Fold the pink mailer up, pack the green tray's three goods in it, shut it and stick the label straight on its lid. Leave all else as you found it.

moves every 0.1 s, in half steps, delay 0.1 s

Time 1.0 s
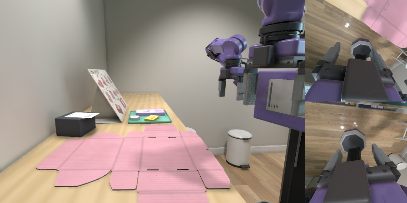C510 R585531436500600500467500594094e594470519 L562521338500600500466500594094e643459359

hold
B504500498
B515500494
B529500488
B542499483
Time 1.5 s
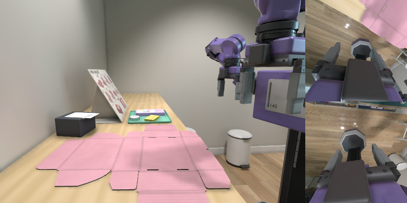C510 R582531436499600500468500595094e592470519 L558520338499600500467500595094e640459359

B551499478
B558499477
B561499476
B559499475
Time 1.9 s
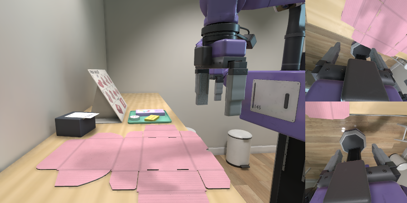C510 R559531435500600500474500596094e577470517 L529521339500600500474500596094e615459354

L498500501 B554499477
B546499481
B534499486
B520500492
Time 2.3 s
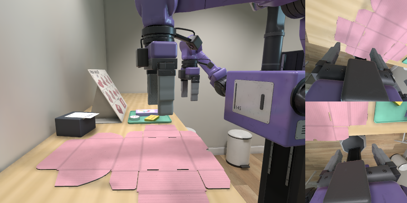C510 R537532436500600500480500598094e560470517 L501521342500600500480500598094e587459352

L509496500
hold
hold
hold
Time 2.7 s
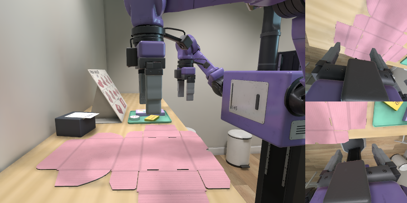C510 R535531436500600500481500598094e557470517 L498521342500600500481500598094e581459351

hold
hold
hold
hold
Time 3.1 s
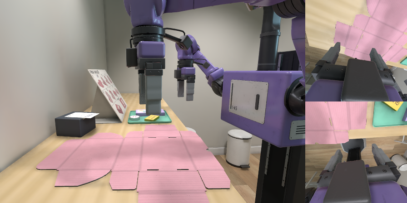C510 R535531436500600500481500598094e557470517 L498521342500600500481500598094e581459351

R500508500e500508500 L500508500e500508500
R500524500e500524500 L500524500e500524500
R500542500e500540500 L500542500e500540500
R500552500e500550500 L500554500e500550500
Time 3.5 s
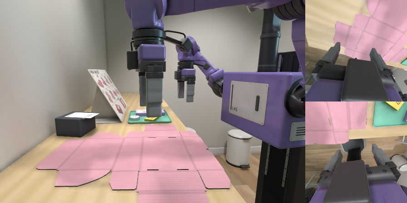C510 R535534436500600500481500598094e557471517 L498523342500600500481500598094e581461351

R500554500e500552500 L500554500e500552500
R500546500e500550500 L500546500e500550500
R500528500e500534500 L500528500e500534500
R500512500
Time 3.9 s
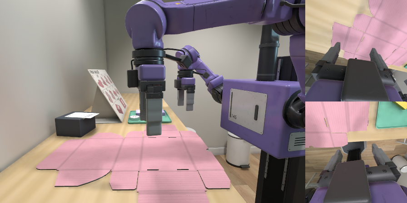C510 R535543436500600500481500598094e557480517 L498532342500600500481500598094e581469351

hold
hold
hold
hold
R501506467500508500500 L545514504500506500500
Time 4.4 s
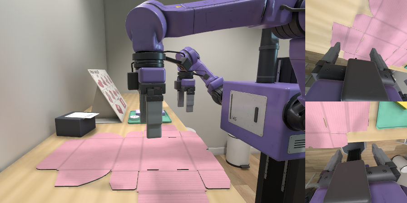C510 R535543436500600500481500598094e557482517 L498533342500600500481500598094e581471351

R502512436497514499500 L586526508502510499500
R506516425497516499500 L600530508503512501500
R507516436497512499500 L588526505503510501500
R502516451498510501500e485492456 L570522506502508499500
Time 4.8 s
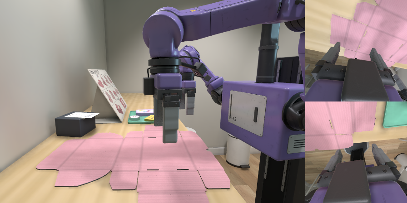C510 R535545428500600499487501599094e555479509 L509536343499600500485499599094e591466351

R500516456496510500500 L564522507503506497500e559500426
R502524460496512500500 L575526506503508497500e565532340
R502532460497512499500 L589532504502510499500e570570288
R502536464498510501500 L591542503501512502500e563596302
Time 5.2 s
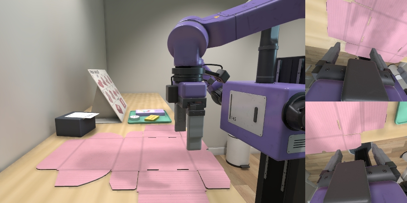C510 R535548420501600498493502600094e552478501 L521541345501600502490498599094e602466340

R502526479 L577560505501512502500e544600347
R499512494498504501500 L556564508503510501500e523584398
L531546506502508499500e510550443
L514522502e503522477
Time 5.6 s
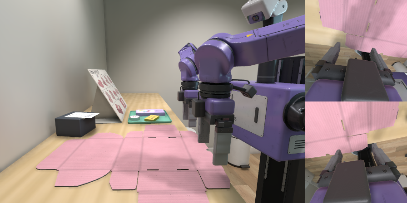C510 R536553415500600497498503600094e551478497 L535550345500600503497497600094e611481311

Le499506494
hold
R501500502
R501502502
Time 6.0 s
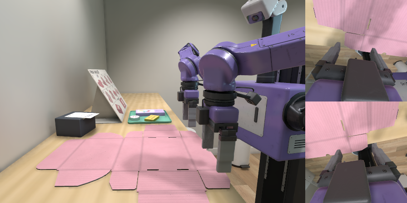C510 R536553415500600497498503600094e550478497 L537553345500600503499497600094e611484308

R500520500 L502518499e493512490
R500542500 L502542499e488530477
R500556500 L500558500e482542469
R500558500 L499560498e481546467
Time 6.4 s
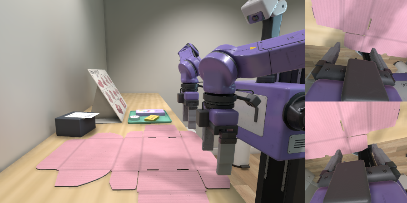C510 R536556416500600497498503600094e550478497 L537555345500600503499497600094e610486306

R500548500 L500548500e484538474
R501538502 L500536500e488526483
R501524502 L501522502
hold
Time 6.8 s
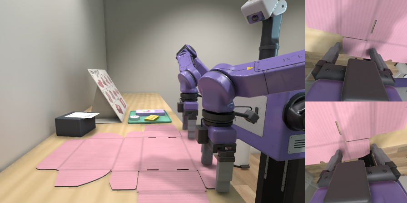C510 R536564415500600497498503600094e547480495 L537564345500600503499497600094e607492302

L500506500
hold
hold
R500506491 L500504509
R502504484 L501502517
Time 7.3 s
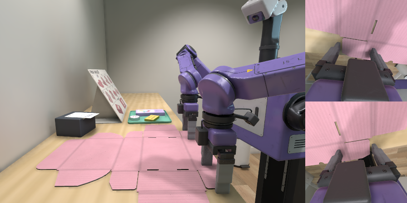C510 R536565416500600497498503600094e547480495 L537565345500600503499497600094e607493301

L501502517
R500502489 L500500509500498500500
R499500494502500499500 L498500505497500499500
R499498494506500499500 L500498504493500499500
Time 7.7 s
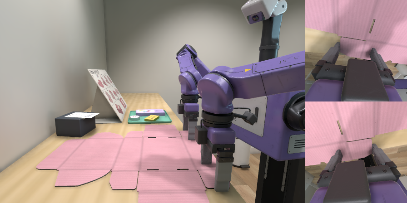C510 R536565414500600497499503600094e546480493 L537565347500600502498498600094e606492302

R499496494515500500500 L500494504485500500500
R499492494522500501500 L500492504478500501500
R500484491518500501500 L500482509
R499476487506500499500e505494481 L499474513e493492510
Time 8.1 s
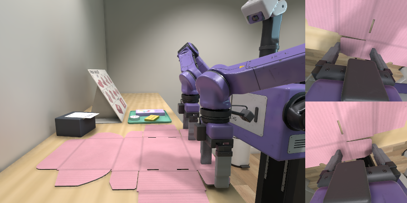C510 R536564414500600507499493600094e547478488 L537564347500600493498507600094e605488306

R500464480491498500500e503500512 L500462520509500500500e504518485
R499452474478500499500e502502534 L500454524522500499500e510536467
R500448470470500500500e503504547 L500452529532500499500e514544463
R501452467464500498500 L499456531538500501500e515544465
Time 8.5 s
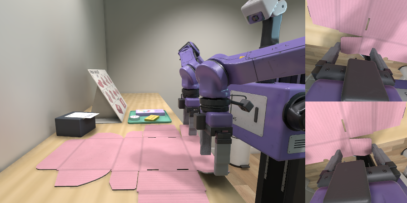C510 R536557412500600504498496600094e549478488 L537557349500600496498504600094e605488305

R500458465462500499500 L499462531539500500500e513548466
R501464462460500498492 L497468534539500500492e510548467
R501470462460500498500 L498474536539500500500e507546471
R500478461460500498483 L499480538539500500483
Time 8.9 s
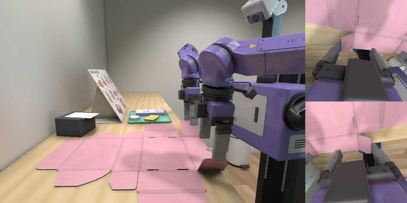C510 R536549408500599484498516599087e549479496 L537549354499599515498485599087e607495300

R500496456462500497500 L498498540539500500500
R501516452466500497489 L498514545539500498489
R501532447471500498500 L499532547534500498500
R500548450475500498491 L497546543528500499491
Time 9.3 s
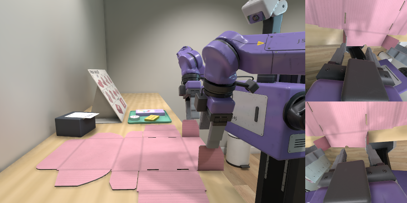C510 R536545401500594465498535594065e548481502 L537545361499594534499466594064e608500297

R499564454479500498500 L497562538523500498500
R497544458480500500490e475522489 L496544537518500501490
R504542470 L503542536512500501500
R503544477493500499494 L502544530505500502494
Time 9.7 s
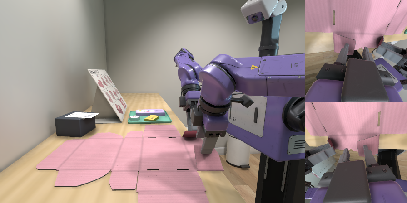C510 R536554393501589455498545589046e544485499 L537554367500589545498455589046e606504295

R499538483 L498538516
R500526489 L499526507
R500512496 L499514503
R501502502501500502500 L501502502497500499500
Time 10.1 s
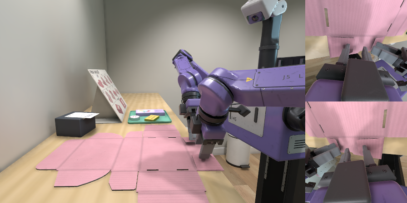C510 R536560390501588453499547588040e541486496 L536560370499588547499453588040e605505295

R500474511511500500500 L502472490488500499500
R500442529524500500500e522476501 L501440473478500499500
R500422559533500501500e533470516 L503422442469500499500e514462516
R496426585536500502500e537472530 L498426416464500498500
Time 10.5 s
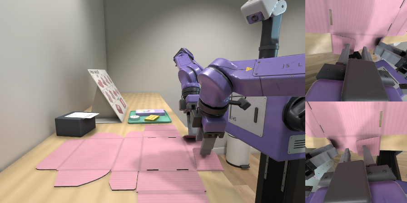C510 R536554393501592461499539592040e543484496 L536554367499592539498461592040e605502297

R470436590530500500500e529484535 L474436411469500499500
R438442578524498500500e516496530 L442444418478500499500
R408460560517498499500e498506514 L411462437482500499500
R390480549515500500540e484514498 L391482447485500500540
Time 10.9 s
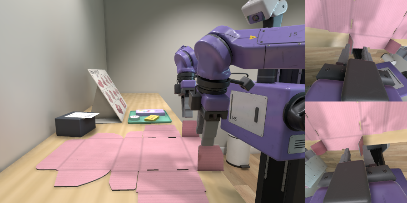C510 R530543407500597476498524597040e548481501 L531543353500597524498476597040e605496299

R383496541515500500540e476518485 L384496455487500499540
R379504538515500500536e472520477 L380502457487500499540
R378504536513500501500e470522472 L379504459487500499521
R377508533513500501500e469524464 L379508464486500502500
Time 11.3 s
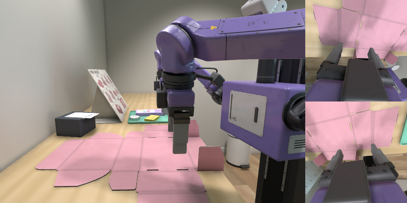C510 R510542414501599484498516599094e545484500 L511542345501599516498484599093e592491307

R379520518514500502500e463528446 L381520478486500502500
R384536501514500502500e459534431 L385536496486500502500
R402560486514500502500e458542425 L399560510486500502500
R421574480512500501500e460546430 L420576516488500503500
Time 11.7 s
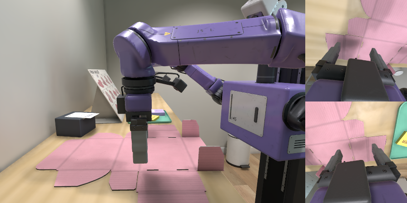C510 R490546417501600492498508600094e538489492 L491546342501600508498492600094e575493319

R451560484 L451560513490500502500
R477532493503500503500 L477532508
R495508498
R500498500501500502500
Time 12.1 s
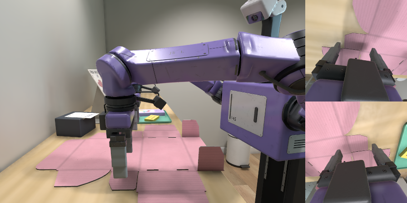C510 R481555415501600497498503600094e533495482 L483555344501600503498497600094e565498326

hold
hold
hold
R500526500 L498526501
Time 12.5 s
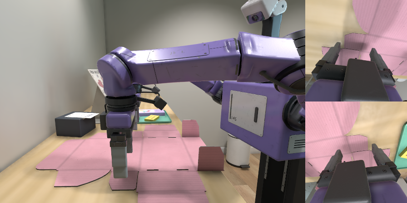C510 R481555415500600497498503600094e533495482 L483555344500600503498497600094e565498326

R500550500 L497550499
R500562500 L497562499
R497554499 L497552499
R500532491 L500532509
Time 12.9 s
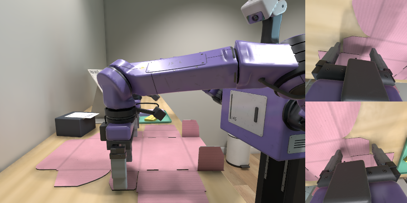C510 R481563415501600497498503600094e532497482 L482563344501600503498497600094e564500326

R502512484 L501512517
R502504484
hold
R499502494502500499500e498506495 L498502505498500501500
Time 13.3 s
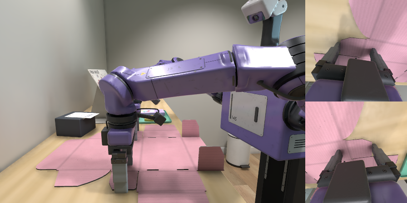C510 R481565413500600497498503600094e531498481 L483565346500600502498498600094e564501326

R499500494506500499500e498506486 L498498505494500501500
R499496494515500500500 L498496505485500500500
R501492493522500501500 L499492507479500498500
R500484491518500501500 L500484509484500498500
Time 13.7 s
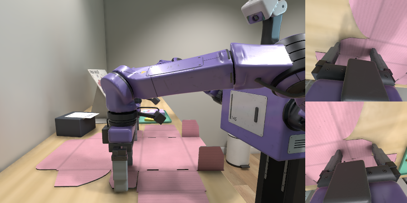C510 R481564413500600503498497600094e531498479 L482564346500600496498504600094e563500327

R501476487506500499500 L499476513
R500464480491500500500 L498462521509502500500e502496499
R502452475478500499500 L499452527522502501500
R502450471470500500500 L499450531531500501500
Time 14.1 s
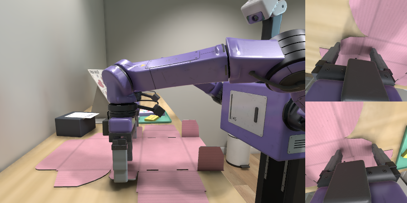C510 R481560412500600507499493600094e533497473 L482559347500600493498507600094e563497331

R503452466464500498500 L499456533536500502500
R502458464462500499500e496502541 L498462536538500501500
R503466462462500497492 L498468536539500500492
R503472462462500497500 L497474538539502500500
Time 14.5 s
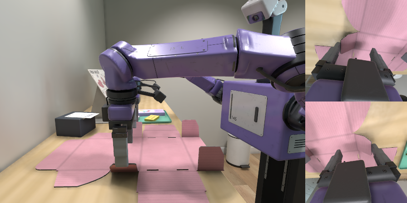C510 R481551408500599489498511599094e533495479 L482551351499599511498489599094e564497328

R503482457462500497488 L498482540541502499488
R501498453462500497500 L497498543539500500500
R500516450465500496489 L496518545537500499490
R502534449470500496500 L497534547531500497500
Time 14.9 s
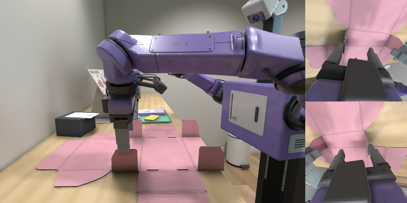C510 R482545402499595469498531595066e533496484 L482545358498595531499469595066e565499326

R500548450474500496491 L495548544527500497491
R501566452481500497500 L496564537521500497500
R497548458482500499490 L494546536518500501490
R504542470e486528498 L504540533e495524489
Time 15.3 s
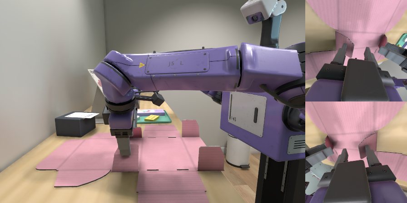C510 R481553393501590457498543590046e530501486 L482553365500590544498456590046e564503323

R505542476494500501494e486528493 L504542529504500500494
R501538482e490520493 L499540518
R499528487 L497530508
R500514496
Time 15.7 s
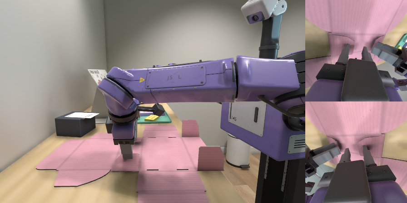C510 R482559390501589454498546589040e528505484 L482560369500589547499453589040e563506322

R500504500 L501502502
R500474511511500500500 L500474491489500500500
R499442527522500499500 L501442473478500499500
R498422560533500501500 L502422440467500499500
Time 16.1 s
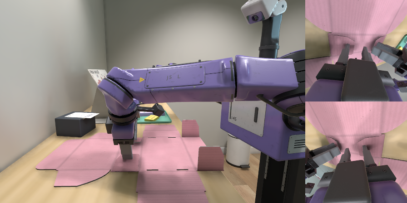C510 R482558390501590456498544590040e528505484 L482558368500590544499456590041e563506322

R502426589536500502500 L508424414464500498500
R512436602533500501500e527454532 L517436401469500499500
R526446602526500499540e531458554 L530448399476500500540
R544464601520500500540e532464571 L549466402480500500540
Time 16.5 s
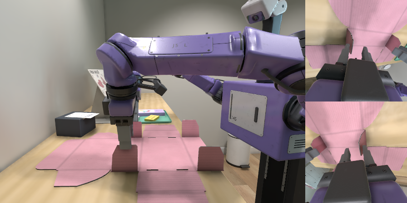C510 R483546404500597474498526597040e533496484 L483546355500597526498474597041e565498326

R560482600518500501540e536468582 L565484404482500499540
R568498599517500499521 L574496404484500498518
R570506598517500499500 L574506406484500498500e572496435
R573516595517500499500 L576516410484500498500e573504437
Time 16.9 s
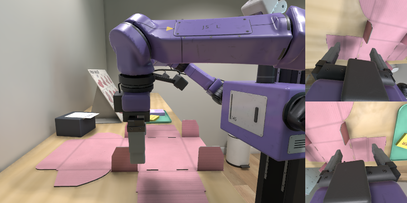C510 R493543421500599484498516599094e539490498 L494542338499599516498484599094e575494317

R573530586517500499500 L576530419484500498500e572512440
R568554564517500499500 L570556441484500498500e564518448
R557574540516500497500 L559574465484500498500e550524456
R538562521 L539562485e534518472
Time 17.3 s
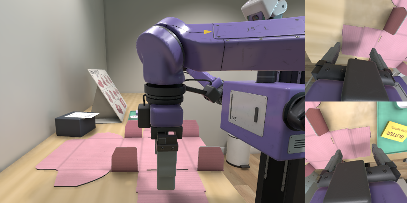C510 R505549434499600493498507600094e545488510 L506549325500600507498493600094e588496307

R518534507506500499500 L519534494
hold
hold
R501500502
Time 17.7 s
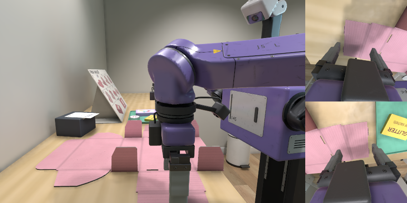C510 R508555436500600497498503600094e546489512 L510555324500600503498497600094e592498303

hold
R500516500 L500516500
R500540500 L500540500
R500556500 L500558500
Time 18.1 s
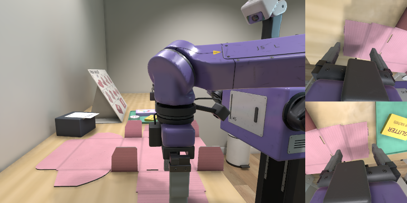C510 R508556436500600497498503600094e546489512 L510556324500600503498497600094e591498303

R500558500e483522501 L497558499
R500542496 L500544504
R501522487 L500522515
R502506484 L501506517
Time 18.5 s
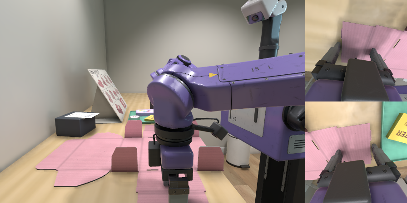C510 R508565436500600497498503600094e543492511 L510565324500600503498497600094e590501302

R501504487
R499502492502500499500 L499502507500500500500
R499500494504500498500 L499500507496500500500
R499496494511500500500 L499498507488500499500
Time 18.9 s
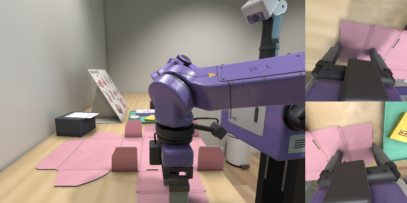C510 R508565435500600498498502600094e542492510 L510565325500600502498498600094e590501302

R499494494520500500500 L499494507482500499500e489486514
R500486491520500500500 L500486509482500499500
R499476487 L499478512
R500464480498500501500 L499464518502500499500
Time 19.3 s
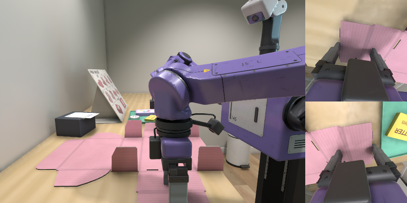C510 R508563435500600509498491600094e542489504 L510563325500600492498508600094e589498304

R500452476485500500500e508498514 L499452527515502500500
R501446469471500500500e507506532 L499446533527502501500
R503446466465500500500e507512541 L498448536534500503500
R501452462462500499500 L497454538538500501500
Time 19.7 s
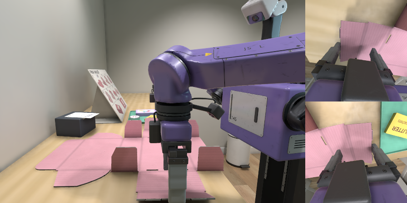C510 R508555432500600501498499600094e544487504 L510555328500600498498502600094e590496305

R502458460462500499500 L499460542539500500500
R501466458462500497492 L498468545539500500492
R502474455460500498500 L498476545539500500500
R501490453460500498488 L498490545539500500483
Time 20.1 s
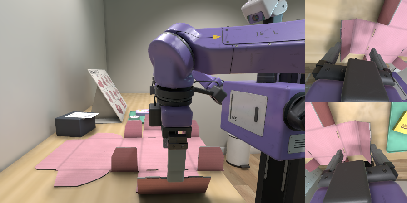C510 R508547426500598481498519598087e545489510 L510547334499598518498482598087e591496304

R502508451463500496500 L497510547539500500500
R502526449468500497490 L496528545535500500490e500536480
R501542452472500497500 L497542543530500498500
R501556458479500496491e478540510 L497554532523500498491
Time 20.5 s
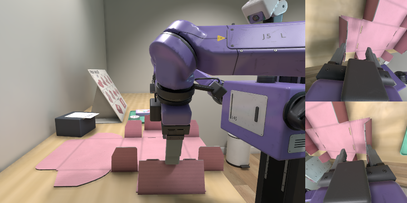C510 R508545419500593463498537593065e544492514 L510545342499593536499464593066e591498303

R497550464484500498500 L494546531518500501500
R501538473488500499490 L500536529510500502490
R504534479 L503536527
R501530482498500501494 L502530519502500499494
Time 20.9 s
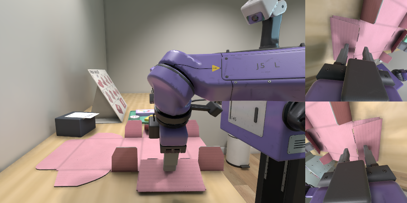C510 R508554413501590456498544590046e541498514 L509554347499590545498455590046e591503301

R501522487 L500522511499500498500
R501498497509500500520 L499498503491500500520
R501466508520500500500 L499466492480500500500
R500446520529500500540 L500448480471500500537
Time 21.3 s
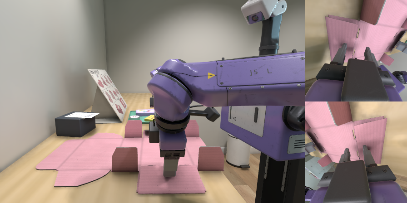C510 R508557411501591458498542591057e539498512 L509557349500591542498458591060e590504301

R499446531533500501534e517456469 L501446469467500499500
R498472545533500501500e513470481 L502472455467500499500e500474515
R497508558529500500500e510486498 L501508443471500500500
R498544549527500501500e501496497 L500544450474500501500
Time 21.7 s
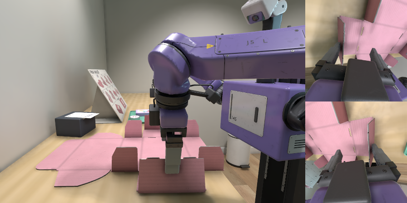C510 R508549417501597475498525597094e542490507 L510549343500597524498476597094e590497305

R500568524524500500500e489502476 L500568476476500500500
R499574498524500500500e479502452 L501574502478500499500
R501570487522500501500 L500570515478500499500
R500552480518500501500 L498552521482500499500
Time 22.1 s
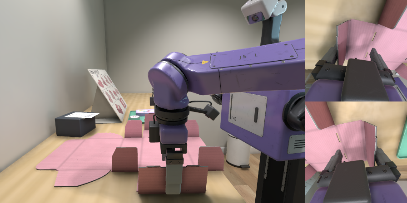C510 R508560421501599490498510599094e541490503 L510560339500599511498489599094e589498305

R502532475512500501500 L501530526487500501500
R503514477 L500514524494500501500
R501506482
L500504509
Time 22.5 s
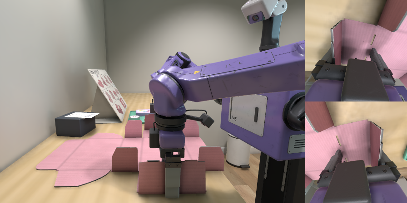C510 R508565417500600497498503600094e538489495 L510565342500600503498497600094e585496308

R499504492499500498500
hold
hold
hold
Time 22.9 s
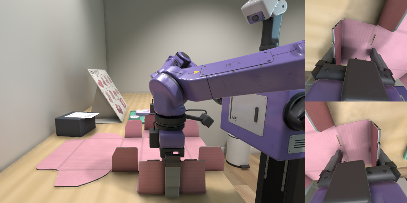C510 R508565417500600498498502600094e538489494 L510565342500600502498498600094e585496308

R499502494502500499500 L501502506497500499500
R499498494506500499500 L502498504493500499500
R499494494515500500500 L502494504484500498500
R499490494521500502500 L501490506479500498500
R500480489516500502500 L500480509
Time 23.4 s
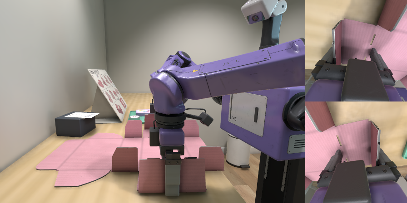C510 R508564417500600502498498600094e539488491 L510564342500600498498502600094e585495309

R500470485e506492480 L499470513496500500500
R501454478491500500500 L499454522509500500500
R502444471478500499500 L500444530522500501500e512500493
R502442464469500499500 L500442539531500501500e513504485
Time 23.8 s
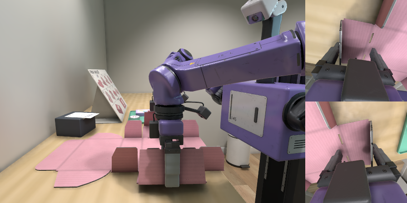C510 R508560416500600509498491600094e540486486 L510560343500600491498509600094e584491313

R503444457462500499500 L500446544536502502500e512508484
R502450449462500499500 L499452553539502500500e508508488
R502456445462500499500 L498458555538500501500e504510489
R499470459473500499500 L497470538527500501500
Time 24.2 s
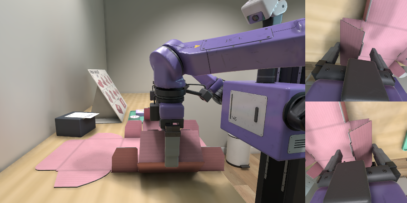C510 R509550410500600491498509600094e540486491 L510550350500600509498491600094e586491311

R499482483487500499500 L498482516513500501500
R499488527504500500500 L501488473496500500500
R499484562520500500500 L502484440480500500500
R499468572527500501500 L502468429473500499500
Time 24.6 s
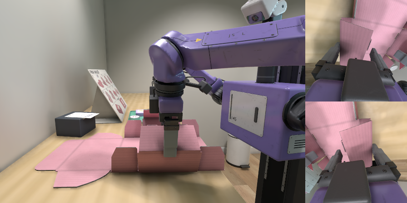C510 R508546406501598482498518598094e540487493 L509546353500598519498481598094e587492310

R501452561527500501500e524474500 L502452440473500499500
R499438538521500502500 L501438462478500499500
R497434517515496500500 L505434487485504500500e505472522
R482448504511474500500 L530446519488522503500e519480509
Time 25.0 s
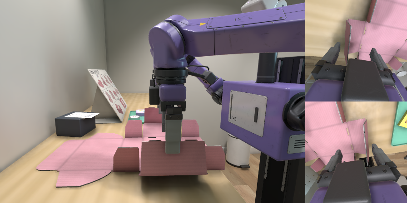C510 R508539417500600496498504600094e545482495 L510539343500600504498496600094e589488312

R463470501506450499500 L560464548491544504500e534490492
R450488500503434501500 L579480566492560506500e545496482
R445494498500428500500 L586484576493566505500e542498481
R444498496500426500500 L586488580493568505500e535498485
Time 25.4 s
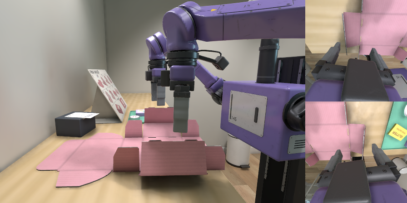C510 R503532417500600500475500597094e543483491 L518532349498600498519502598094e593485312

R445502494500426500500 L586490585495568504500e526498491
R446510491500426500500 L578494588495568504500e514496498
R447516489498426501494 L571500596495568504460e501492506
R451524484498426501500 L562504601493568505460e488488516
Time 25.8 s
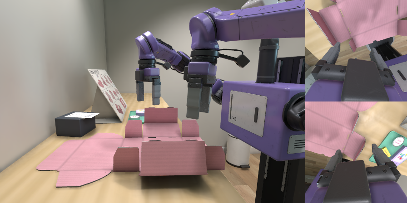C510 R494532416501600500436500577094e537490487 L532530363493600496555507583094e599485310

R457530482499426503500 L556508607493568505460e477486523
R464536479499426503500 L552510608495568504460e470484531
R470540476501426502500 L550512609495568504460e463484536
R473542475500426500500 L548522608495568504486e456488539
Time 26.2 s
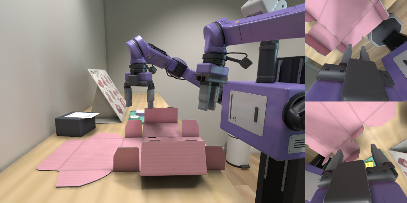C510 R486537413500600500409500541088e531498482 L542531380488599496583513554014e596482314

R476542476500430500500 L542536606495568504500e447494543
R484530483498452501500 L532560597495562504500e438504543
R491516491499474503500 L521580587497554503500
L513598573499536503500
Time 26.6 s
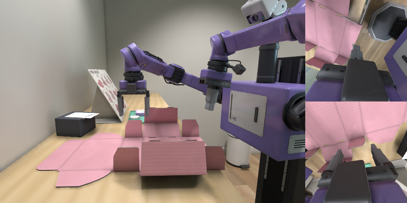C510 R482544409501600500400501502088e528506477 L549536398484599497597517518000e588481321

L505600561
L503576540
hold
hold
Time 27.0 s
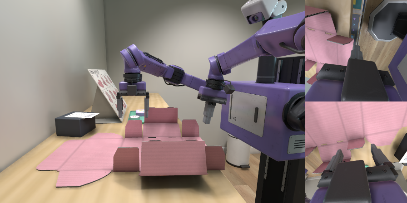C510 R481544409500600500400500498088e528507477 L551552409482598498598518502000e578482329

hold
hold
hold
R503530501 L497514503500500504500e492506501
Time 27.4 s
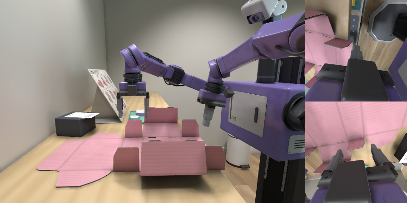C510 R481544409500600500400500498088e528507477 L551554410482598499598518502000e577483330

R505558502 L493526505500500511500e490504507
R503574503500498500500 L492534508500498515500e488502512
R503564503 L490534507500498515500
R512542501 L486524504500498511500
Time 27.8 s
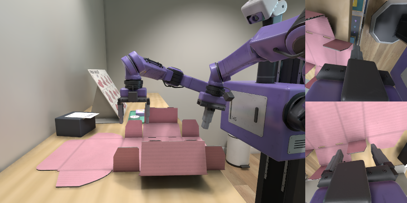C510 R482552409500600500400500497088e526510479 L550557410478597499597523502000e575483331

R520520500 L481512502
R521502502 L479500498500500504500
R518494501 L482492499500500504500
R518484501 L485484500499500507500
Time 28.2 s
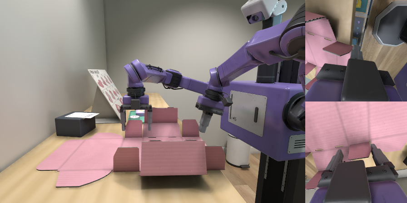C510 R484557409499600500400499497088e526512482 L547560411473596499596527503000e574483332

R524478500 L480476500500500509500
R529472500 L476470500499500512500
R533470501500498496496 L471466498499500513500
R539472500e506484508 L464466498500500515500
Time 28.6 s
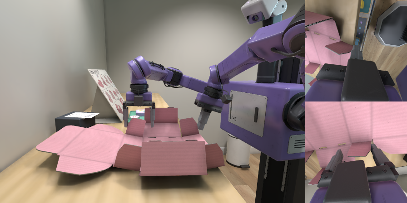C510 R487553410498600500400498498090e527509484 L545557411469595499595531503000e576482332

R545474498e506486508 L458468499501500517500
R548482499502500495492 L453474497501500517500
R546488499502500495486 L449478498499500518500e497504499
R545496502 L448484497498500516500
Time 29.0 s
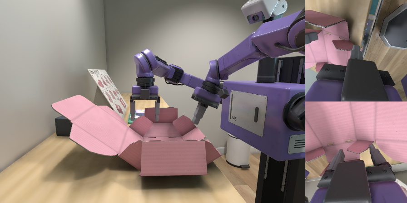C510 R493548410497600500400497497080e528506485 L540551411461592499592539503000e577481332

R544502500499498494496 L446490497498500516500
R544510500 L446494497499500513500
R542516501 L451498498499500513500
R536520502502500495500 L455502498500500511500
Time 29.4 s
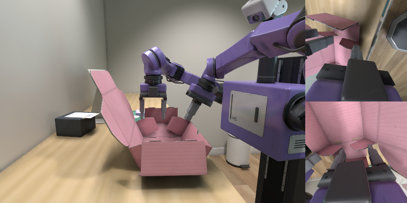C510 R501546410498600499400498497070e529503488 L532548411453588498588547503000e577481332

R529522502 L462506497500500509500
R524524500 L471508498501500506500
R515524500500500496493e494514507
R514524498
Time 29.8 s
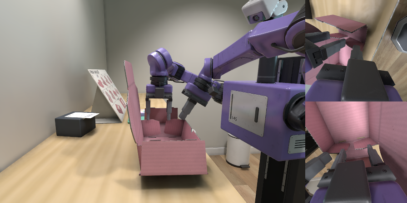C510 R505547410497600500400497497067e530502490 L527547411449586498586551503000e576481333

hold
hold
R507520497
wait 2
L510472493e516496486
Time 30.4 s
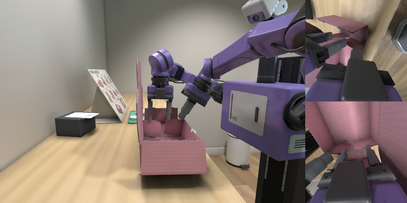C510 R506548410497600499400497497059e529503491 L527547411448586498586552503000e576481333

L532436484502498499500e539486474
L543418459507492495500
L542422431514484487500
L527444412523472479500
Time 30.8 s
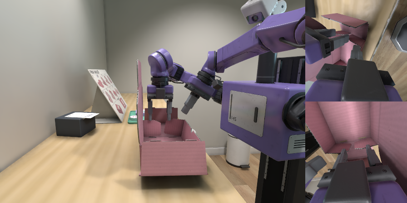C510 R506548410499600499400499497060e529503491 L530539408449586498586551505000e581480329

L515460401533460470540e557534416
L508472400537454464540e550542421
L503476398538450461540e545546428
L493480400538450461540
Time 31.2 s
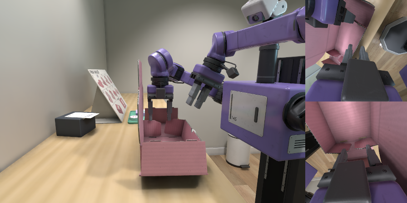C510 R506548410499600499400499497060e529503491 L534531392462592504589535530039e592484314

L481486403540450463540
L470492406540450463515
L461496408538450463500
L458496409538452461500
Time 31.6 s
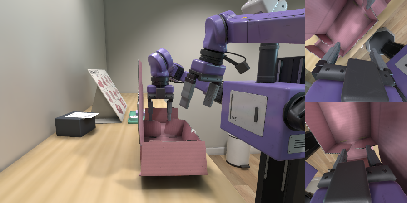C510 R506548410499600499400499497060e529503491 L532528376480596519580505560094e598492305

L455496413538452463500
L452496412538452463500
L452496412538450463500e492528486
L450498413538450463500
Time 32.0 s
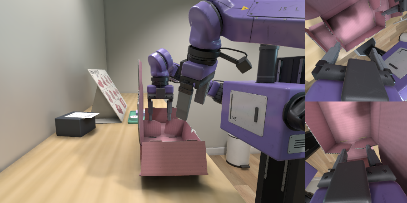C510 R506548410499600499400499497060e529503491 L524527361493593537557473578094e599497301

L450502413538450463500
L452510416538452463500
L453526418537454466500
L459550426531460471500
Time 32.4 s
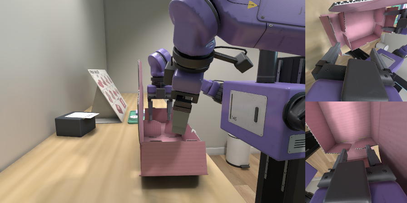C510 R506548410499600499400499497060e529503491 L516526346499582557524445580094e596501299

L464576437523468479500
L472602466514480487500
R504522498 L482612493e494542485
L491584509e495532489
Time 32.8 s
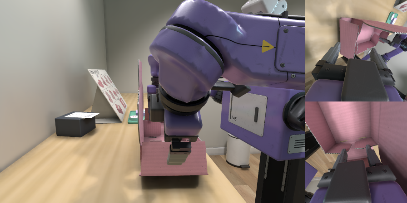C510 R506548410499600499400499497060e529503491 L510538335498572569499431572094e594507298

L494544507
L497514503
hold
hold
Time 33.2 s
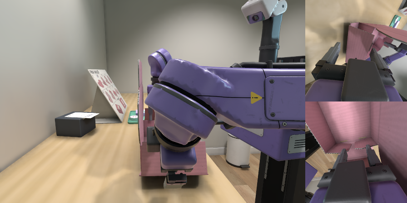C510 R506548410499600499400499497060e529503491 L508548336498572569498430572094e593511296

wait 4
L497502499
hold
hold
hold
L498504510
L497508523
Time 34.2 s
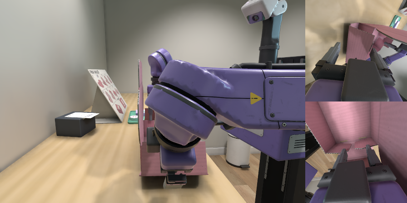C510 R506548410499600499400499497060e529503491 L508548336498572569498431572094e593511296

L497510528
L497510528
L498508525
L499502527
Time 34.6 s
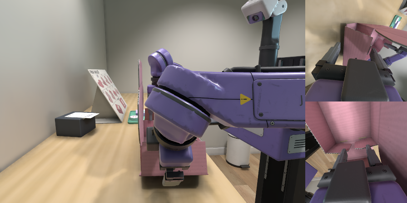C510 R506548410499600499400499497060e529503491 L508550341498572569498431572094e593511296

L497490523
L496478521
L498472521
L497470523
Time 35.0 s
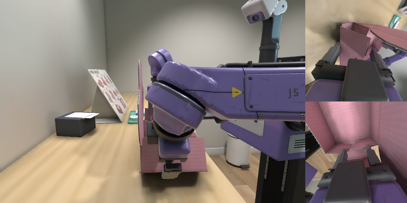C510 R506548410499600499400499497060e529503491 L508548345498572569498431572094e592510297

L498470529
L497472538
L497480547502502499500
L497488552504502500500
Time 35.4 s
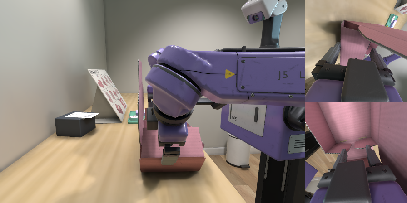C510 R506548410499600499400499497060e529503491 L508543350498572569498431572094e592507298

L497494538
L498498521
hold
hold
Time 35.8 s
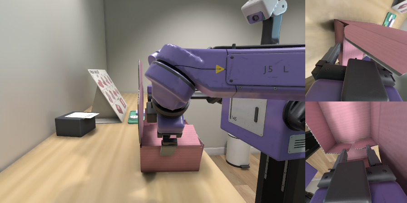C510 R506548410499600499400499497060e529503491 L508541356498571570498430571094e590506300

L498502501502500499476
hold
hold
hold
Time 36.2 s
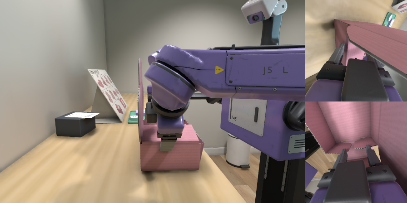C510 R506548410499600499400499497060e529503491 L508541356498571571498429571070e590506300

L498502501497500499500
L498508501487500499500
L498516501473500499492
L498520501462500499500e488474518
L499520503455500498496
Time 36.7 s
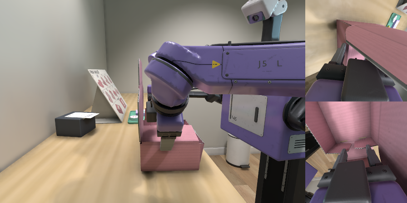C510 R506548410499600499400499497060e529503491 L508543356498577564498436577062e590504301

L497520503453500499500
L497520503453498499500
L499524503457496506500
L499524503458494514497
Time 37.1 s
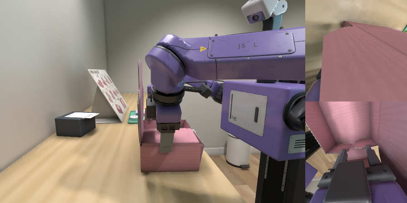C510 R507548410499600499400499497060e529503490 L508546357499591540497460591058e587498305

L500528500461494521500
L499530498466492528497
L498534495471492533500e530494489
L499536492477494537493
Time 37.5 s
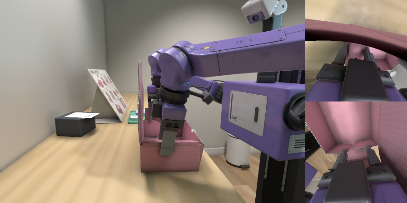C510 R507548410499600499400499497060e529503491 L508551357485597519497481598053e590492308

L498536490480494539500
L500536489482496539491
L500534485479498538500
L500538480478498534490
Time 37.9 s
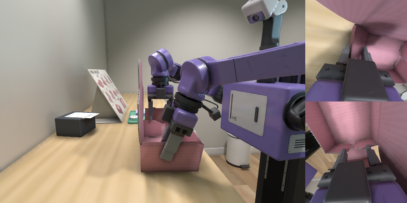C510 R507548410499600499400499497060e529503491 L507555355461592506497492600039e596493305

L499538478482498530490
L500540476489498525490
L499538478493498514490
L497536479493498503490
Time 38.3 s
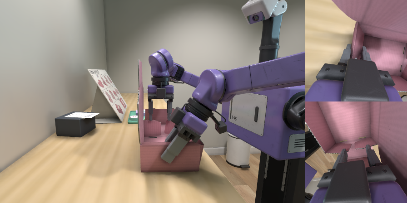C510 R506548411498600499400498497060e529503491 L508556354443582501498497600031e602494302

L498534481492498497490
L497532484493498494490
L498530486493498494490
L496528486493498494490
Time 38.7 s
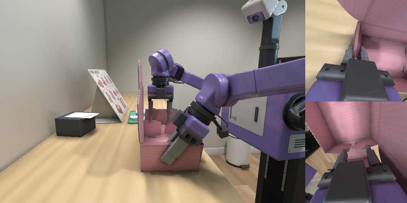C510 R506548411498600499400498497059e529503491 L508557353441580501498497600022e603496300

L497526488493498494490e486500504
L498524490495498493490
L497524493496498495491
L498522495496498495492
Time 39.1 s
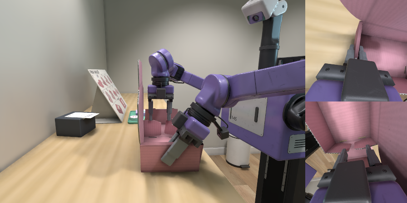C510 R506548411498600499400498497059e529503491 L508558352441581500498498600015e603496300

L498522495496498495493
L498522495496498495493
hold
hold
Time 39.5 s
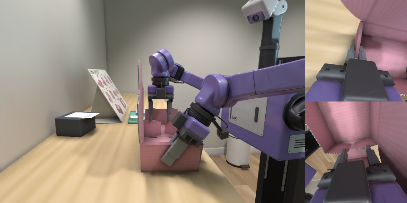C510 R506548411498600499400498497058e529503491 L508558352442581499497500600014e603496300

hold
hold
hold
hold
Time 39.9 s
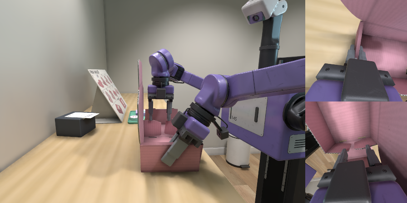C510 R506548411497600499400497497058e529503491 L508558352442581499497500600013e603496300

hold
hold
hold
L497520499501500497509
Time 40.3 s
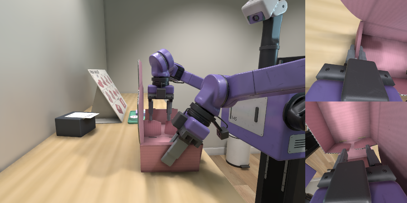C510 R506548411497600499400497497058e529503491 L508558352442581499497500600013e603496300

hold
L497518497499498498509
L497520497
L497518497499500498509
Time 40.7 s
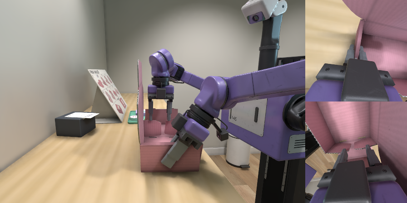C510 R506548411497600499400497497058e530503491 L508559352442581498497500600016e602496301

L497522497
L497526497499500498509
L497528497
L497530497
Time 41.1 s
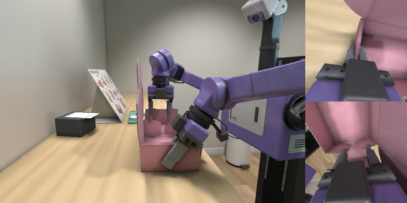C510 R506548411497600499400497497059e529503491 L508560352443582498498500600016e602495301

L495530498501498502500
L494530496
hold
L494528496
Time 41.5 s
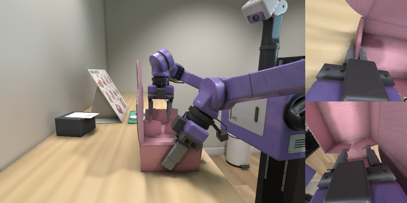C510 R506548411497600499400497497059e529503491 L508561352444583499498500600016e601495301

hold
hold
hold
hold
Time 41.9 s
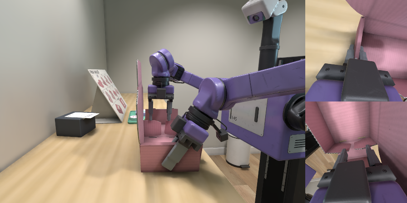C510 R506548411497600499400497497059e529503491 L508561352445583499497500600016e601495301

hold
hold
hold
hold
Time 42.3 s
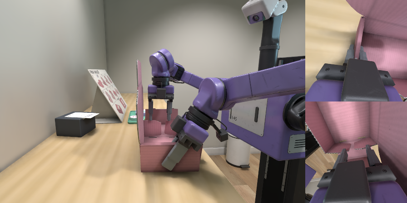C510 R506548411497600499400497497059e529503491 L508561352445583499497500600016e601495301

hold
hold
hold
hold
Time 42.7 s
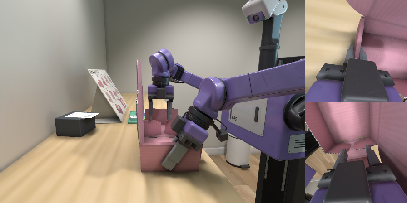C510 R506548411497600499400497497059e529503491 L508561352445583498497500600016e601495301

hold
hold
hold
hold
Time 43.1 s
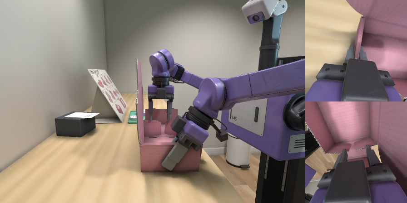C510 R506548411497600499400497497059e529503491 L508561352445583498497500600016e601495301

hold
hold
L494520496500500504490
L494514496
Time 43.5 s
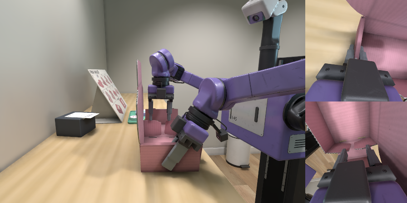C510 R506548411497600499400497497059e529503491 L508561352445583498497500600016e601495301

L494508496
L493504499500500504494
L493502499500500504494
L493502499500500504494
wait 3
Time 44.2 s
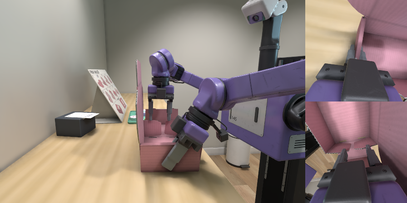C510 R506548411497600500400497497059e530503491 L508561352445583499497500600013e601495301

L493508499500500504508
R505520496501498493500 L493514499
L493518499
L493522499500500504508
L493526499
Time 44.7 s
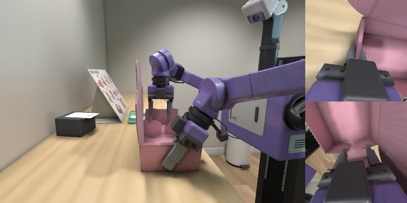C510 R506548411497600500400497497059e529503491 L508561352444583499497500600013e601495301

hold
L493528499
hold
hold
hold
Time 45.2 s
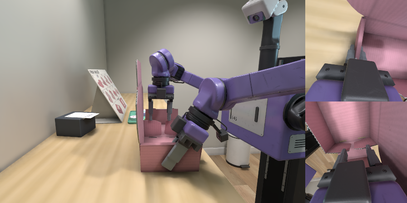C510 R506548411497600500400497497059e529503491 L508561352444583499497500600013e601495301

hold
L493528499500498504509
hold
L493528499500498504509
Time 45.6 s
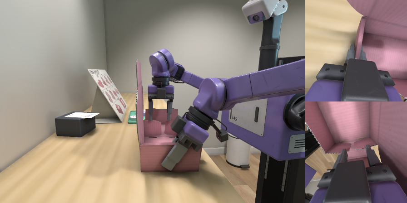C510 R506548411497600500400497497059e529503491 L508561352444583499497500600014e601495301

L493528499500498504509
hold
L493528499500498504509
hold
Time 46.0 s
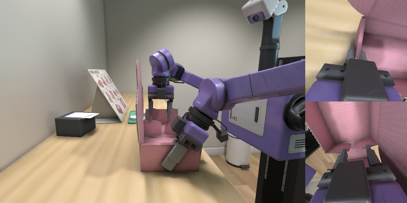C510 R506548411497600500400497497059e529503491 L508561352445583499497500600014e601495301

L493526499498498505509
hold
hold
hold
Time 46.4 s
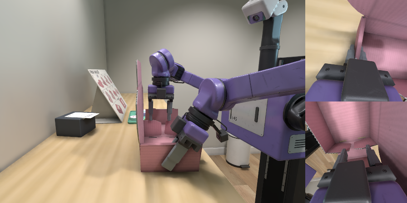C510 R506548411497600500400497497059e529503491 L508561352445583499497500600014e601495301

hold
hold
hold
hold
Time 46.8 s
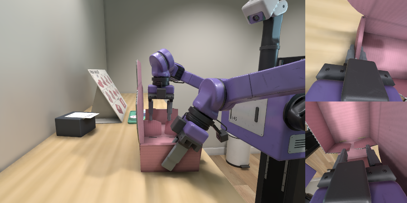C510 R506548411497600500400497497059e529503491 L508561352445583499498500600014e601495301

hold
R503476497 L493526499500498504516
R503434497499502492500
R500414496493520488500e521458493
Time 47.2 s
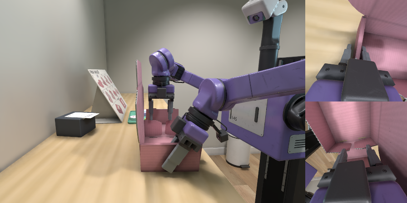C510 R507546410499600500400499497061e530503490 L508561352445584499498500600030e601495301

R501420497485540480533e518468505
R500440500481554476500e513480520
R498450505477560473500e513486534 Le497512493
R498458516477562473500e513494549
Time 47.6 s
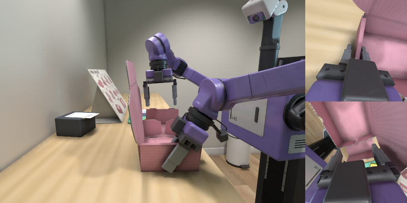C510 R508532410508599490402510519094e533497491 L508561352445584499498499600030e601495301

R496466526475562474500
R496476535475562474500
R494488540474562472500
R492500541476562471500
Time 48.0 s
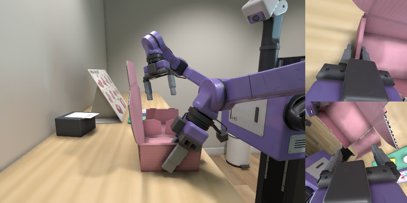C510 R508526415515594471419529551094e536496501 L508561352445584499498499600030e601496301

R492508541477562473500e524532588
R491516539477562473500
R490524537475560474500
R490530533475560474500
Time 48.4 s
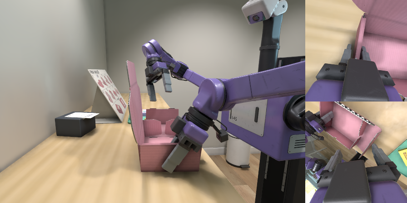C510 R508527422515586451448549570094e540501516 L508561352445584500498499600030e601496301

R490536526475560474500
R490544517477562473500
R491554510478558475500
R494578496484540483500e519544538
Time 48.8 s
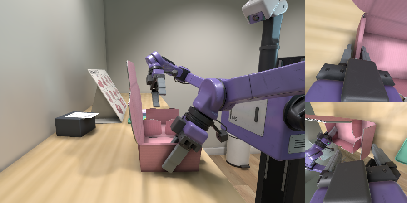C510 R507534426507576435484565574094e547507529 L508561352445584500498499600030e601496301

R495598485491520491500e501540517
R496580482e493526503
R495546489e493514499
hold
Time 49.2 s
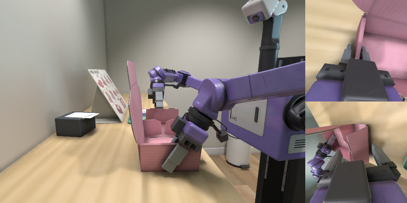C510 R506547425502572430498570572094e548514534 L508561352445584500498499600030e601496301

hold
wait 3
R495504498
R492506497
hold
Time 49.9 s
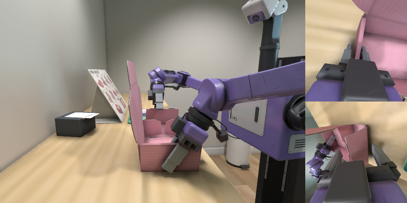C510 R506548425502572431498569572094e548515534 L508561352445584499498499600030e601496301

R493504499
hold
hold
R499512487
R501522478
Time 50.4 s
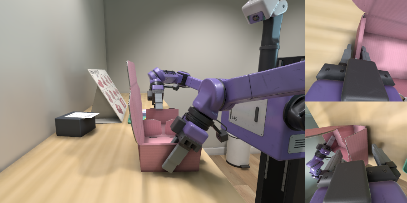C510 R506548424502572431498569572094e548515534 L508561352445584499498499600030e601496301

R503528472
R502524475
R500516476
R499506474
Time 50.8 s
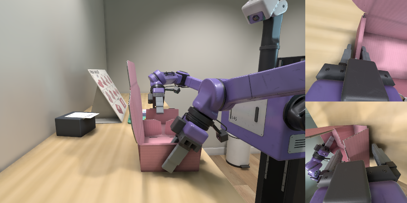C510 R507552421502572431498569572094e546514532 L508561352445584499498499600030e601496301

R497488473
R496472476
R497460473
R497460469
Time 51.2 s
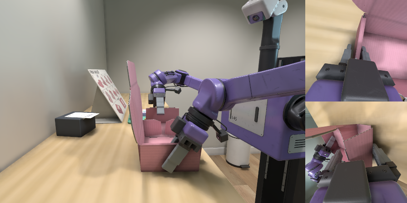C510 R507550417502572431498569572094e544512529 L508561352445584499498499600030e601496301

R496462462
R497470458
R498478451497500499500e480486465
R498488446496500500500e480490465
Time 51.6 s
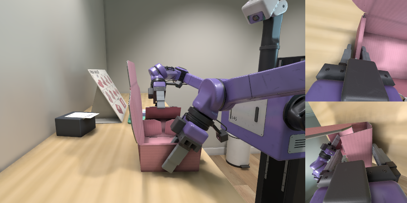C510 R507543411502572431498569572094e542508524 L508561352445584499498499600030e601496301

R497496458e484496474
hold
R496502491
hold
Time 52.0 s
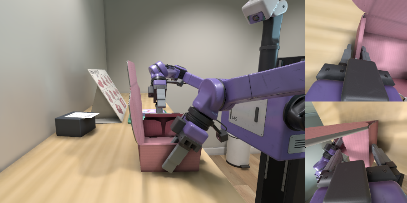C510 R507541404502571430498570571094e539506519 L508561352445584499498499600030e601496301

hold
R497504497499500498476
hold
hold
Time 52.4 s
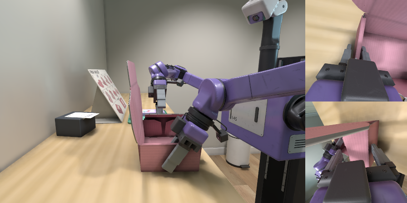C510 R507541404502571430498570571077e539506519 L508561352445584499498499600030e601496301

R497502497500500500500
R497504497503500501500
R497510497513500501500
R495516498527500501492
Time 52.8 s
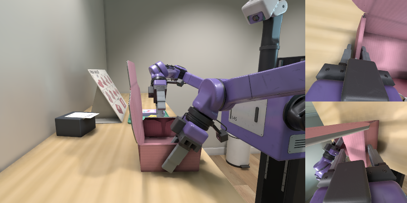C510 R507542404502572430498570572070e539506519 L508561352445584499498499600030e601496301

R495520498538500501500
R497524497544500500490 L493524494
R496522495547500501500
R496524495547500503500e495456424
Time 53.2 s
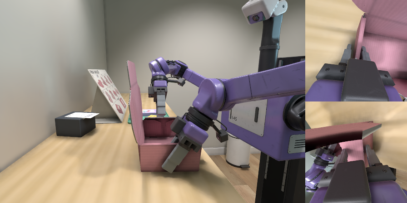C510 R507545404501585447497553585059e538499512 L508561352445584499498500600030e601496301

R496524495545504508500
R496528495541506515497 L493524494499498507500
R497530497537508523500
R496532500531508530496
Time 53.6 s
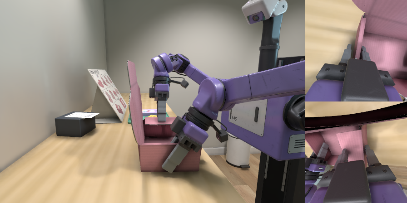C510 R507548403495596471497529596056e538492499 L508561352445583499498500600030e601496301

R496534502525506537500
R495536504520506539494e525466467
R495538509518506540500e526468471
R496540511517504538491
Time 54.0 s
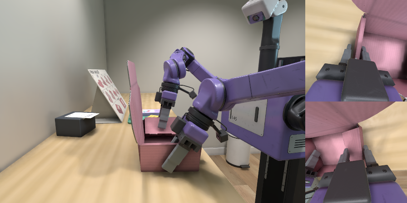C510 R507554404474595486497513599046e542484491 L508561352445583499498500600030e601496301

R497534512519502538500
R497532512519502538489
R496524515515502535500
R497522512508500529490
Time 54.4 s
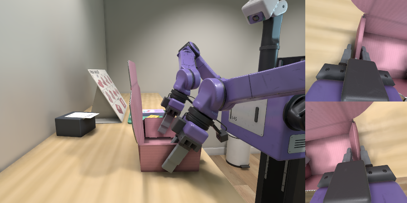C510 R507558406452587496497503600027e547478485 L508561352445583499498500600030e601496301

R494516511504500518500
Re503498497
R495510504
R495510504502500499491
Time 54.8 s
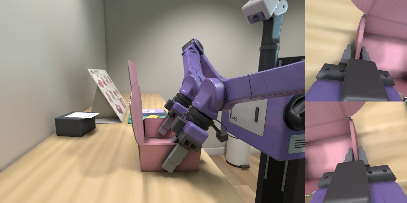C510 R507559408443582498497501600018e551475481 L508561352445584499498500600030e601496301

R495510504502500499491
R495510502502500499493
R495510502502500499493
R496510500502498499493
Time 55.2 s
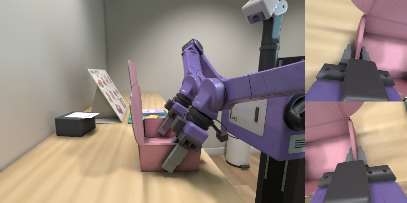C510 R507560408443582499498500600013e551475482 L508561352445584499498500600030e601496301

hold
R496510500500498500500
hold
hold
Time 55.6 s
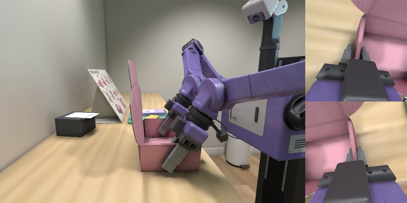C510 R507560408443582499498500600012e551475481 L508561352445584499498500600030e601496301

hold
hold
hold
hold
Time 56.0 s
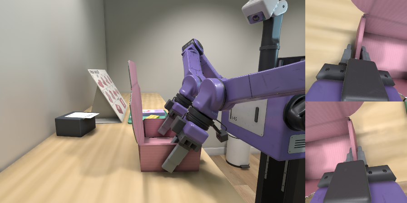C510 R507560408443582499498500600012e551475481 L508561352445584499498500600030e601496301

R495512498500498500509
R495516498
R495522498
R495528498500498500509
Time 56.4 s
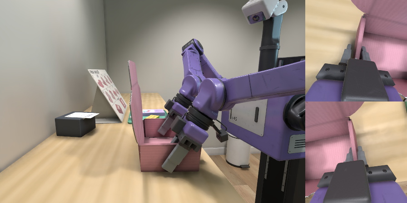C510 R507560408443582499498500600013e551475481 L508561352445583499498500600030e601496301

R495532498
R495532498
R493532499
R493532499
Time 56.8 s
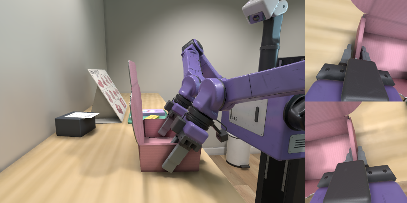C510 R507561408444583499498500600014e551476481 L508561352445583499498500600030e601496301

hold
hold
hold
hold
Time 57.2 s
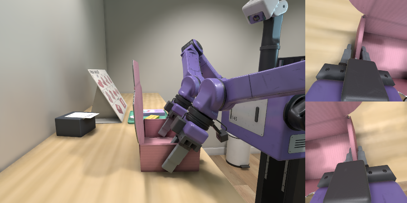C510 R507561408445584499498500600014e550476481 L508561352445583499498500600030e601496301

R490526498501498508509
hold
hold
hold
hold
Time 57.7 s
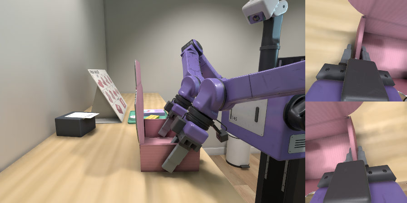C510 R507561408445584499498500600014e550476481 L508561352445583499498500600030e601496301

R491526500501498508509
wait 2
R491526500501498508516
hold
R491526500
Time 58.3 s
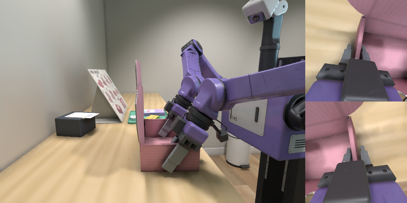C510 R507561408446584498498500600030e550476481 L508561352445583499498500600030e601496301

hold
hold
R491526500501500508500
R491502500 L494500496
R491458500e516486512 L493456494
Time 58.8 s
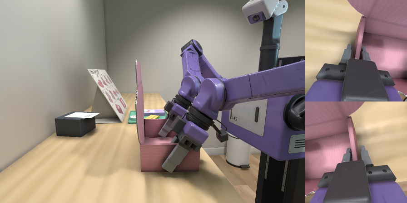C510 R507561408446584498497501600030e550476481 L508561352445583499498500600030e601496301

R489410500e529478526 L491410495
R494370501e535474535 L495372498e529476507
R503362512499500503500e536476543 L505370502497508499500e518488501
R503374531500498496500e530484557 L510388498493524488500e505498498
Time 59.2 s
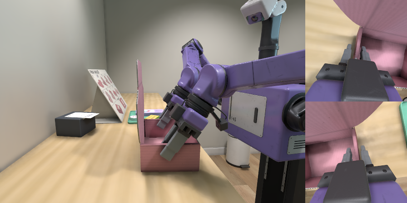C510 R506550408444583499497500600030e554474485 L507550352443582498497500600030e604493302

R501408563502498486540e521498578 L515414489488542477504e498504496
R503448597503498477540e512516602 L524432481483556472500
R505480625502498471540e509532619 L539446474482562469500
R509498638501498469528e510544622 L548456466482564469500
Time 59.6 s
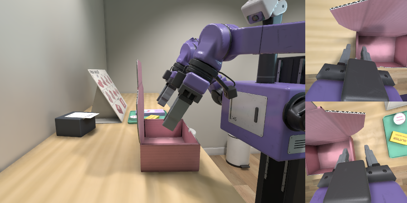C510 R507532417449586499496499600066e558473498 L510532350452588503517505598034e605493301

R506504642503498466500e511554620 L554466459481564467500
R502508639503498466500e503570615 L557470451481564467500
R493512638503498466500e501576602 L558472448481564467500
R482518637503498466500e505572585 L558472448481564467500
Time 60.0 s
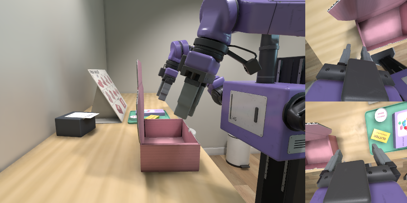C510 R508531441465594498495500600094e560482519 L518525343471595508553510584034e606494301

R473522637503498468500e508564567 L558470448480564465500
R467522633503496468500e507556551 L557470446480564465500
R464522632503498468500e505548541 L546474456485554472500
R462522633503498466500e502540530 L527486473490534483500
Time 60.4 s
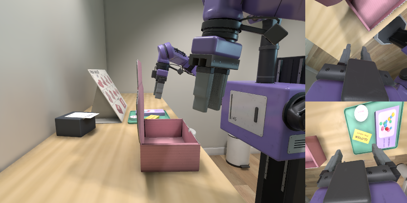C510 R504534464483598499493500600094e561493532 L528520334492600503582505557034e606492302

R461520633503498472500e503538527
R459520634e506540528
R463518610e507536525 L502500499
R480514568503500497500
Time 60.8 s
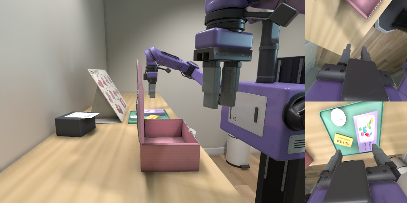C510 R497537486499600499492501600094e562500538 L532518331499600500589501545034e606491303

R491508530
hold
hold
R500502500500500500500
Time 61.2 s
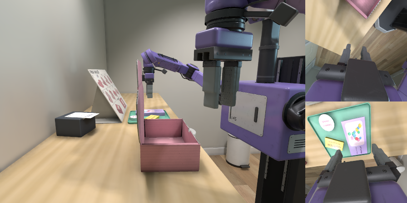C510 R495538495500600500492500600094e563503540 L532518331499600500589501545034e606491303

hold
hold
R502500499
R504498500 L503502501
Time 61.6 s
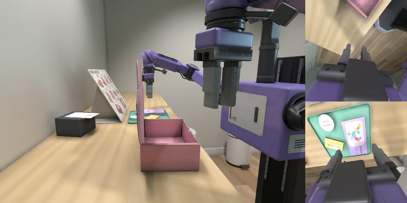C510 R495538495500600500492500600094e563503540 L532518331500600500589501545034e606491303

hold
hold
hold
hold
R501538502
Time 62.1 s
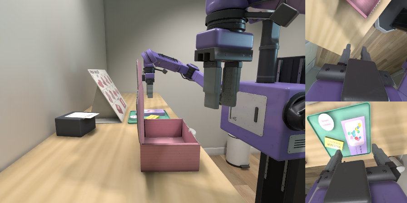C510 R495538495500600500492500600094e563503540 L532518331499600500589501545034e607491303

R501576502
R502604504
R500606504
R501592502
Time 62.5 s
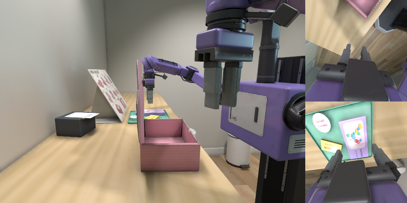C510 R495548495500600500492500600094e563508542 L532518331499600500589501545034e607491303

R502572499e499536512
R502542499
hold
hold
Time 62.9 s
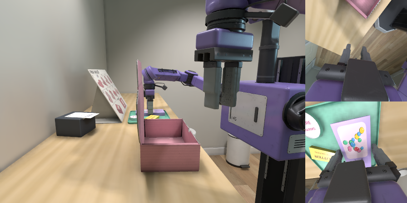C510 R495562496500600500492500600094e563514544 L532518331499600500589501545034e607491303

hold
R500500500
R500500500500500500482
hold
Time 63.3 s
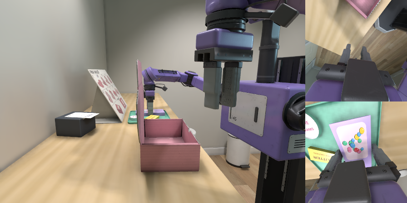C510 R495562496500600500492500600094e563515544 L532518331500600500589501545034e607491303

hold
hold
R500488500
R500466500
R500438500
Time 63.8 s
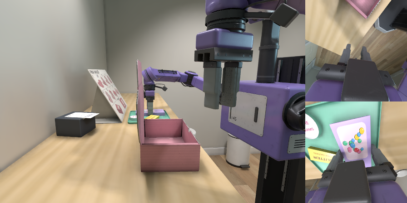C510 R495562496500600500492500600085e563514544 L532518331500600500589501545034e607491303

R500416500
R500420500
R500448500
hold
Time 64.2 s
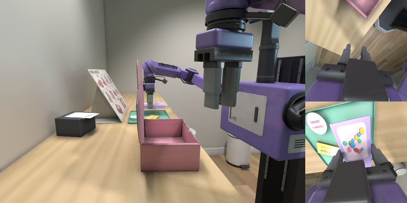C510 R495550496500600500492500600085e563509543 L532518331500600500589501545034e607491303

R500494500
hold
hold
R507460482
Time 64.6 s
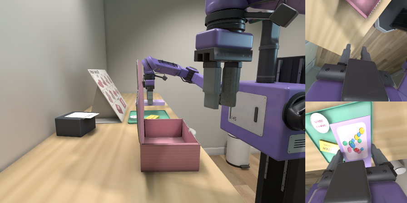C510 R495547496500600500492500600085e563508542 L532518331500600500589501545034e607491303

R515426460500496500500
R529422432500478500500e492452471
R539448411500458500500e485464472
R544476397500442500500
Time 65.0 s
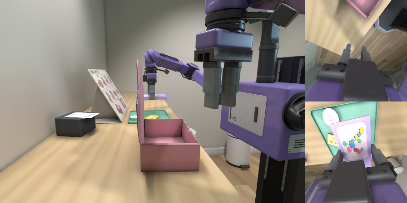C510 R498537488500600500485500599085e563502539 L532518331500600500589501545034e607491303

R544492393499434498500
R546498390499432498500
R547500389499432498500e468480462
R547500389498432501500
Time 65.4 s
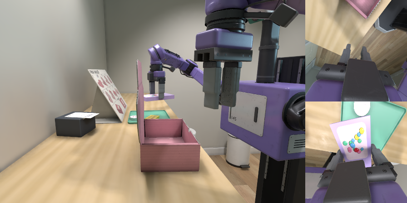C510 R506535470500600501449499586085e559497533 L532518331500600500589501545034e607491303

R543502389497432499500
R535502386497432499500
R527502383497432499500
R515500382498432501500e447486420
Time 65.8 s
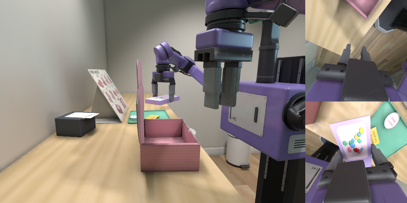C510 R513535451500600501419500559085e553493525 L532518331500600500589501545034e607491303

R507500381498432501500e444494413
R498500381498432501500e443502405
R493502381498434501500e447504401
R492504377498444501500e455506393
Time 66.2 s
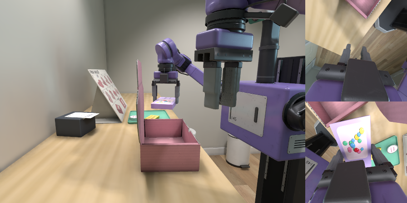C510 R514535430500600501402500522085e543491510 L532518331500600500589501545034e607491303

R490506373498458501500e462506385
R487508368498474501500e472508377
R486510364e480510371
R486514364e492514368
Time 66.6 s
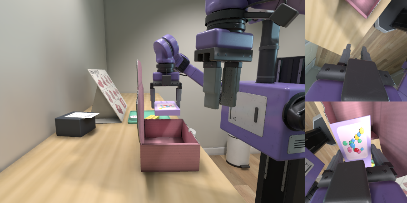C510 R512536408500600501400500498085e536491490 L532518331500600500589501545034e607491303

R487514368e501518368
R489514380e509522378
R489510400e513524396
R491506436
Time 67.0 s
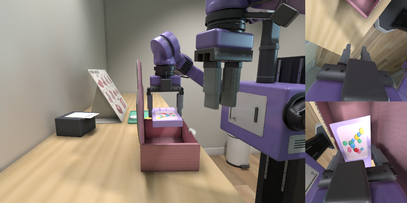C510 R510539386501600501400501497085e536494467 L532518331500600500589501545034e607491303

R495502469
hold
hold
hold
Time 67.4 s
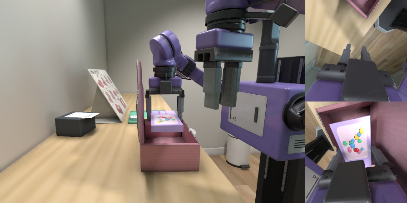C510 R509539380500600500400500497085e537496458 L532518331500600500589501545034e607491303

hold
R500500500
R500504500
R501526502
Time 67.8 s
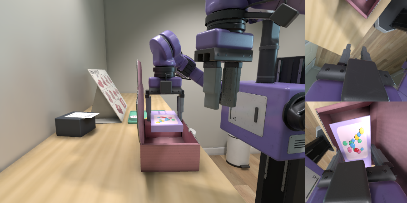C510 R509539380500600500400500497085e537496458 L532518331500600500589501545034e607491303

R501552502
R503572501
R503578501
R503576501e479532512
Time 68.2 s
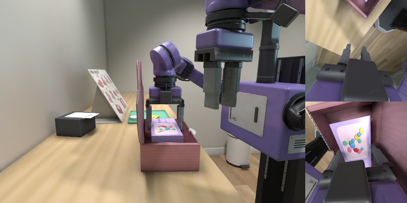C510 R509548380500600500400500497085e535498460 L532518331500600500589501545034e607491303

R503570501
R503558501
R501544502500502500500
R501526502
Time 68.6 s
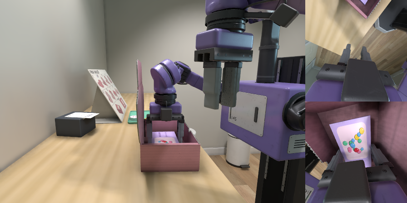C510 R509560380500600500400500497085e532503461 L532518331500600500589501545034e607491303

R501512502500500500510
R501504502500500500500
hold
R500500500
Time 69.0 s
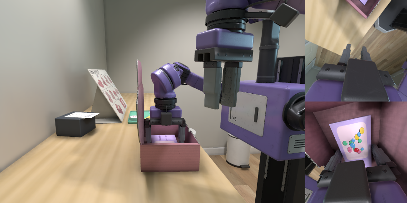C510 R509563381500600500400500498094e531504461 L532518331499600500589501545034e607491303

R500494500
R500470500
R500440500
R500408500e519468494
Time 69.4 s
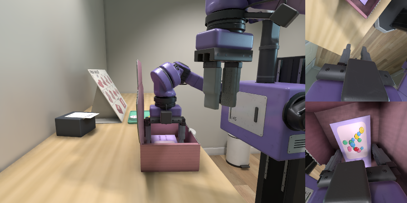C510 R509560381500600500400500498094e532504461 L532518331500600500589501545034e607491303

R502388505e524460496
R502386530e521454519
R505398561500504500500e515450553
R508432597500510500500e506456593
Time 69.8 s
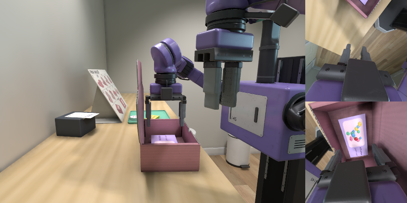C510 R510542383500600500400500498094e535497461 L532518331500600500589501545034e607491303

R510466622500518500472e501466622
R512490637502522499500e503478636
R512498641501524497500
R512502641501524497500
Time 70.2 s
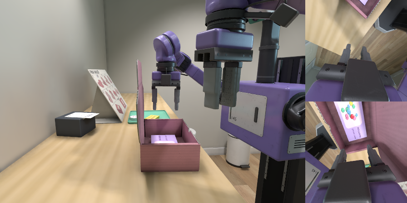C510 R511535403499600500400499508066e536490480 L532518331500600500589501545034e607491303

R512502641501524497500e530500633
R513502643502524499500e537508628
R511502644502524499500e542516624
R504504643502524499500e547524617
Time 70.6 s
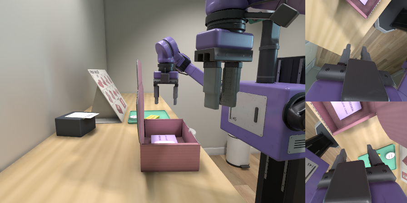C510 R513535428499600499403499522066e541490504 L532518331500600500589500545034e607491303

R492504639503524497500e547532606
R469508632503522497500e539538588
R443510624502518499500
R425514616502510499500
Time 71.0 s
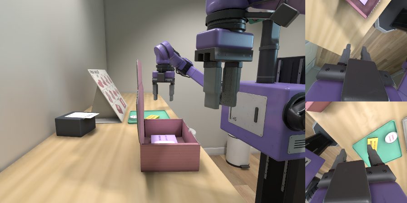C510 R511536451500600499406500535066e549495523 L532518331499600500589501545034e607491303

R421516607
R442512576
R469508540
hold
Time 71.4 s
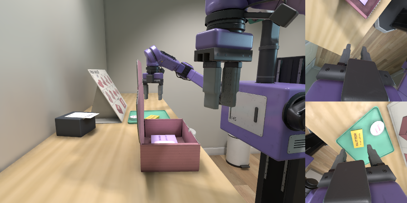C510 R499538467500600499408500538066e552501530 L532518331500600500589501545034e607491303

hold
hold
hold
R498530501
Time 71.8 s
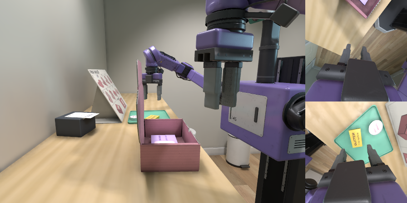C510 R499538468500600500408500538066e552501531 L532518331500600500589501545034e607491303

R500560500500502500500e492532512
R500584500e492542517
R498588501e492544517
R501586502
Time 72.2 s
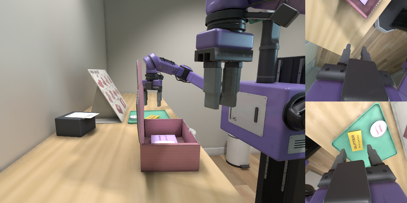C510 R499548468500600500408500539066e551505532 L532518331500600500589501545034e607491303

R501578502
R502564499
R500550500
R500530500
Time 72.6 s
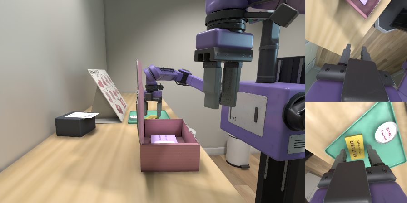C510 R499561468500600500408500539066e550511534 L532518331499600500589501545034e607491303

hold
R500504500
hold
hold
R500500500500500500472
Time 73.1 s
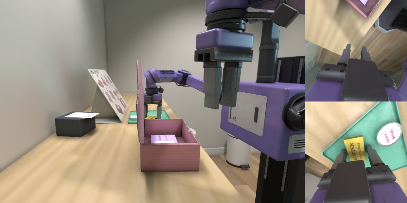C510 R499564468500600500408500539066e550512535 L532518331500600500589501545034e607491303

hold
hold
hold
R500496500
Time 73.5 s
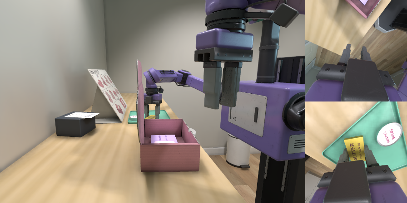C510 R499564468500600500408500539048e550513535 L532518331500600500589501545034e607491303

R500476500
R500452500
R502426499
R502414499e504468489
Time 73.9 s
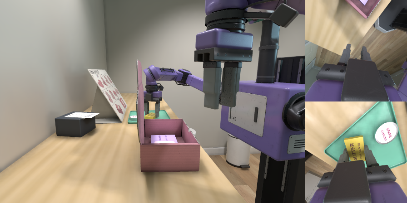C510 R499559468500600500408500539048e550511534 L532518331500600500589501545034e607491303

R502434499e502476490
R500464500e499488494
hold
hold
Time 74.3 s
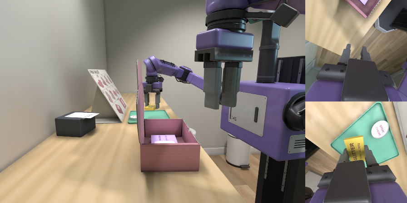C510 R499549468500600500408500539048e551507533 L532518331500600500589501545034e607491303

hold
R509458490
R520422476
R543416448500492500500
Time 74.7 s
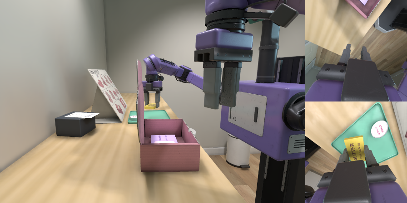C510 R499545467500600500408500539048e551506532 L532518331500600500589501545034e607491303

R563442424500484500500e495456465
R570470401500478500500e485462456
R563488389500476500500e475466443
R547498379499476498500e465466426
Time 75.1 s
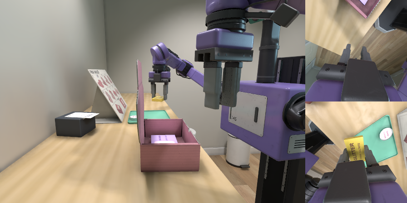C510 R509535454499600500405499530048e550498527 L532518331500600500589501545034e607491303

R528502372499476498500e458470409
R512502368499474498500e453476398
R499502365498474501500e455484389
R493504365498476501500e457492383
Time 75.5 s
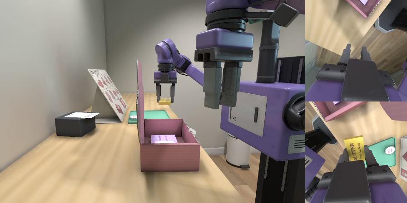C510 R514535432500600501401500516048e543492512 L532518331499600500589501545034e607491303

R490506364498476501500
R489506365498478501500
R489510365496480502500
R489510365e487518372
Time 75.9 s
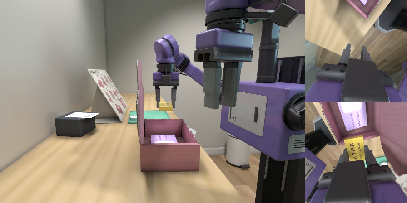C510 R512536409500600502400500502048e537490491 L532518331500600500589501545034e607491303

R489512367e495524369
R487512368498498501500e506530364
R487512372
R490512384
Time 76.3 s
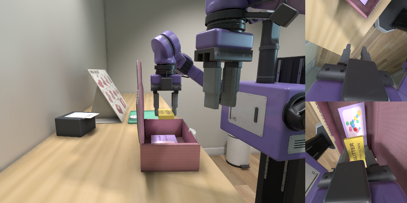C510 R510538386501600501400501498048e536493468 L532518331500600500589501545034e607491303

R492510403
R495508439
R496504471
hold
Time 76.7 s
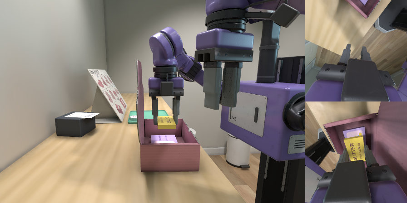C510 R509539371500600501400500498048e541499447 L532518330500600500589501545034e607491303

hold
R498500501
hold
R500516500
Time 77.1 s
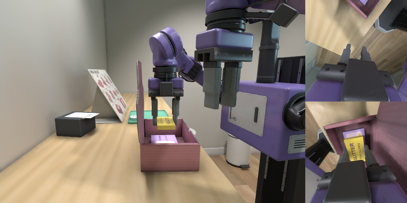C510 R508539371500600500400500498048e541499446 L532518331500600500589501545034e607491303

R500546500
R503572501e475524518
R501586502
R503580501
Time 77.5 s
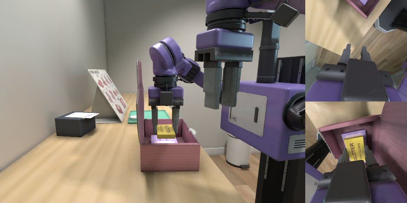C510 R509547371500600501400500498048e540501448 L532518331499600500589501545034e607491303

R503566501
R502546499
hold
R500508500500500500515
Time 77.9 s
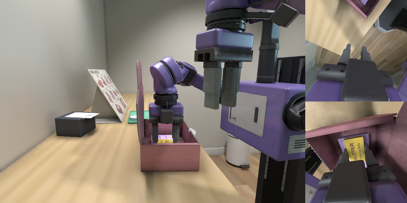C510 R509558371500600500400500498048e536505450 L532518331499600500589501545034e607491303

hold
hold
hold
R500486500
R500460500
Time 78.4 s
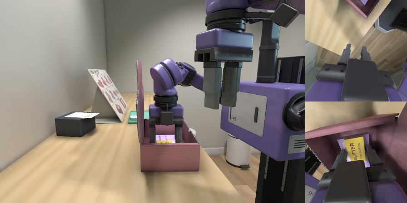C510 R509559371500600501400500498063e536505450 L532518331500600500589501545034e607491303

R501428502
R502402504e522470490
R503396521e516464511
R504408553e501456548
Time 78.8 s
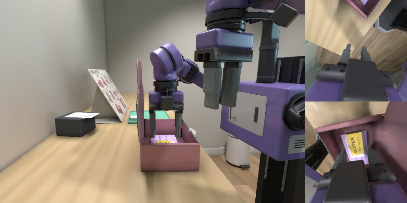C510 R509546371500600500400500498063e539501449 L532518331500600500589501545034e607491303

R504434588500500500511e488452591
R507462615e478458623
R508484628499510498500e482466637
R510496631501528497500e493470637
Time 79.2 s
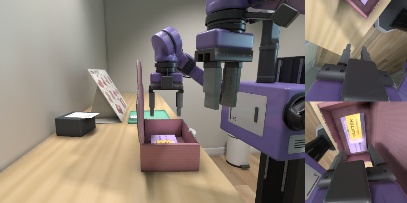C510 R510536386499600500400499498074e537494461 L532518331500600500589501545034e607491303

R512500630501546497500e508472632
R512500630502558499500e519472627
R512500630502564499500e530476622
R510502631502566499500e537480617
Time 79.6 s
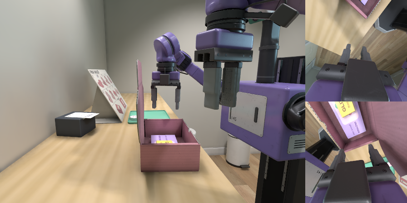C510 R512535408499600499403499524074e538489485 L532518331500600500589500545034e607491303

R509502629501566497500e543488612
R509502629501566497500e549494610
R506502628501566497500e552500604
R499502627501566497500e554506597
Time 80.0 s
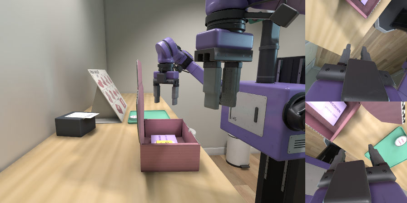C510 R513535430499600499420500560074e545486505 L532518331500600500589500545034e607491303

R480504618501566497500e546512578
R449506603502566499500e530514552
R419508588502566499500e511512526
R399508573502566499500e494506501
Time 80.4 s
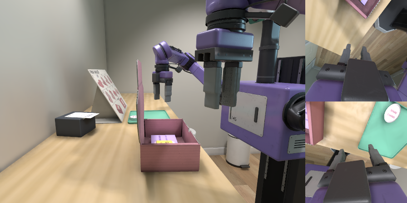C510 R509536450500600499448500586074e553488520 L532518331499600500589501545034e607491303

R388508563502564499500e483504486
R385510557502560499500e473504475
R384510558503546501500e467510471
R380510560501528502500e459518468
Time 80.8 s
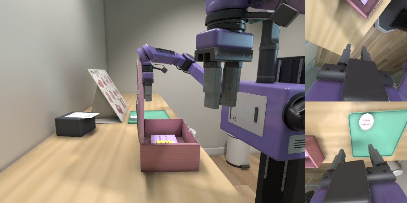C510 R490537460501600500483501599074e551489519 L532518331499600500589501545034e607491303

R400508551501512502500
R439508531
R475504513
hold
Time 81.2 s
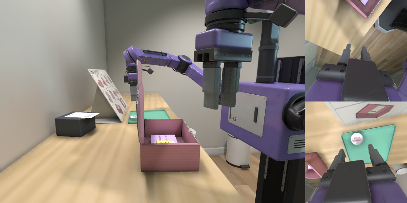C510 R475538468501600500491500600074e545492514 L532518331500600500589501545034e607491303

hold
hold
R498532501
R501562502
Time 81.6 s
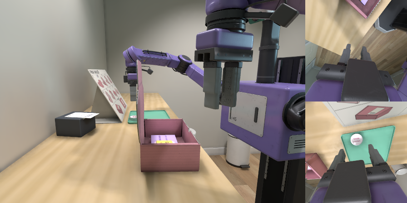C510 R475538468500600500491500600074e545492514 L532518331500600500589501545034e607491303

R503584503
R504588505e491534524
R502584505e490534522
R501578502e490532517
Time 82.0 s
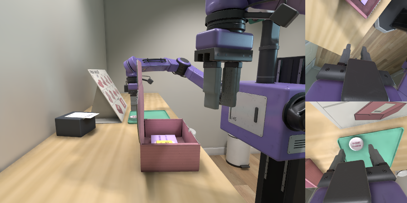C510 R475552469500600500491500600074e544495517 L532518331500600500589501545034e607491303

R500564500
R502552499
R502530499
hold
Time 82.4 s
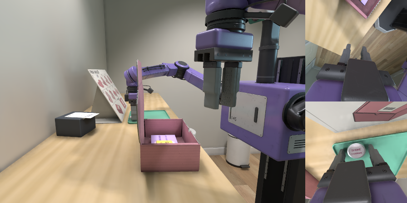C510 R475563469500600500491500600074e542500519 L532518331500600500589501545034e607491303

hold
hold
R500500500500500500470
hold
hold
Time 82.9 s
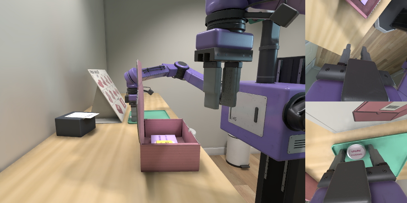C510 R476564469500600500491500600072e542501519 L532518331500600500589501545034e607491303

hold
R501496502
R501478502
R500454500
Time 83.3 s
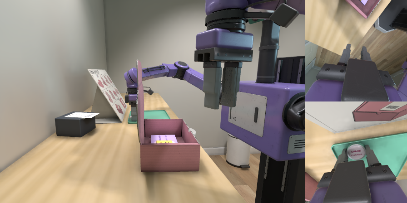C510 R476563469500600500491500600055e542501519 L532518331500600500589501545034e607491303

R500426500
R500414500e510472487
R500432500e507482490
hold
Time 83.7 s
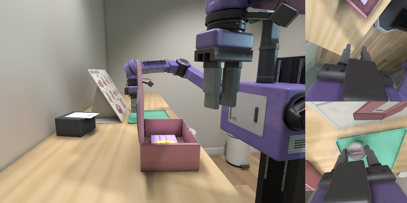C510 R475551469500600500491500600055e544497518 L532518331500600500589501545034e607491303

hold
R500498500
hold
hold
hold
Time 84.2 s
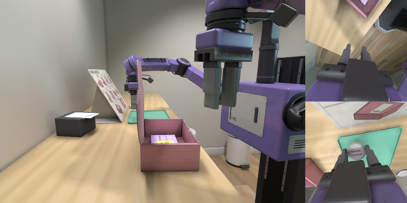C510 R475549469500600500491500600055e544496517 L532518331500600500589501545034e607491303

R512460493500498500500
R528422485500492500500
R553416472500474500500
R575440462500454500500e526480515
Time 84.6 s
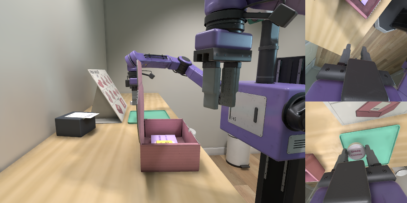C510 R478541468500600500488500599055e545493517 L532518331500600500589500545034e607491303

R589470454502440499500e521494523
R595488453502434499500
R599498452501432497500
R600500449499432498500
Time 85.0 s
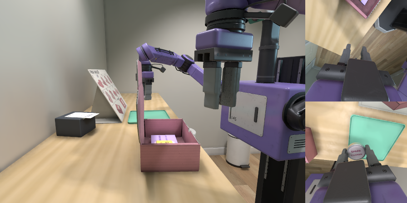C510 R493536460499600501455499589055e550491520 L532518331500600500589500545034e607491303

R595500443499432498500
R587500435499432498500e496500495
R571500423499432498500e482496473
R554502409499432498500e468494453
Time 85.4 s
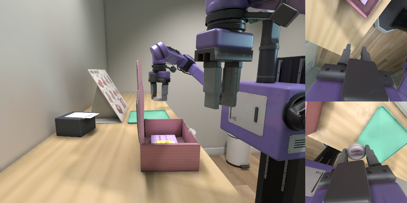C510 R509535450499600500424499565055e552490521 L532518331500600500589501545034e607491303

R529502398499432498500e459492433
R511502392499432498500e453496418
R499502389499432498500e450504411
R494502387498436501500e452508405
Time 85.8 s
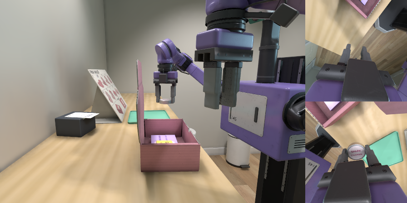C510 R514535432500600501404500529055e545489511 L532518331499600500589501545034e607491303

R489506382498448501500e457510399
R488508379498464501500e467510390
R484514374498480501500e474512382
R483516372e483514378
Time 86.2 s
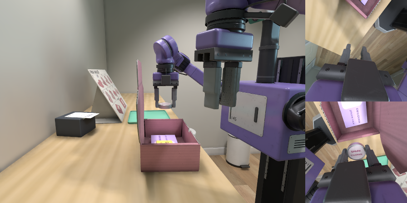C510 R512536412501600501400501500055e538490493 L532518331500600500589501545034e607491303

R483518383e491516386
R485516402e497516403
R490510437e499514439
hold
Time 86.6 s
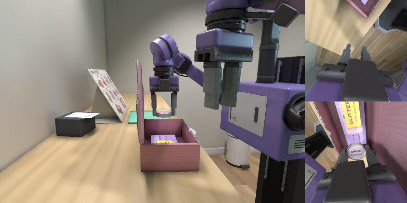C510 R509539393501600501400501498055e535492473 L532518331500600500589501545034e607491303

hold
hold
R500500500
hold
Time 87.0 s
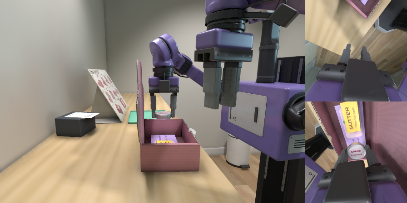C510 R508539391500600500400500498055e535493470 L532518331500600500589501545034e607491303

R499516498
R500546500
R500574500
R498586501
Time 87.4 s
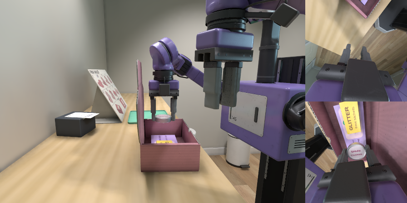C510 R509544391500600501400500498055e535494470 L532518331499600500589501545034e607491303

R498580501e479536512
R501566502
R503546501
hold
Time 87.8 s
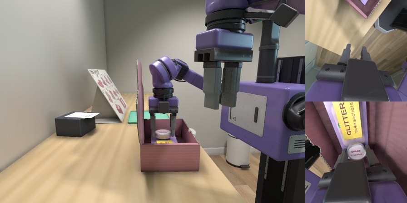C510 R508557391500600500400500498055e531500471 L532518331500600500589501545034e607491303

R500508500500500500514
hold
hold
hold
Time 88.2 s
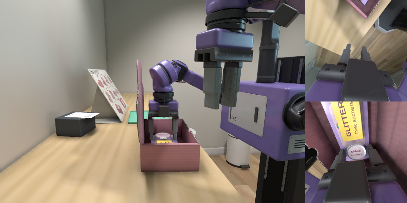C510 R508559391500600500400500498069e531501471 L532518331500600500589501545034e607491303

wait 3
R502476499
R503448501
R504416500
R506398504e523460498
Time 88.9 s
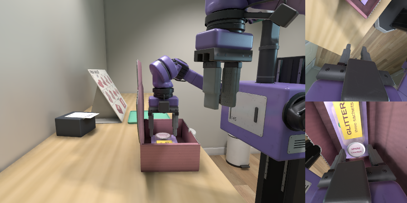C510 R509554391500600500400500498069e532499471 L532518331500600500589501545034e607491303

R507388516497500499500e524458509
R507386532e525458526
R507394556495500498500e523458547
R506400574495500498465e524462564 L496494506502502499500
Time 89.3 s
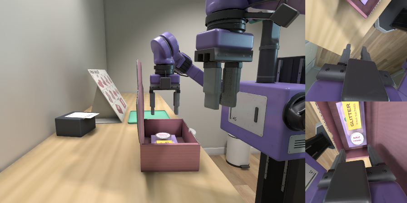C510 R510535394500600499400500498069e536492473 L532518331500600500589501545034e607491303

R506408587e524466575 L474474529504514498500
R505412592497500497500e526470574 L443452554504528498500
R497416593497500497500e526474569 L411446561505538498500
R483422591497500497500e522480556 L387456552506542499500
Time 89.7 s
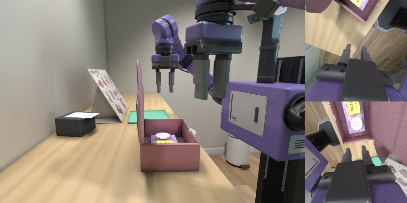C510 R511519408501600496400501498034e540486484 L527513336501600502593499536034e602488306

R449438568497500497500 L373472530508544499500
R416460542497500497500 L365488511509542500500
R392492517 L367510500507536501500
R393518506 L376526496505526502500
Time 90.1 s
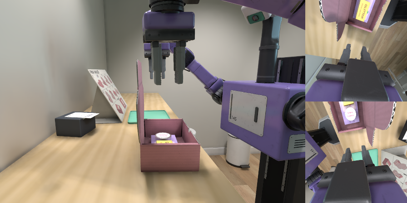C510 R502508419503600493400503498034e542484490 L505508341503600506599496511034e582484321

R424524501 L416526498
L458514499
L488502499499502503500
hold
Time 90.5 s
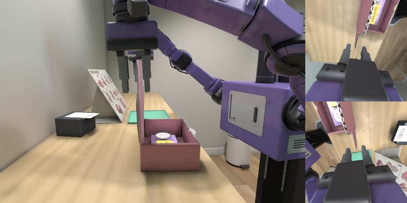C510 R490512420504600493400503498034e539487483 L491511341504600507600496502034e567490333

hold
L498502501
hold
hold
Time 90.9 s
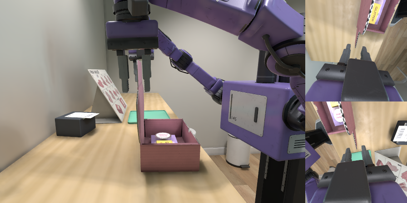C510 R490512420503600493400503498034e539487483 L491511341503600507600497502034e567490333

hold
hold
R499524498e490514511 L501524502
R501544497e486522522 L502544504
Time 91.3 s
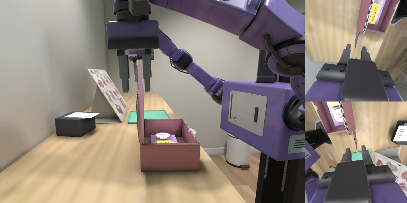C510 R490512420503600493400503498034e539487483 L492511341503600507600497502034e567490333

R503556497e483526525 L502556504
R503550497500500500466 L502550504501500502466
R504530498 L503532501e507514471
R504514498 L503514501e502510484
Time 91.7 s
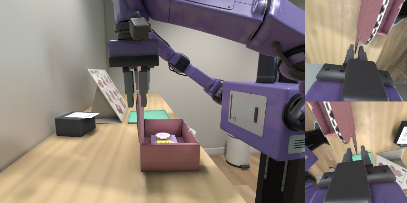C510 R490520419503600493400503498013e536491487 L492520342502600507600497502003e569492327

hold
L498508501499500498500
hold
R500504500500504500500 L500508500499496498500
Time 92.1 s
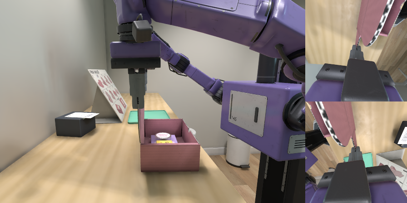C510 R491521419502600493400502498002e536492488 L492520342502600507600498502002e570493325

R511504500501522502500 L510506502498478501500
R522504499501544502500 L521506504499454503500
R531504495502562504500 L529506507499438503500
R534504492502568504500e524472515 L533508510499432503500
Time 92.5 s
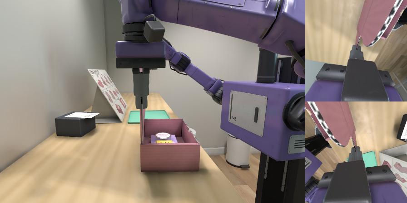C510 R493521419499600493401500514002e537490489 L494520342499600507598500518002e572492323

R533504490501570502500 L532508512501430502500e546480475
R531504486499570503500 L531508515501430502500e542480481
R528504483499572503500 L528508518501430502500e540480487
R527506482499572503500 L527508521501430502500e538476492
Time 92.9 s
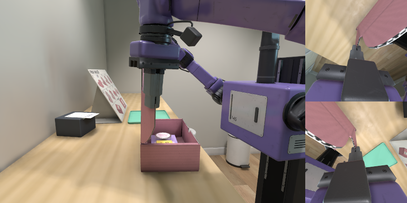C510 R499521417493600494415497552002e542485492 L500521344493600506583503556002e581488318

R523506479499570503500 L526508524503430501500e534476498
R523506477499570503500 L523508527503430501500
R520506476496570502500 L521508528503430503500
R517506475496570502500 L517508529503432503500
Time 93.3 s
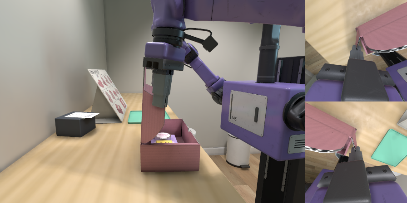C510 R503521413488599496444497583002e547479490 L504521348488599503552504585002e587484317

R514506472496570502500 L514508531505432502500
R511506471495570502500e530476458 L512508532505432502500e519474522
R509506470495570502500e528480459 L507508532507430501500
R508508473494566507500e530482463 L507510532507434506500
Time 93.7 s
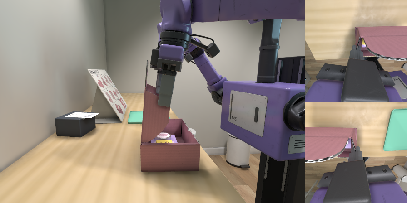C510 R506522409484599499483499599002e553473484 L507522352484599500513502599002e592479320

R515514480493546518500 L514518522505454517500
R525522491495524533500 L525526513504476529500e555516452
R532530499497506543500e543476527 L533534505502492539500e559546417
R533534501500502544500e528486534 L536536502501498541500e555568406
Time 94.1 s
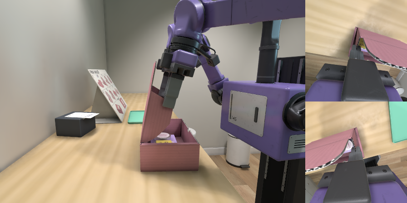C510 R509524406471596500508502600002e560469480 L510524356470595498488498599002e599476320

R531536501501500546500e513494529 L532540499500500544500e547580409
R529538502500500544500e506498519 L530542500499500542500e540588417
R527538501500500544500e500500511 L529542500499500542500e530596425
R524538500499500542500e497500499 L524542500500500539500e527596438
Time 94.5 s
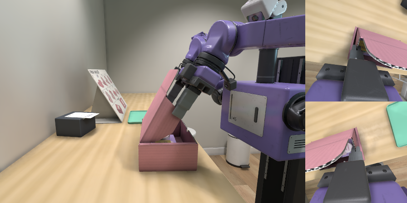C510 R514531406445584500507505600002e564467485 L515530356444583498489496599002e608490304

R517526499498500529500e498500495 L517530499501500528500e519570459
Re497500497 Le509536481
hold
R501502502500500500500
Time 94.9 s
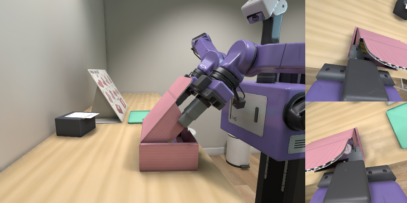C510 R517535406432573499506506600002e564467485 L518534356431573498491494599002e612502295

hold
hold
L500504500501498497516
hold
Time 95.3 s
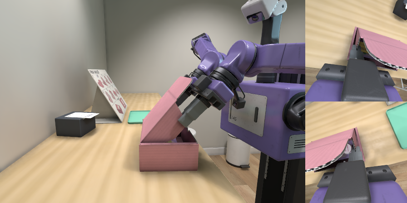C510 R517535406432573499506506600002e564467485 L518534356431573498491494599003e612503295

hold
hold
L514486496502500499500e508514492
L540462491504500498500e522530486
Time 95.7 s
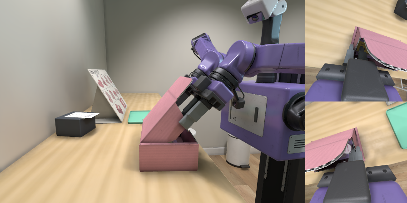C510 R517535406432573499506506600002e564467485 L518535356432573498490493599018e611502295

L554452485516500491500e529544481
L549464483532500479500e527548482
L531484482547500468500
L520498480556500462500
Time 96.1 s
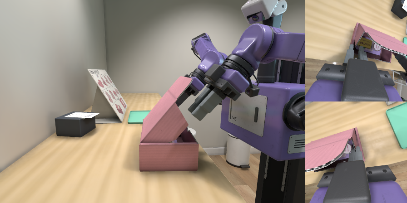C510 R517535406432573500506506600002e564467485 L526528354437578507489482598018e616509292

L516500482557500462516
L518500481557498462500
L516498482557498462500
L513496481559498461500
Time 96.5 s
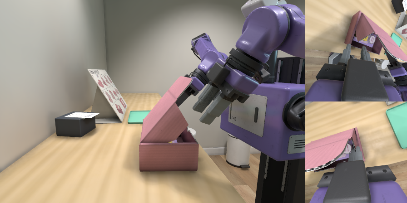C510 R517535406432573500506506600002e564467485 L529528351456583534481454587034e618515290

L510492483559500461500
L504484485558500463500
L498478490558500463500
L491472495558498463500
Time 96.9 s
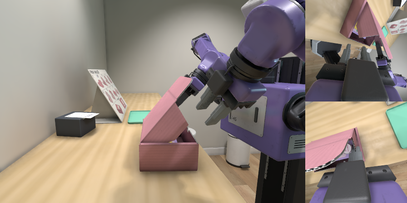C510 R517535406432573500506506600002e564467485 L531526348474574562467433567034e619518290

L487470501557498462500
L485468505557500462500
L484464507558500463500
L481464506558500463500
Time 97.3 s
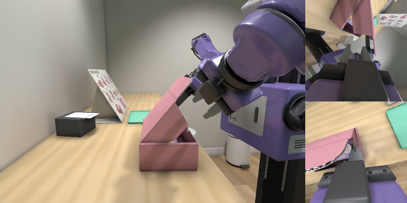C510 R517535406432573500506506600002e564467485 L529521348489553584450424541034e615517290

L481464506558498463500
L480464504559498461500
L480462509558498463500
L477462517554498465500
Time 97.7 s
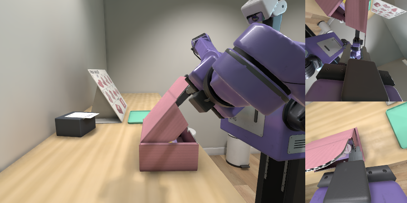C510 R517535406432573500506506600002e564467485 L525515349497523597432428515034e610517290

L480468520542500472500
hold
L495492504510500493500
L498498501
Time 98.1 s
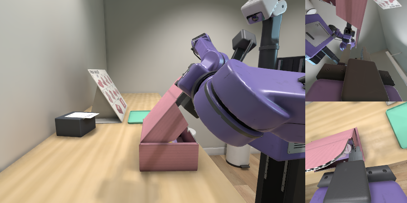C510 R517535406432573500506506600002e564467485 L523510351499501600422437499034e607517291

hold
hold
L496500526
L491498550501500497500e490498502
L490496561
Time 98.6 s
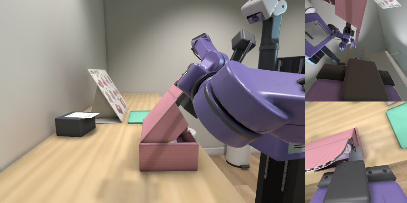C510 R517535406432573500506506600002e564467485 L522510352498500600422437499034e607517291

L489498555500500496466
L494498536
hold
hold
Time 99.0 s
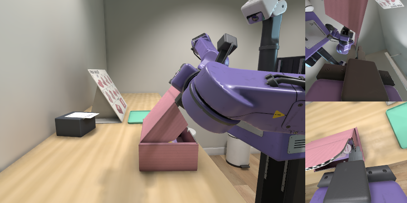C510 R517535406432573500506506600002e564467485 L521509361499500600421439499003e604516292

hold
hold
R499500498500498500516
hold
hold
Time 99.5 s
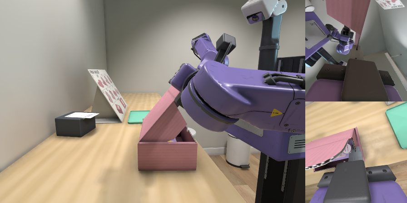C510 R517535406432573500507507600013e564467485 L521509362499500600421439499002e604516292

R500500500
R505496502
R526472510e494504522
R546446521501500497500e488510542
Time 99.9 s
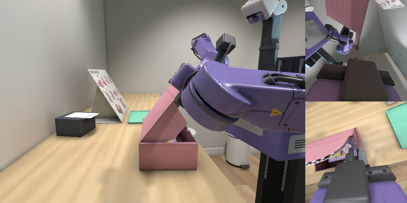C510 R518534406432573499506506600018e564467485 L521509362498500600421439499002e604516292

R557440536500498480500e482518563
R554450548503496462512e481522570 L501502502500500504500
R546460554504494446500 L507508501501500522500
R537460554506492438500 L516516502500500544500
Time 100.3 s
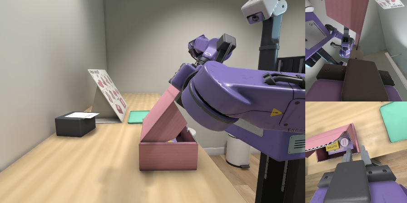C510 R527525412442582499505505600030e562470494 L521509362499500600422438499002e604516292

R527452541504492435500 L522524501500500559500
R517442528506492434500e480514509 L522528501500500565500
R506434515506492434500e477508482 L520530500499500566500
R499434503506488438538e477504462 L517530499499502568500
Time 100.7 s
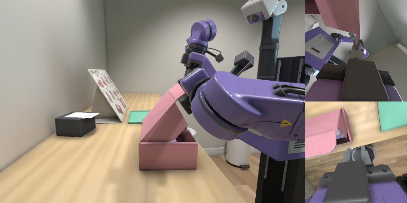C510 R532517419476597499502502600030e559473502 L524513362498500600446416499002e607519290

R491452484508468459500e474504450 L515530500499502568500
R487474466511446484500e470508443 L513530499499500568500
R486492454512430501500e467512440 L511532500499500568500
R486498449510426509500e468516442 L509532500499500568500
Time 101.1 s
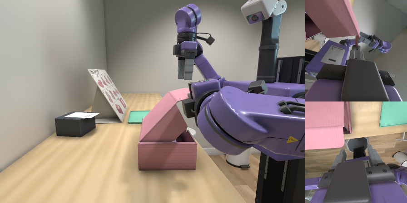C510 R530509416497600502481498598068e555474494 L527518362498500600483401500002e610522289

R484500448509424509500e469518444 L506532499498500569500
R484500448509424509500e469520446 L504532498498500569500
R484500448509424509500e469524446 L500532500499500568500
R485500447509426509500e472526447 L497530499500500564500
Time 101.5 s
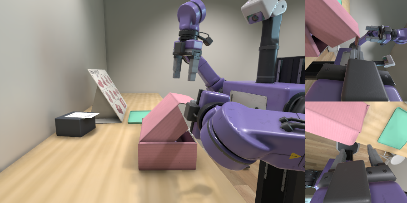C510 R527509407490599505440490579068e549477484 L528524362498500600524403501002e611525289

R485500446509426511500e472528447 L497520499498500545500
R485500446509424511500e473530449 L499510498500500524500
R485500446509424511500e473534449 L500502500
R485504446509426509500e474540450
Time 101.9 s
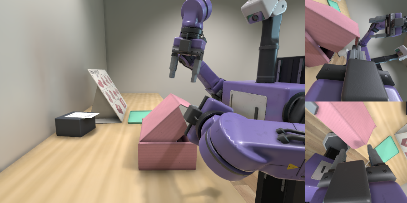C510 R525509397482598505412482544068e544481475 L528527362498500600546411501002e611525289

R486512443507430510500e476540451
R485524441506436508500e482536453
R488546438505456507500
R490566439
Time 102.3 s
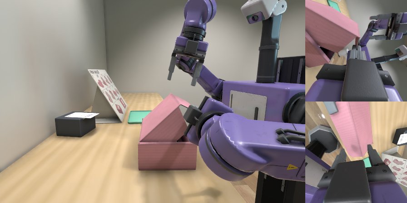C510 R522511388476597501403476504068e540488466 L528527362498500600546411501002e610525289

R496574451
R498568466
R501546482498500501500
hold
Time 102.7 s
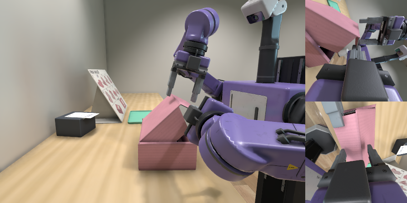C510 R521523379475597500403475498068e538494460 L528527362498500600546411501002e610525289

hold
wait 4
R499498503
Re496506500
hold
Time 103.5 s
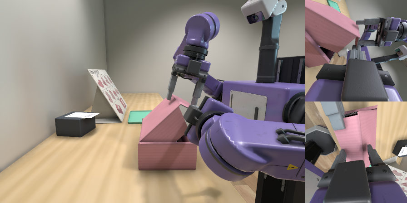C510 R521525379475597500403475498068e537496459 L528527362498500600546411501002e610525289

hold
hold
hold
L500498504500500496511
L498496501499502492500
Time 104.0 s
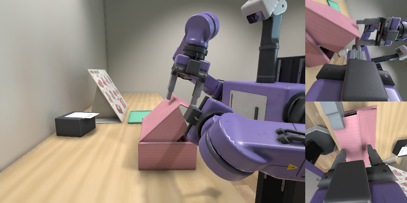C510 R521525379475597500403475498068e536496459 L528527362498500600546411501002e610525289

L498498475493504499500
R500502500 L496500443484508509500
L491506436474516525500
L484510448462524539540
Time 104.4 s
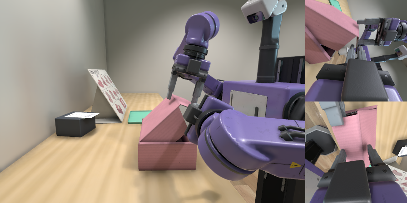C510 R521524379475597500403475498068e536496459 L527527359500504600546411503013e610525289

L473514468457528545540
L466516478451530548540
L461518482451530548532
L460518483451530548500
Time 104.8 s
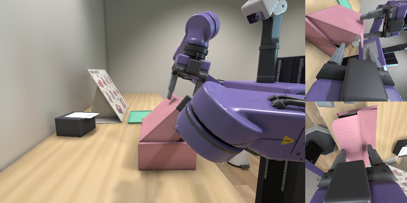C510 R521524379475597500403475498068e536496459 L524529351511528595567427514082e601519292

L459518485451530548500e445468529
L458522488449530549500
L460528494449530549500
L464534498450530550500
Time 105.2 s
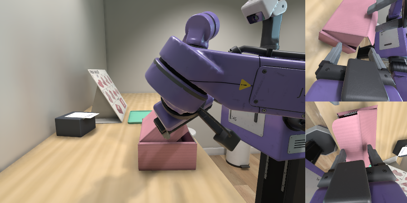C510 R521524379475597500403475498068e537496459 L517532348515557581587454517085e591513296

L469538505452530550500
L476540511453528547500
L481548517461524539500
L487554519470518531500
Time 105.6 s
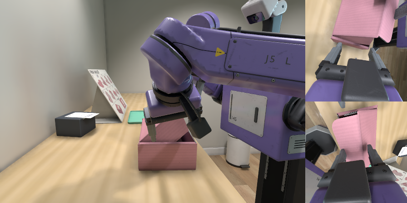C510 R521524379475597500403475498068e537496459 L511538349507581559599485509085e588510299

L490554517482510519500
L495548513
L497532508
L499518503500500500500
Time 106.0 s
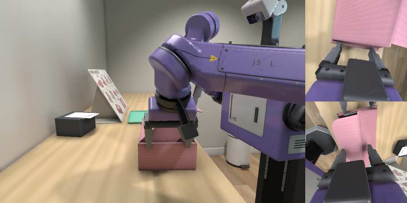C510 R521524379475597500403475498068e537496459 L510547352499588547600500502085e588511299

hold
hold
R489506505501500506500
R481508506499500513500
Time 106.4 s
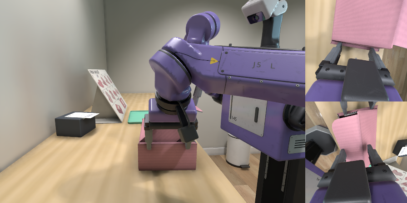C510 R522524379475597500403475498068e537496459 L510547352499588548600500502084e588511299

R479512507499500518500
R479514503499500518500
R478520501500500509500
R477522502502500499500
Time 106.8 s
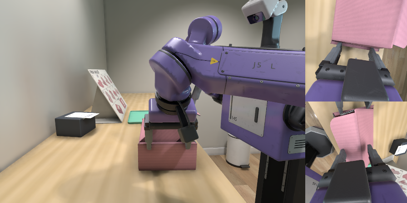C510 R519526380467594499406467499068e536497461 L510547352499588548600500502084e588511299

R474526501501500488500
R474528501503500481500
R474532501501500478500
R478534501501498478500
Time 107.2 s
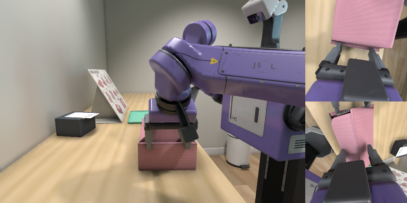C510 R516529380471596499404471499068e534500461 L510547352499588548600500502084e588511299

R483534501501498478500e487532495
R485532500501500482500
R489524500501500488500
R493514499
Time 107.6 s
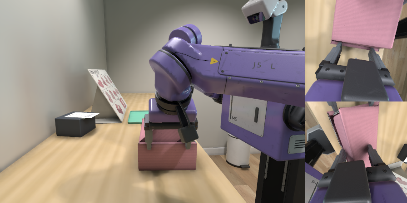C510 R514534380485599500401485498068e532504460 L510547352499588548600500502084e588511299

hold
hold
R499518498501500502500
R504528498501500506500
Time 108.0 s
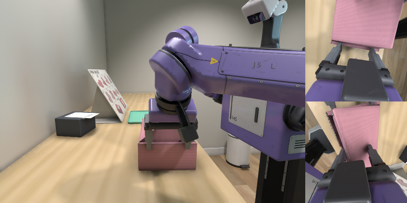C510 R513535380486599500401486498069e532505460 L510547352499588548600500502084e588511299

R508538499500500515500
R511540500499498522500
R511536500499498512500
R513530501500498496507e491518504
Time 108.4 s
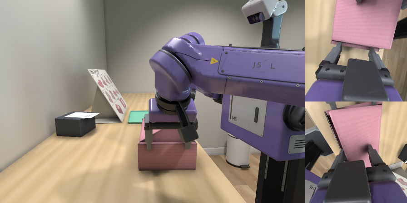C510 R515539380477597500403477499069e531506461 L510547352499588548600500502084e588511299

R522524499500500476500e492518497
R529520500502500464500e495518493 Le498510496
R526518499502500449500e495520489
R517514499502500440500e498520481
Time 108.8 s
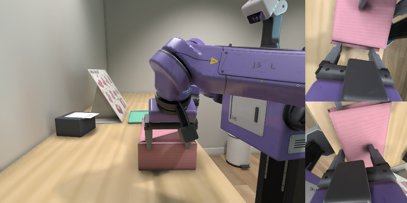C510 R518543380484599499401484498076e530509462 L510547352499588548600500502085e588511299

R506512499503500442500e500522480
R502514499501500452500
R497512499500500470500
hold
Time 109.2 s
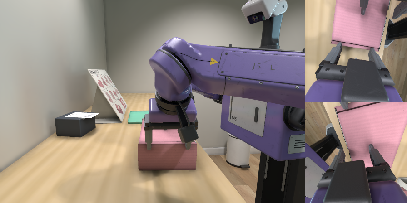C510 R520545380516599500401516498076e529512459 L510547352499588548600500502085e588512298

R499510498
hold
hold
R491472504501498506500 L496474495482500499500
R480436509499498518500 L489434490467500499460
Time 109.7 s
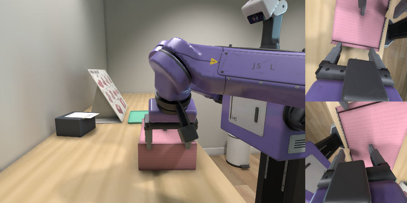C510 R520545380521598500402521498075e529512458 L510547352499588548600500502085e588512298

R457424526497498538500e509452526 L468400481456500500460
R439438545495498557500e496470550 L453396477454500501460
R420466557493496569500e481496572 L458426484467498499460
R407486561493496573460e475514581 L474464490482498499470
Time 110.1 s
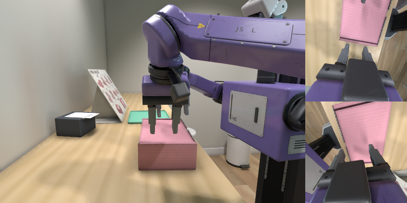C510 R514535384502600499400502497076e531506462 L505534349500596528600500501030e582501307

R404496560494496575460e474528579
R408494558494498575472e476540580
R409494562494498575500e479548581
R410492564493496573500e483556580
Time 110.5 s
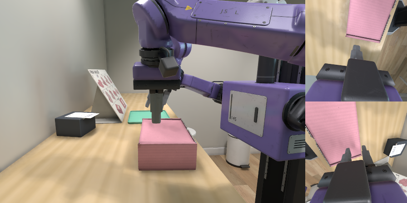C510 R498533394459591495409459496030e527510476 L502530348500598521600500502000e579497311

R408492565496496574500e488560582
R409490562496498574500e494566579
R411488561494498575500
R416488561494498575500 L500500500
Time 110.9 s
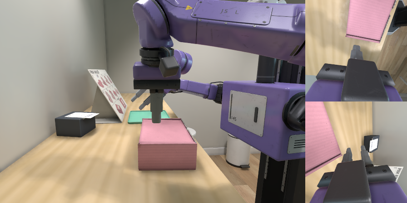C510 R482531405424565491435424496030e524520491 L502530348500598520600500502000e580497311

R417486565494496575500
R419486564494496575500e522546584
R418494562495496568500
R417508561496496556500
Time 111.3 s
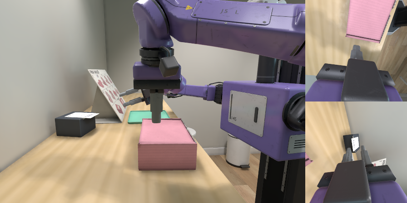C510 R468529416404526488474403499030e527528505 L502530348500598521600500502000e579497311

R421534548498498536500
R429554533
R453548517501500506500
R477528508
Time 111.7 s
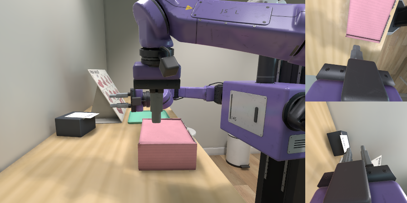C510 R454533425401501487499400500030e530533514 L502530348500598520600500502000e579497311

hold
hold
hold
hold
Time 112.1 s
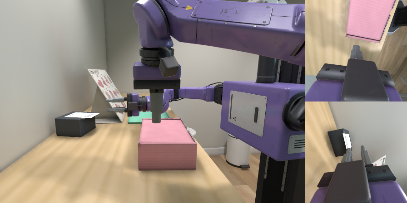C510 R451536426401500487500400500030e530534514 L502530348500598520600500502000e579497311

R496524500
R491546500
R481560497
R467554495
R451534493e489498474
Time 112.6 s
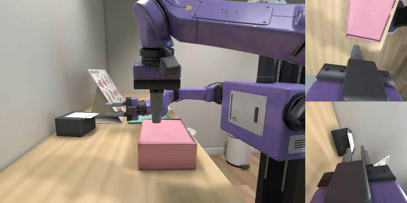C510 R450542426401500487500400500030e530536513 L502530348500598520600500502000e579497311

R441518491e486480469
R444504492e486470469
R454500494e489474474
R471498498e495482485
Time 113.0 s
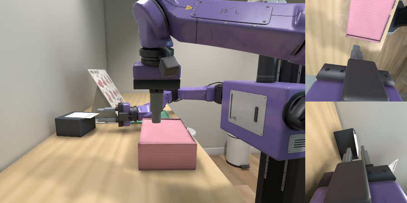C510 R441547425401500487500400500030e528534508 L502530348500598521600500502000e579497311

Re497492493
hold
hold
hold
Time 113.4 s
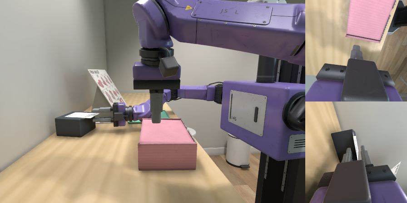C510 R437546424401500487500400500030e527532506 L502530348500598520600500502000e579497311

R500500500500500500470
hold
hold
hold
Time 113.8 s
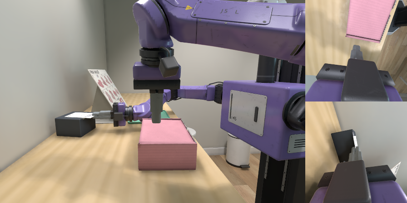C510 R437546424401500487500400500000e527532506 L502530348500598521600500502000e579497311

R502498499
R507482501
R516460502
R532430503
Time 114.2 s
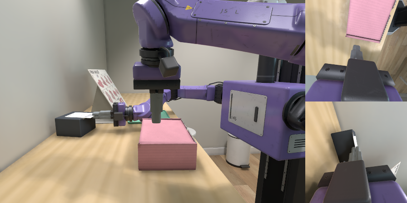C510 R437546424401500487500400500000e527532506 L502530348500598521600500502000e579497311

R549416502
R575426487
R599450467499498498500
R617476448498494496500e498498495
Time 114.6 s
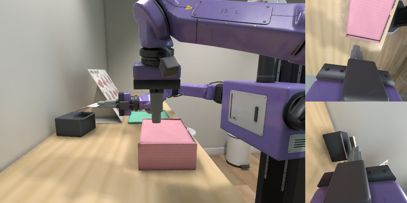C510 R445534424401500487500400500000e528527510 L502530348500598521600500502000e579497311

R624492439499492494500e493504484
R627502435500490491500e489506470
R628502434500490491500e486508463
R628504434499490492500
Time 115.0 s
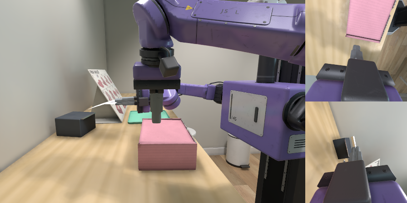C510 R465531415402503482497400500000e528526508 L502530348500598520600500502000e579497311

R628504434499490492500
R628504434499490492500e481516432
R628504434500490491500e481520423
R628504434500490491500e484528409
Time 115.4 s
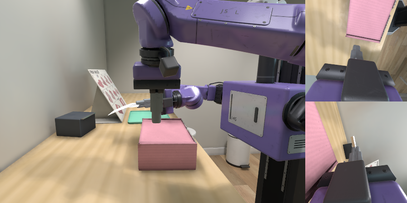C510 R487531403403508476492400500000e525528499 L502530348500598520600500502000e579497311

R625504436499490494500e487532401
R612502442499492494500e494532402
R595504452500494496500e503538407 L500502504
R563514470500496489500 L496502535
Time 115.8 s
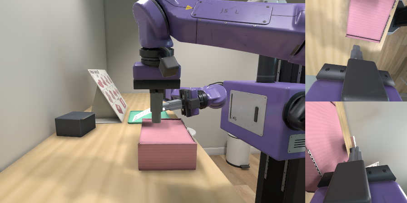C510 R509532392405512470487401500000e522533483 L502530348500598521600500502000e579497311

R537530486499498483500 L491506569e477494523
R519540498498500477500 L488508597e469494533
R510544502500500476500 L485510605
R509540500501500478500 L487510604
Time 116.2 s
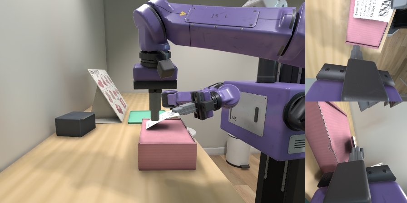C510 R517536389407521469478402500000e523539475 L501531357500598520600500502000e576496315

R508534499502500479500 L489510599
R506522499 L494506570
R503510501 L496502537
hold
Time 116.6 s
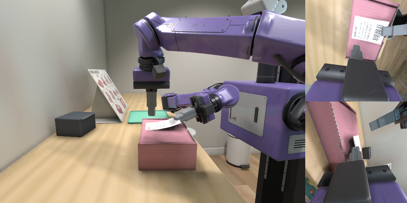C510 R519542389410532469467406499000e524543474 L499532374500598520600500502000e571494322

hold
hold
hold
L500512524
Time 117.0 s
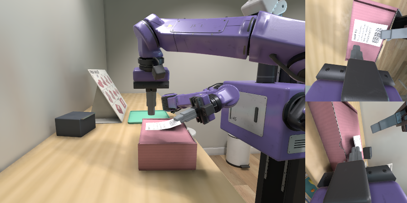C510 R519543389411533469466406499000e524543474 L499532375500598520600500502000e571494323

L498524551e483508516
L498536569
L498540571
L499548557
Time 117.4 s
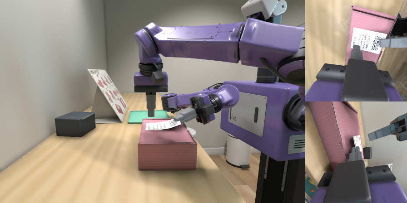C510 R519543389411533469466406499000e524543474 L499537383500598520600500502000e568495325

L501552541
L501550522
L502542510
L501524502
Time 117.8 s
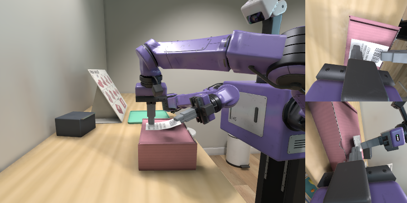C510 R519543389411532469466406499000e524543474 L499545390500598520600500502000e565496328

L501514502
hold
hold
hold
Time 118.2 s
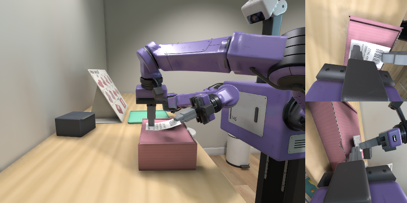C510 R519543389411532469466406499000e523543474 L499546390499598520600501502000e565497327

R502496499
R502492499500500500512
R503492501
R503494501
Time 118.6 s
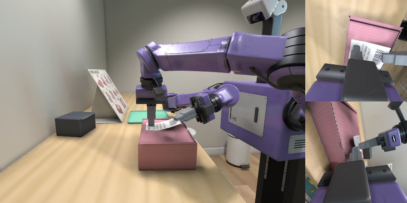C510 R519542389410532469466406499000e523543474 L499546390499598520600501502000e565497327

hold
hold
hold
R500500500
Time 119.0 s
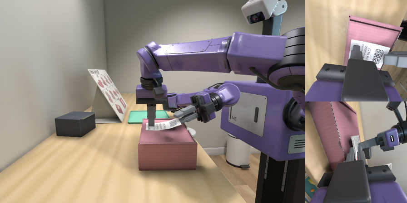C510 R519541389411532469466406499012e523542474 L499546390499598520600501502000e565497327

R515498500e499488492
R530494500e500468480
R544490500e497442479
R544488505501500497500e501416482 Le496504500
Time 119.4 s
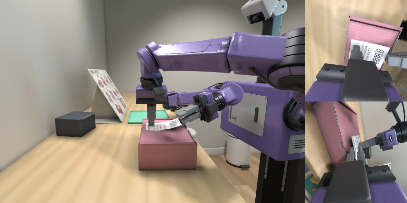C510 R523541389411532469466406499012e523540473 L499546390499598520600501502000e565497327

R531476526503502488500e502392510
R514462551508506473500e505380546 L500508500
R503458566510508458500e512384571 L500494500
R501462567513508446528e518402580 L505478502
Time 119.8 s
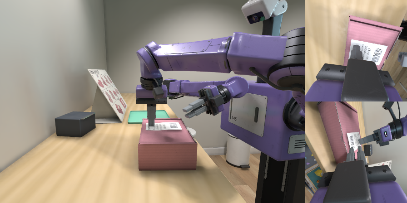C510 R528536394413541471458409498012e523524474 L499546390499598520600501502000e565497327

R501470567514508442500 L534474503
R501476567514510437500 L564480502e533486466
R498484571514510437500 L564500500
R495490572516510436500 L541516499
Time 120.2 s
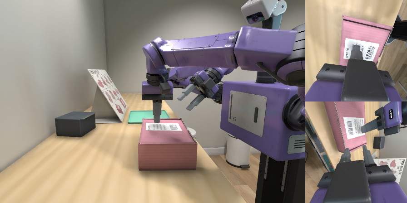C510 R528531406431569480430429495040e526511487 L505543390499598520600500502000e568495325

R491494574516508436500e514496566 L517528499
R489494575515508439500e516496561 L504528500
R491492574515508439500e517494558
R491490574515510439500e521488552 L500510500
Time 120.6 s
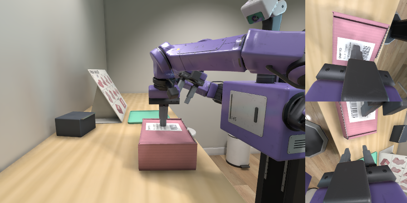C510 R527530418460591490409459494040e529509499 L509546390499598521600500502000e570496322

R491488574514510437500e524484549
R491490569514510442500e523482542 L500506500
R493490549510506458500e517486528 L500492500
Re507492512 L500478500
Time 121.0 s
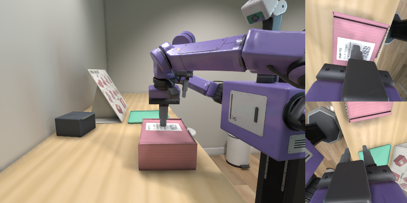C510 R526528431494600498400494498040e533507508 L509546390499598520600500502000e570496321

L500474500
L503482501500500500540
R500500500500500500500 L502494499500500500540
L500498500500500500540
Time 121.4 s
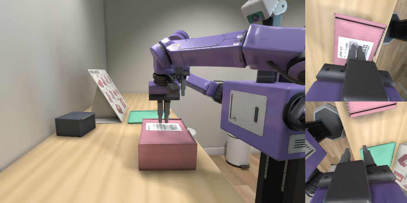C510 R526528432500600500400500498040e533506509 L509543390500598520600500502025e570494322

L500500500500500500527
hold
hold
hold
L500510500
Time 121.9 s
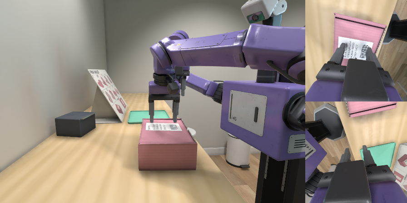C510 R525528432500600500400500498040e533506509 L509543390500598520600500502066e571494322

L500520500
L500528500
L500528500
L500520500
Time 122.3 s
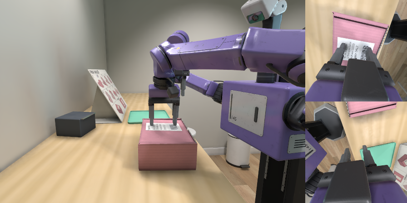C510 R525528432500600500400500498040e533506509 L509546390499598520600500502066e570495322

hold
hold
L500512500
L500492500
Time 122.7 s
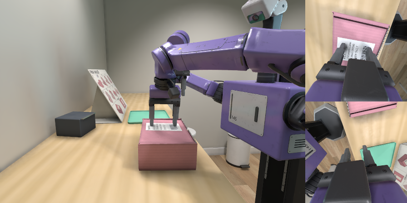C510 R526528433500600500400500498040e533506509 L509546390497598520600502502066e571495321

L501466497
L505430487e513482505
L517404473
L532414444
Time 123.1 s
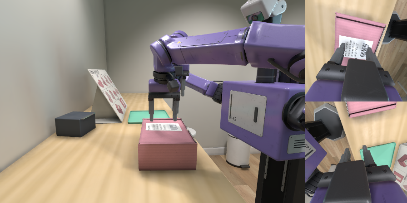C510 R525528432500600500400500498040e533506509 L509539389499598520600500502066e571494322

L543438415
L552460394
L555470386e571516429
L557474387
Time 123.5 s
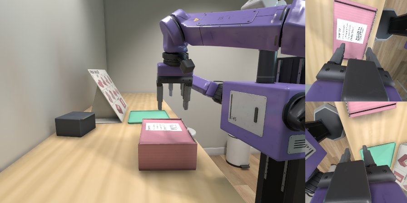C510 R525528432500600500400500498040e534506509 L516529375499598521600501502066e581491315

L557474387
L559474386
L555476392
L540484423
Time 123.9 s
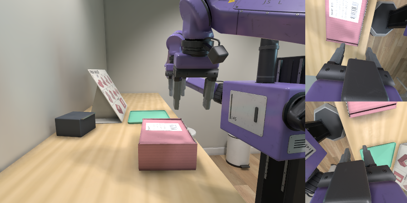C510 R525528432500600500400500498040e533506509 L526524355499598521600501502066e594495304

hold
hold
hold
L500500500
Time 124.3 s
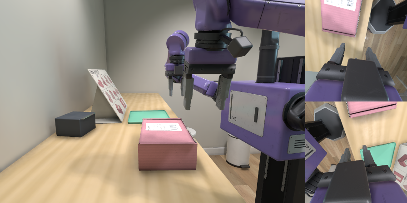C510 R525528432500600500400500498040e533506509 L529522348499598521600500502066e600497300

hold
hold
hold
hold
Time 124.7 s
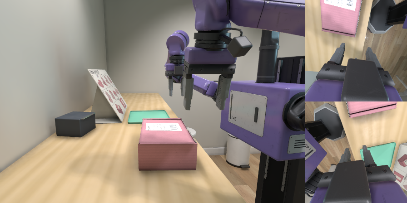C510 R525528432500600500400500498040e533506509 L529522348500598520600500502066e600497301

hold
hold
hold
hold
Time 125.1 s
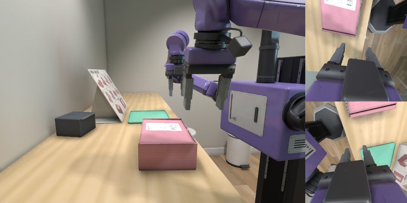C510 R525528432500600500400500498040e533506509 L529522348500598520600500502066e600497301

hold
hold
hold
hold
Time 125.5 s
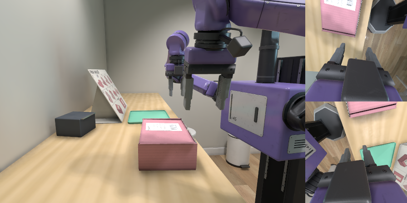C510 R525528432500600500400500498040e533506509 L529522348500598520600500502066e600497301

done
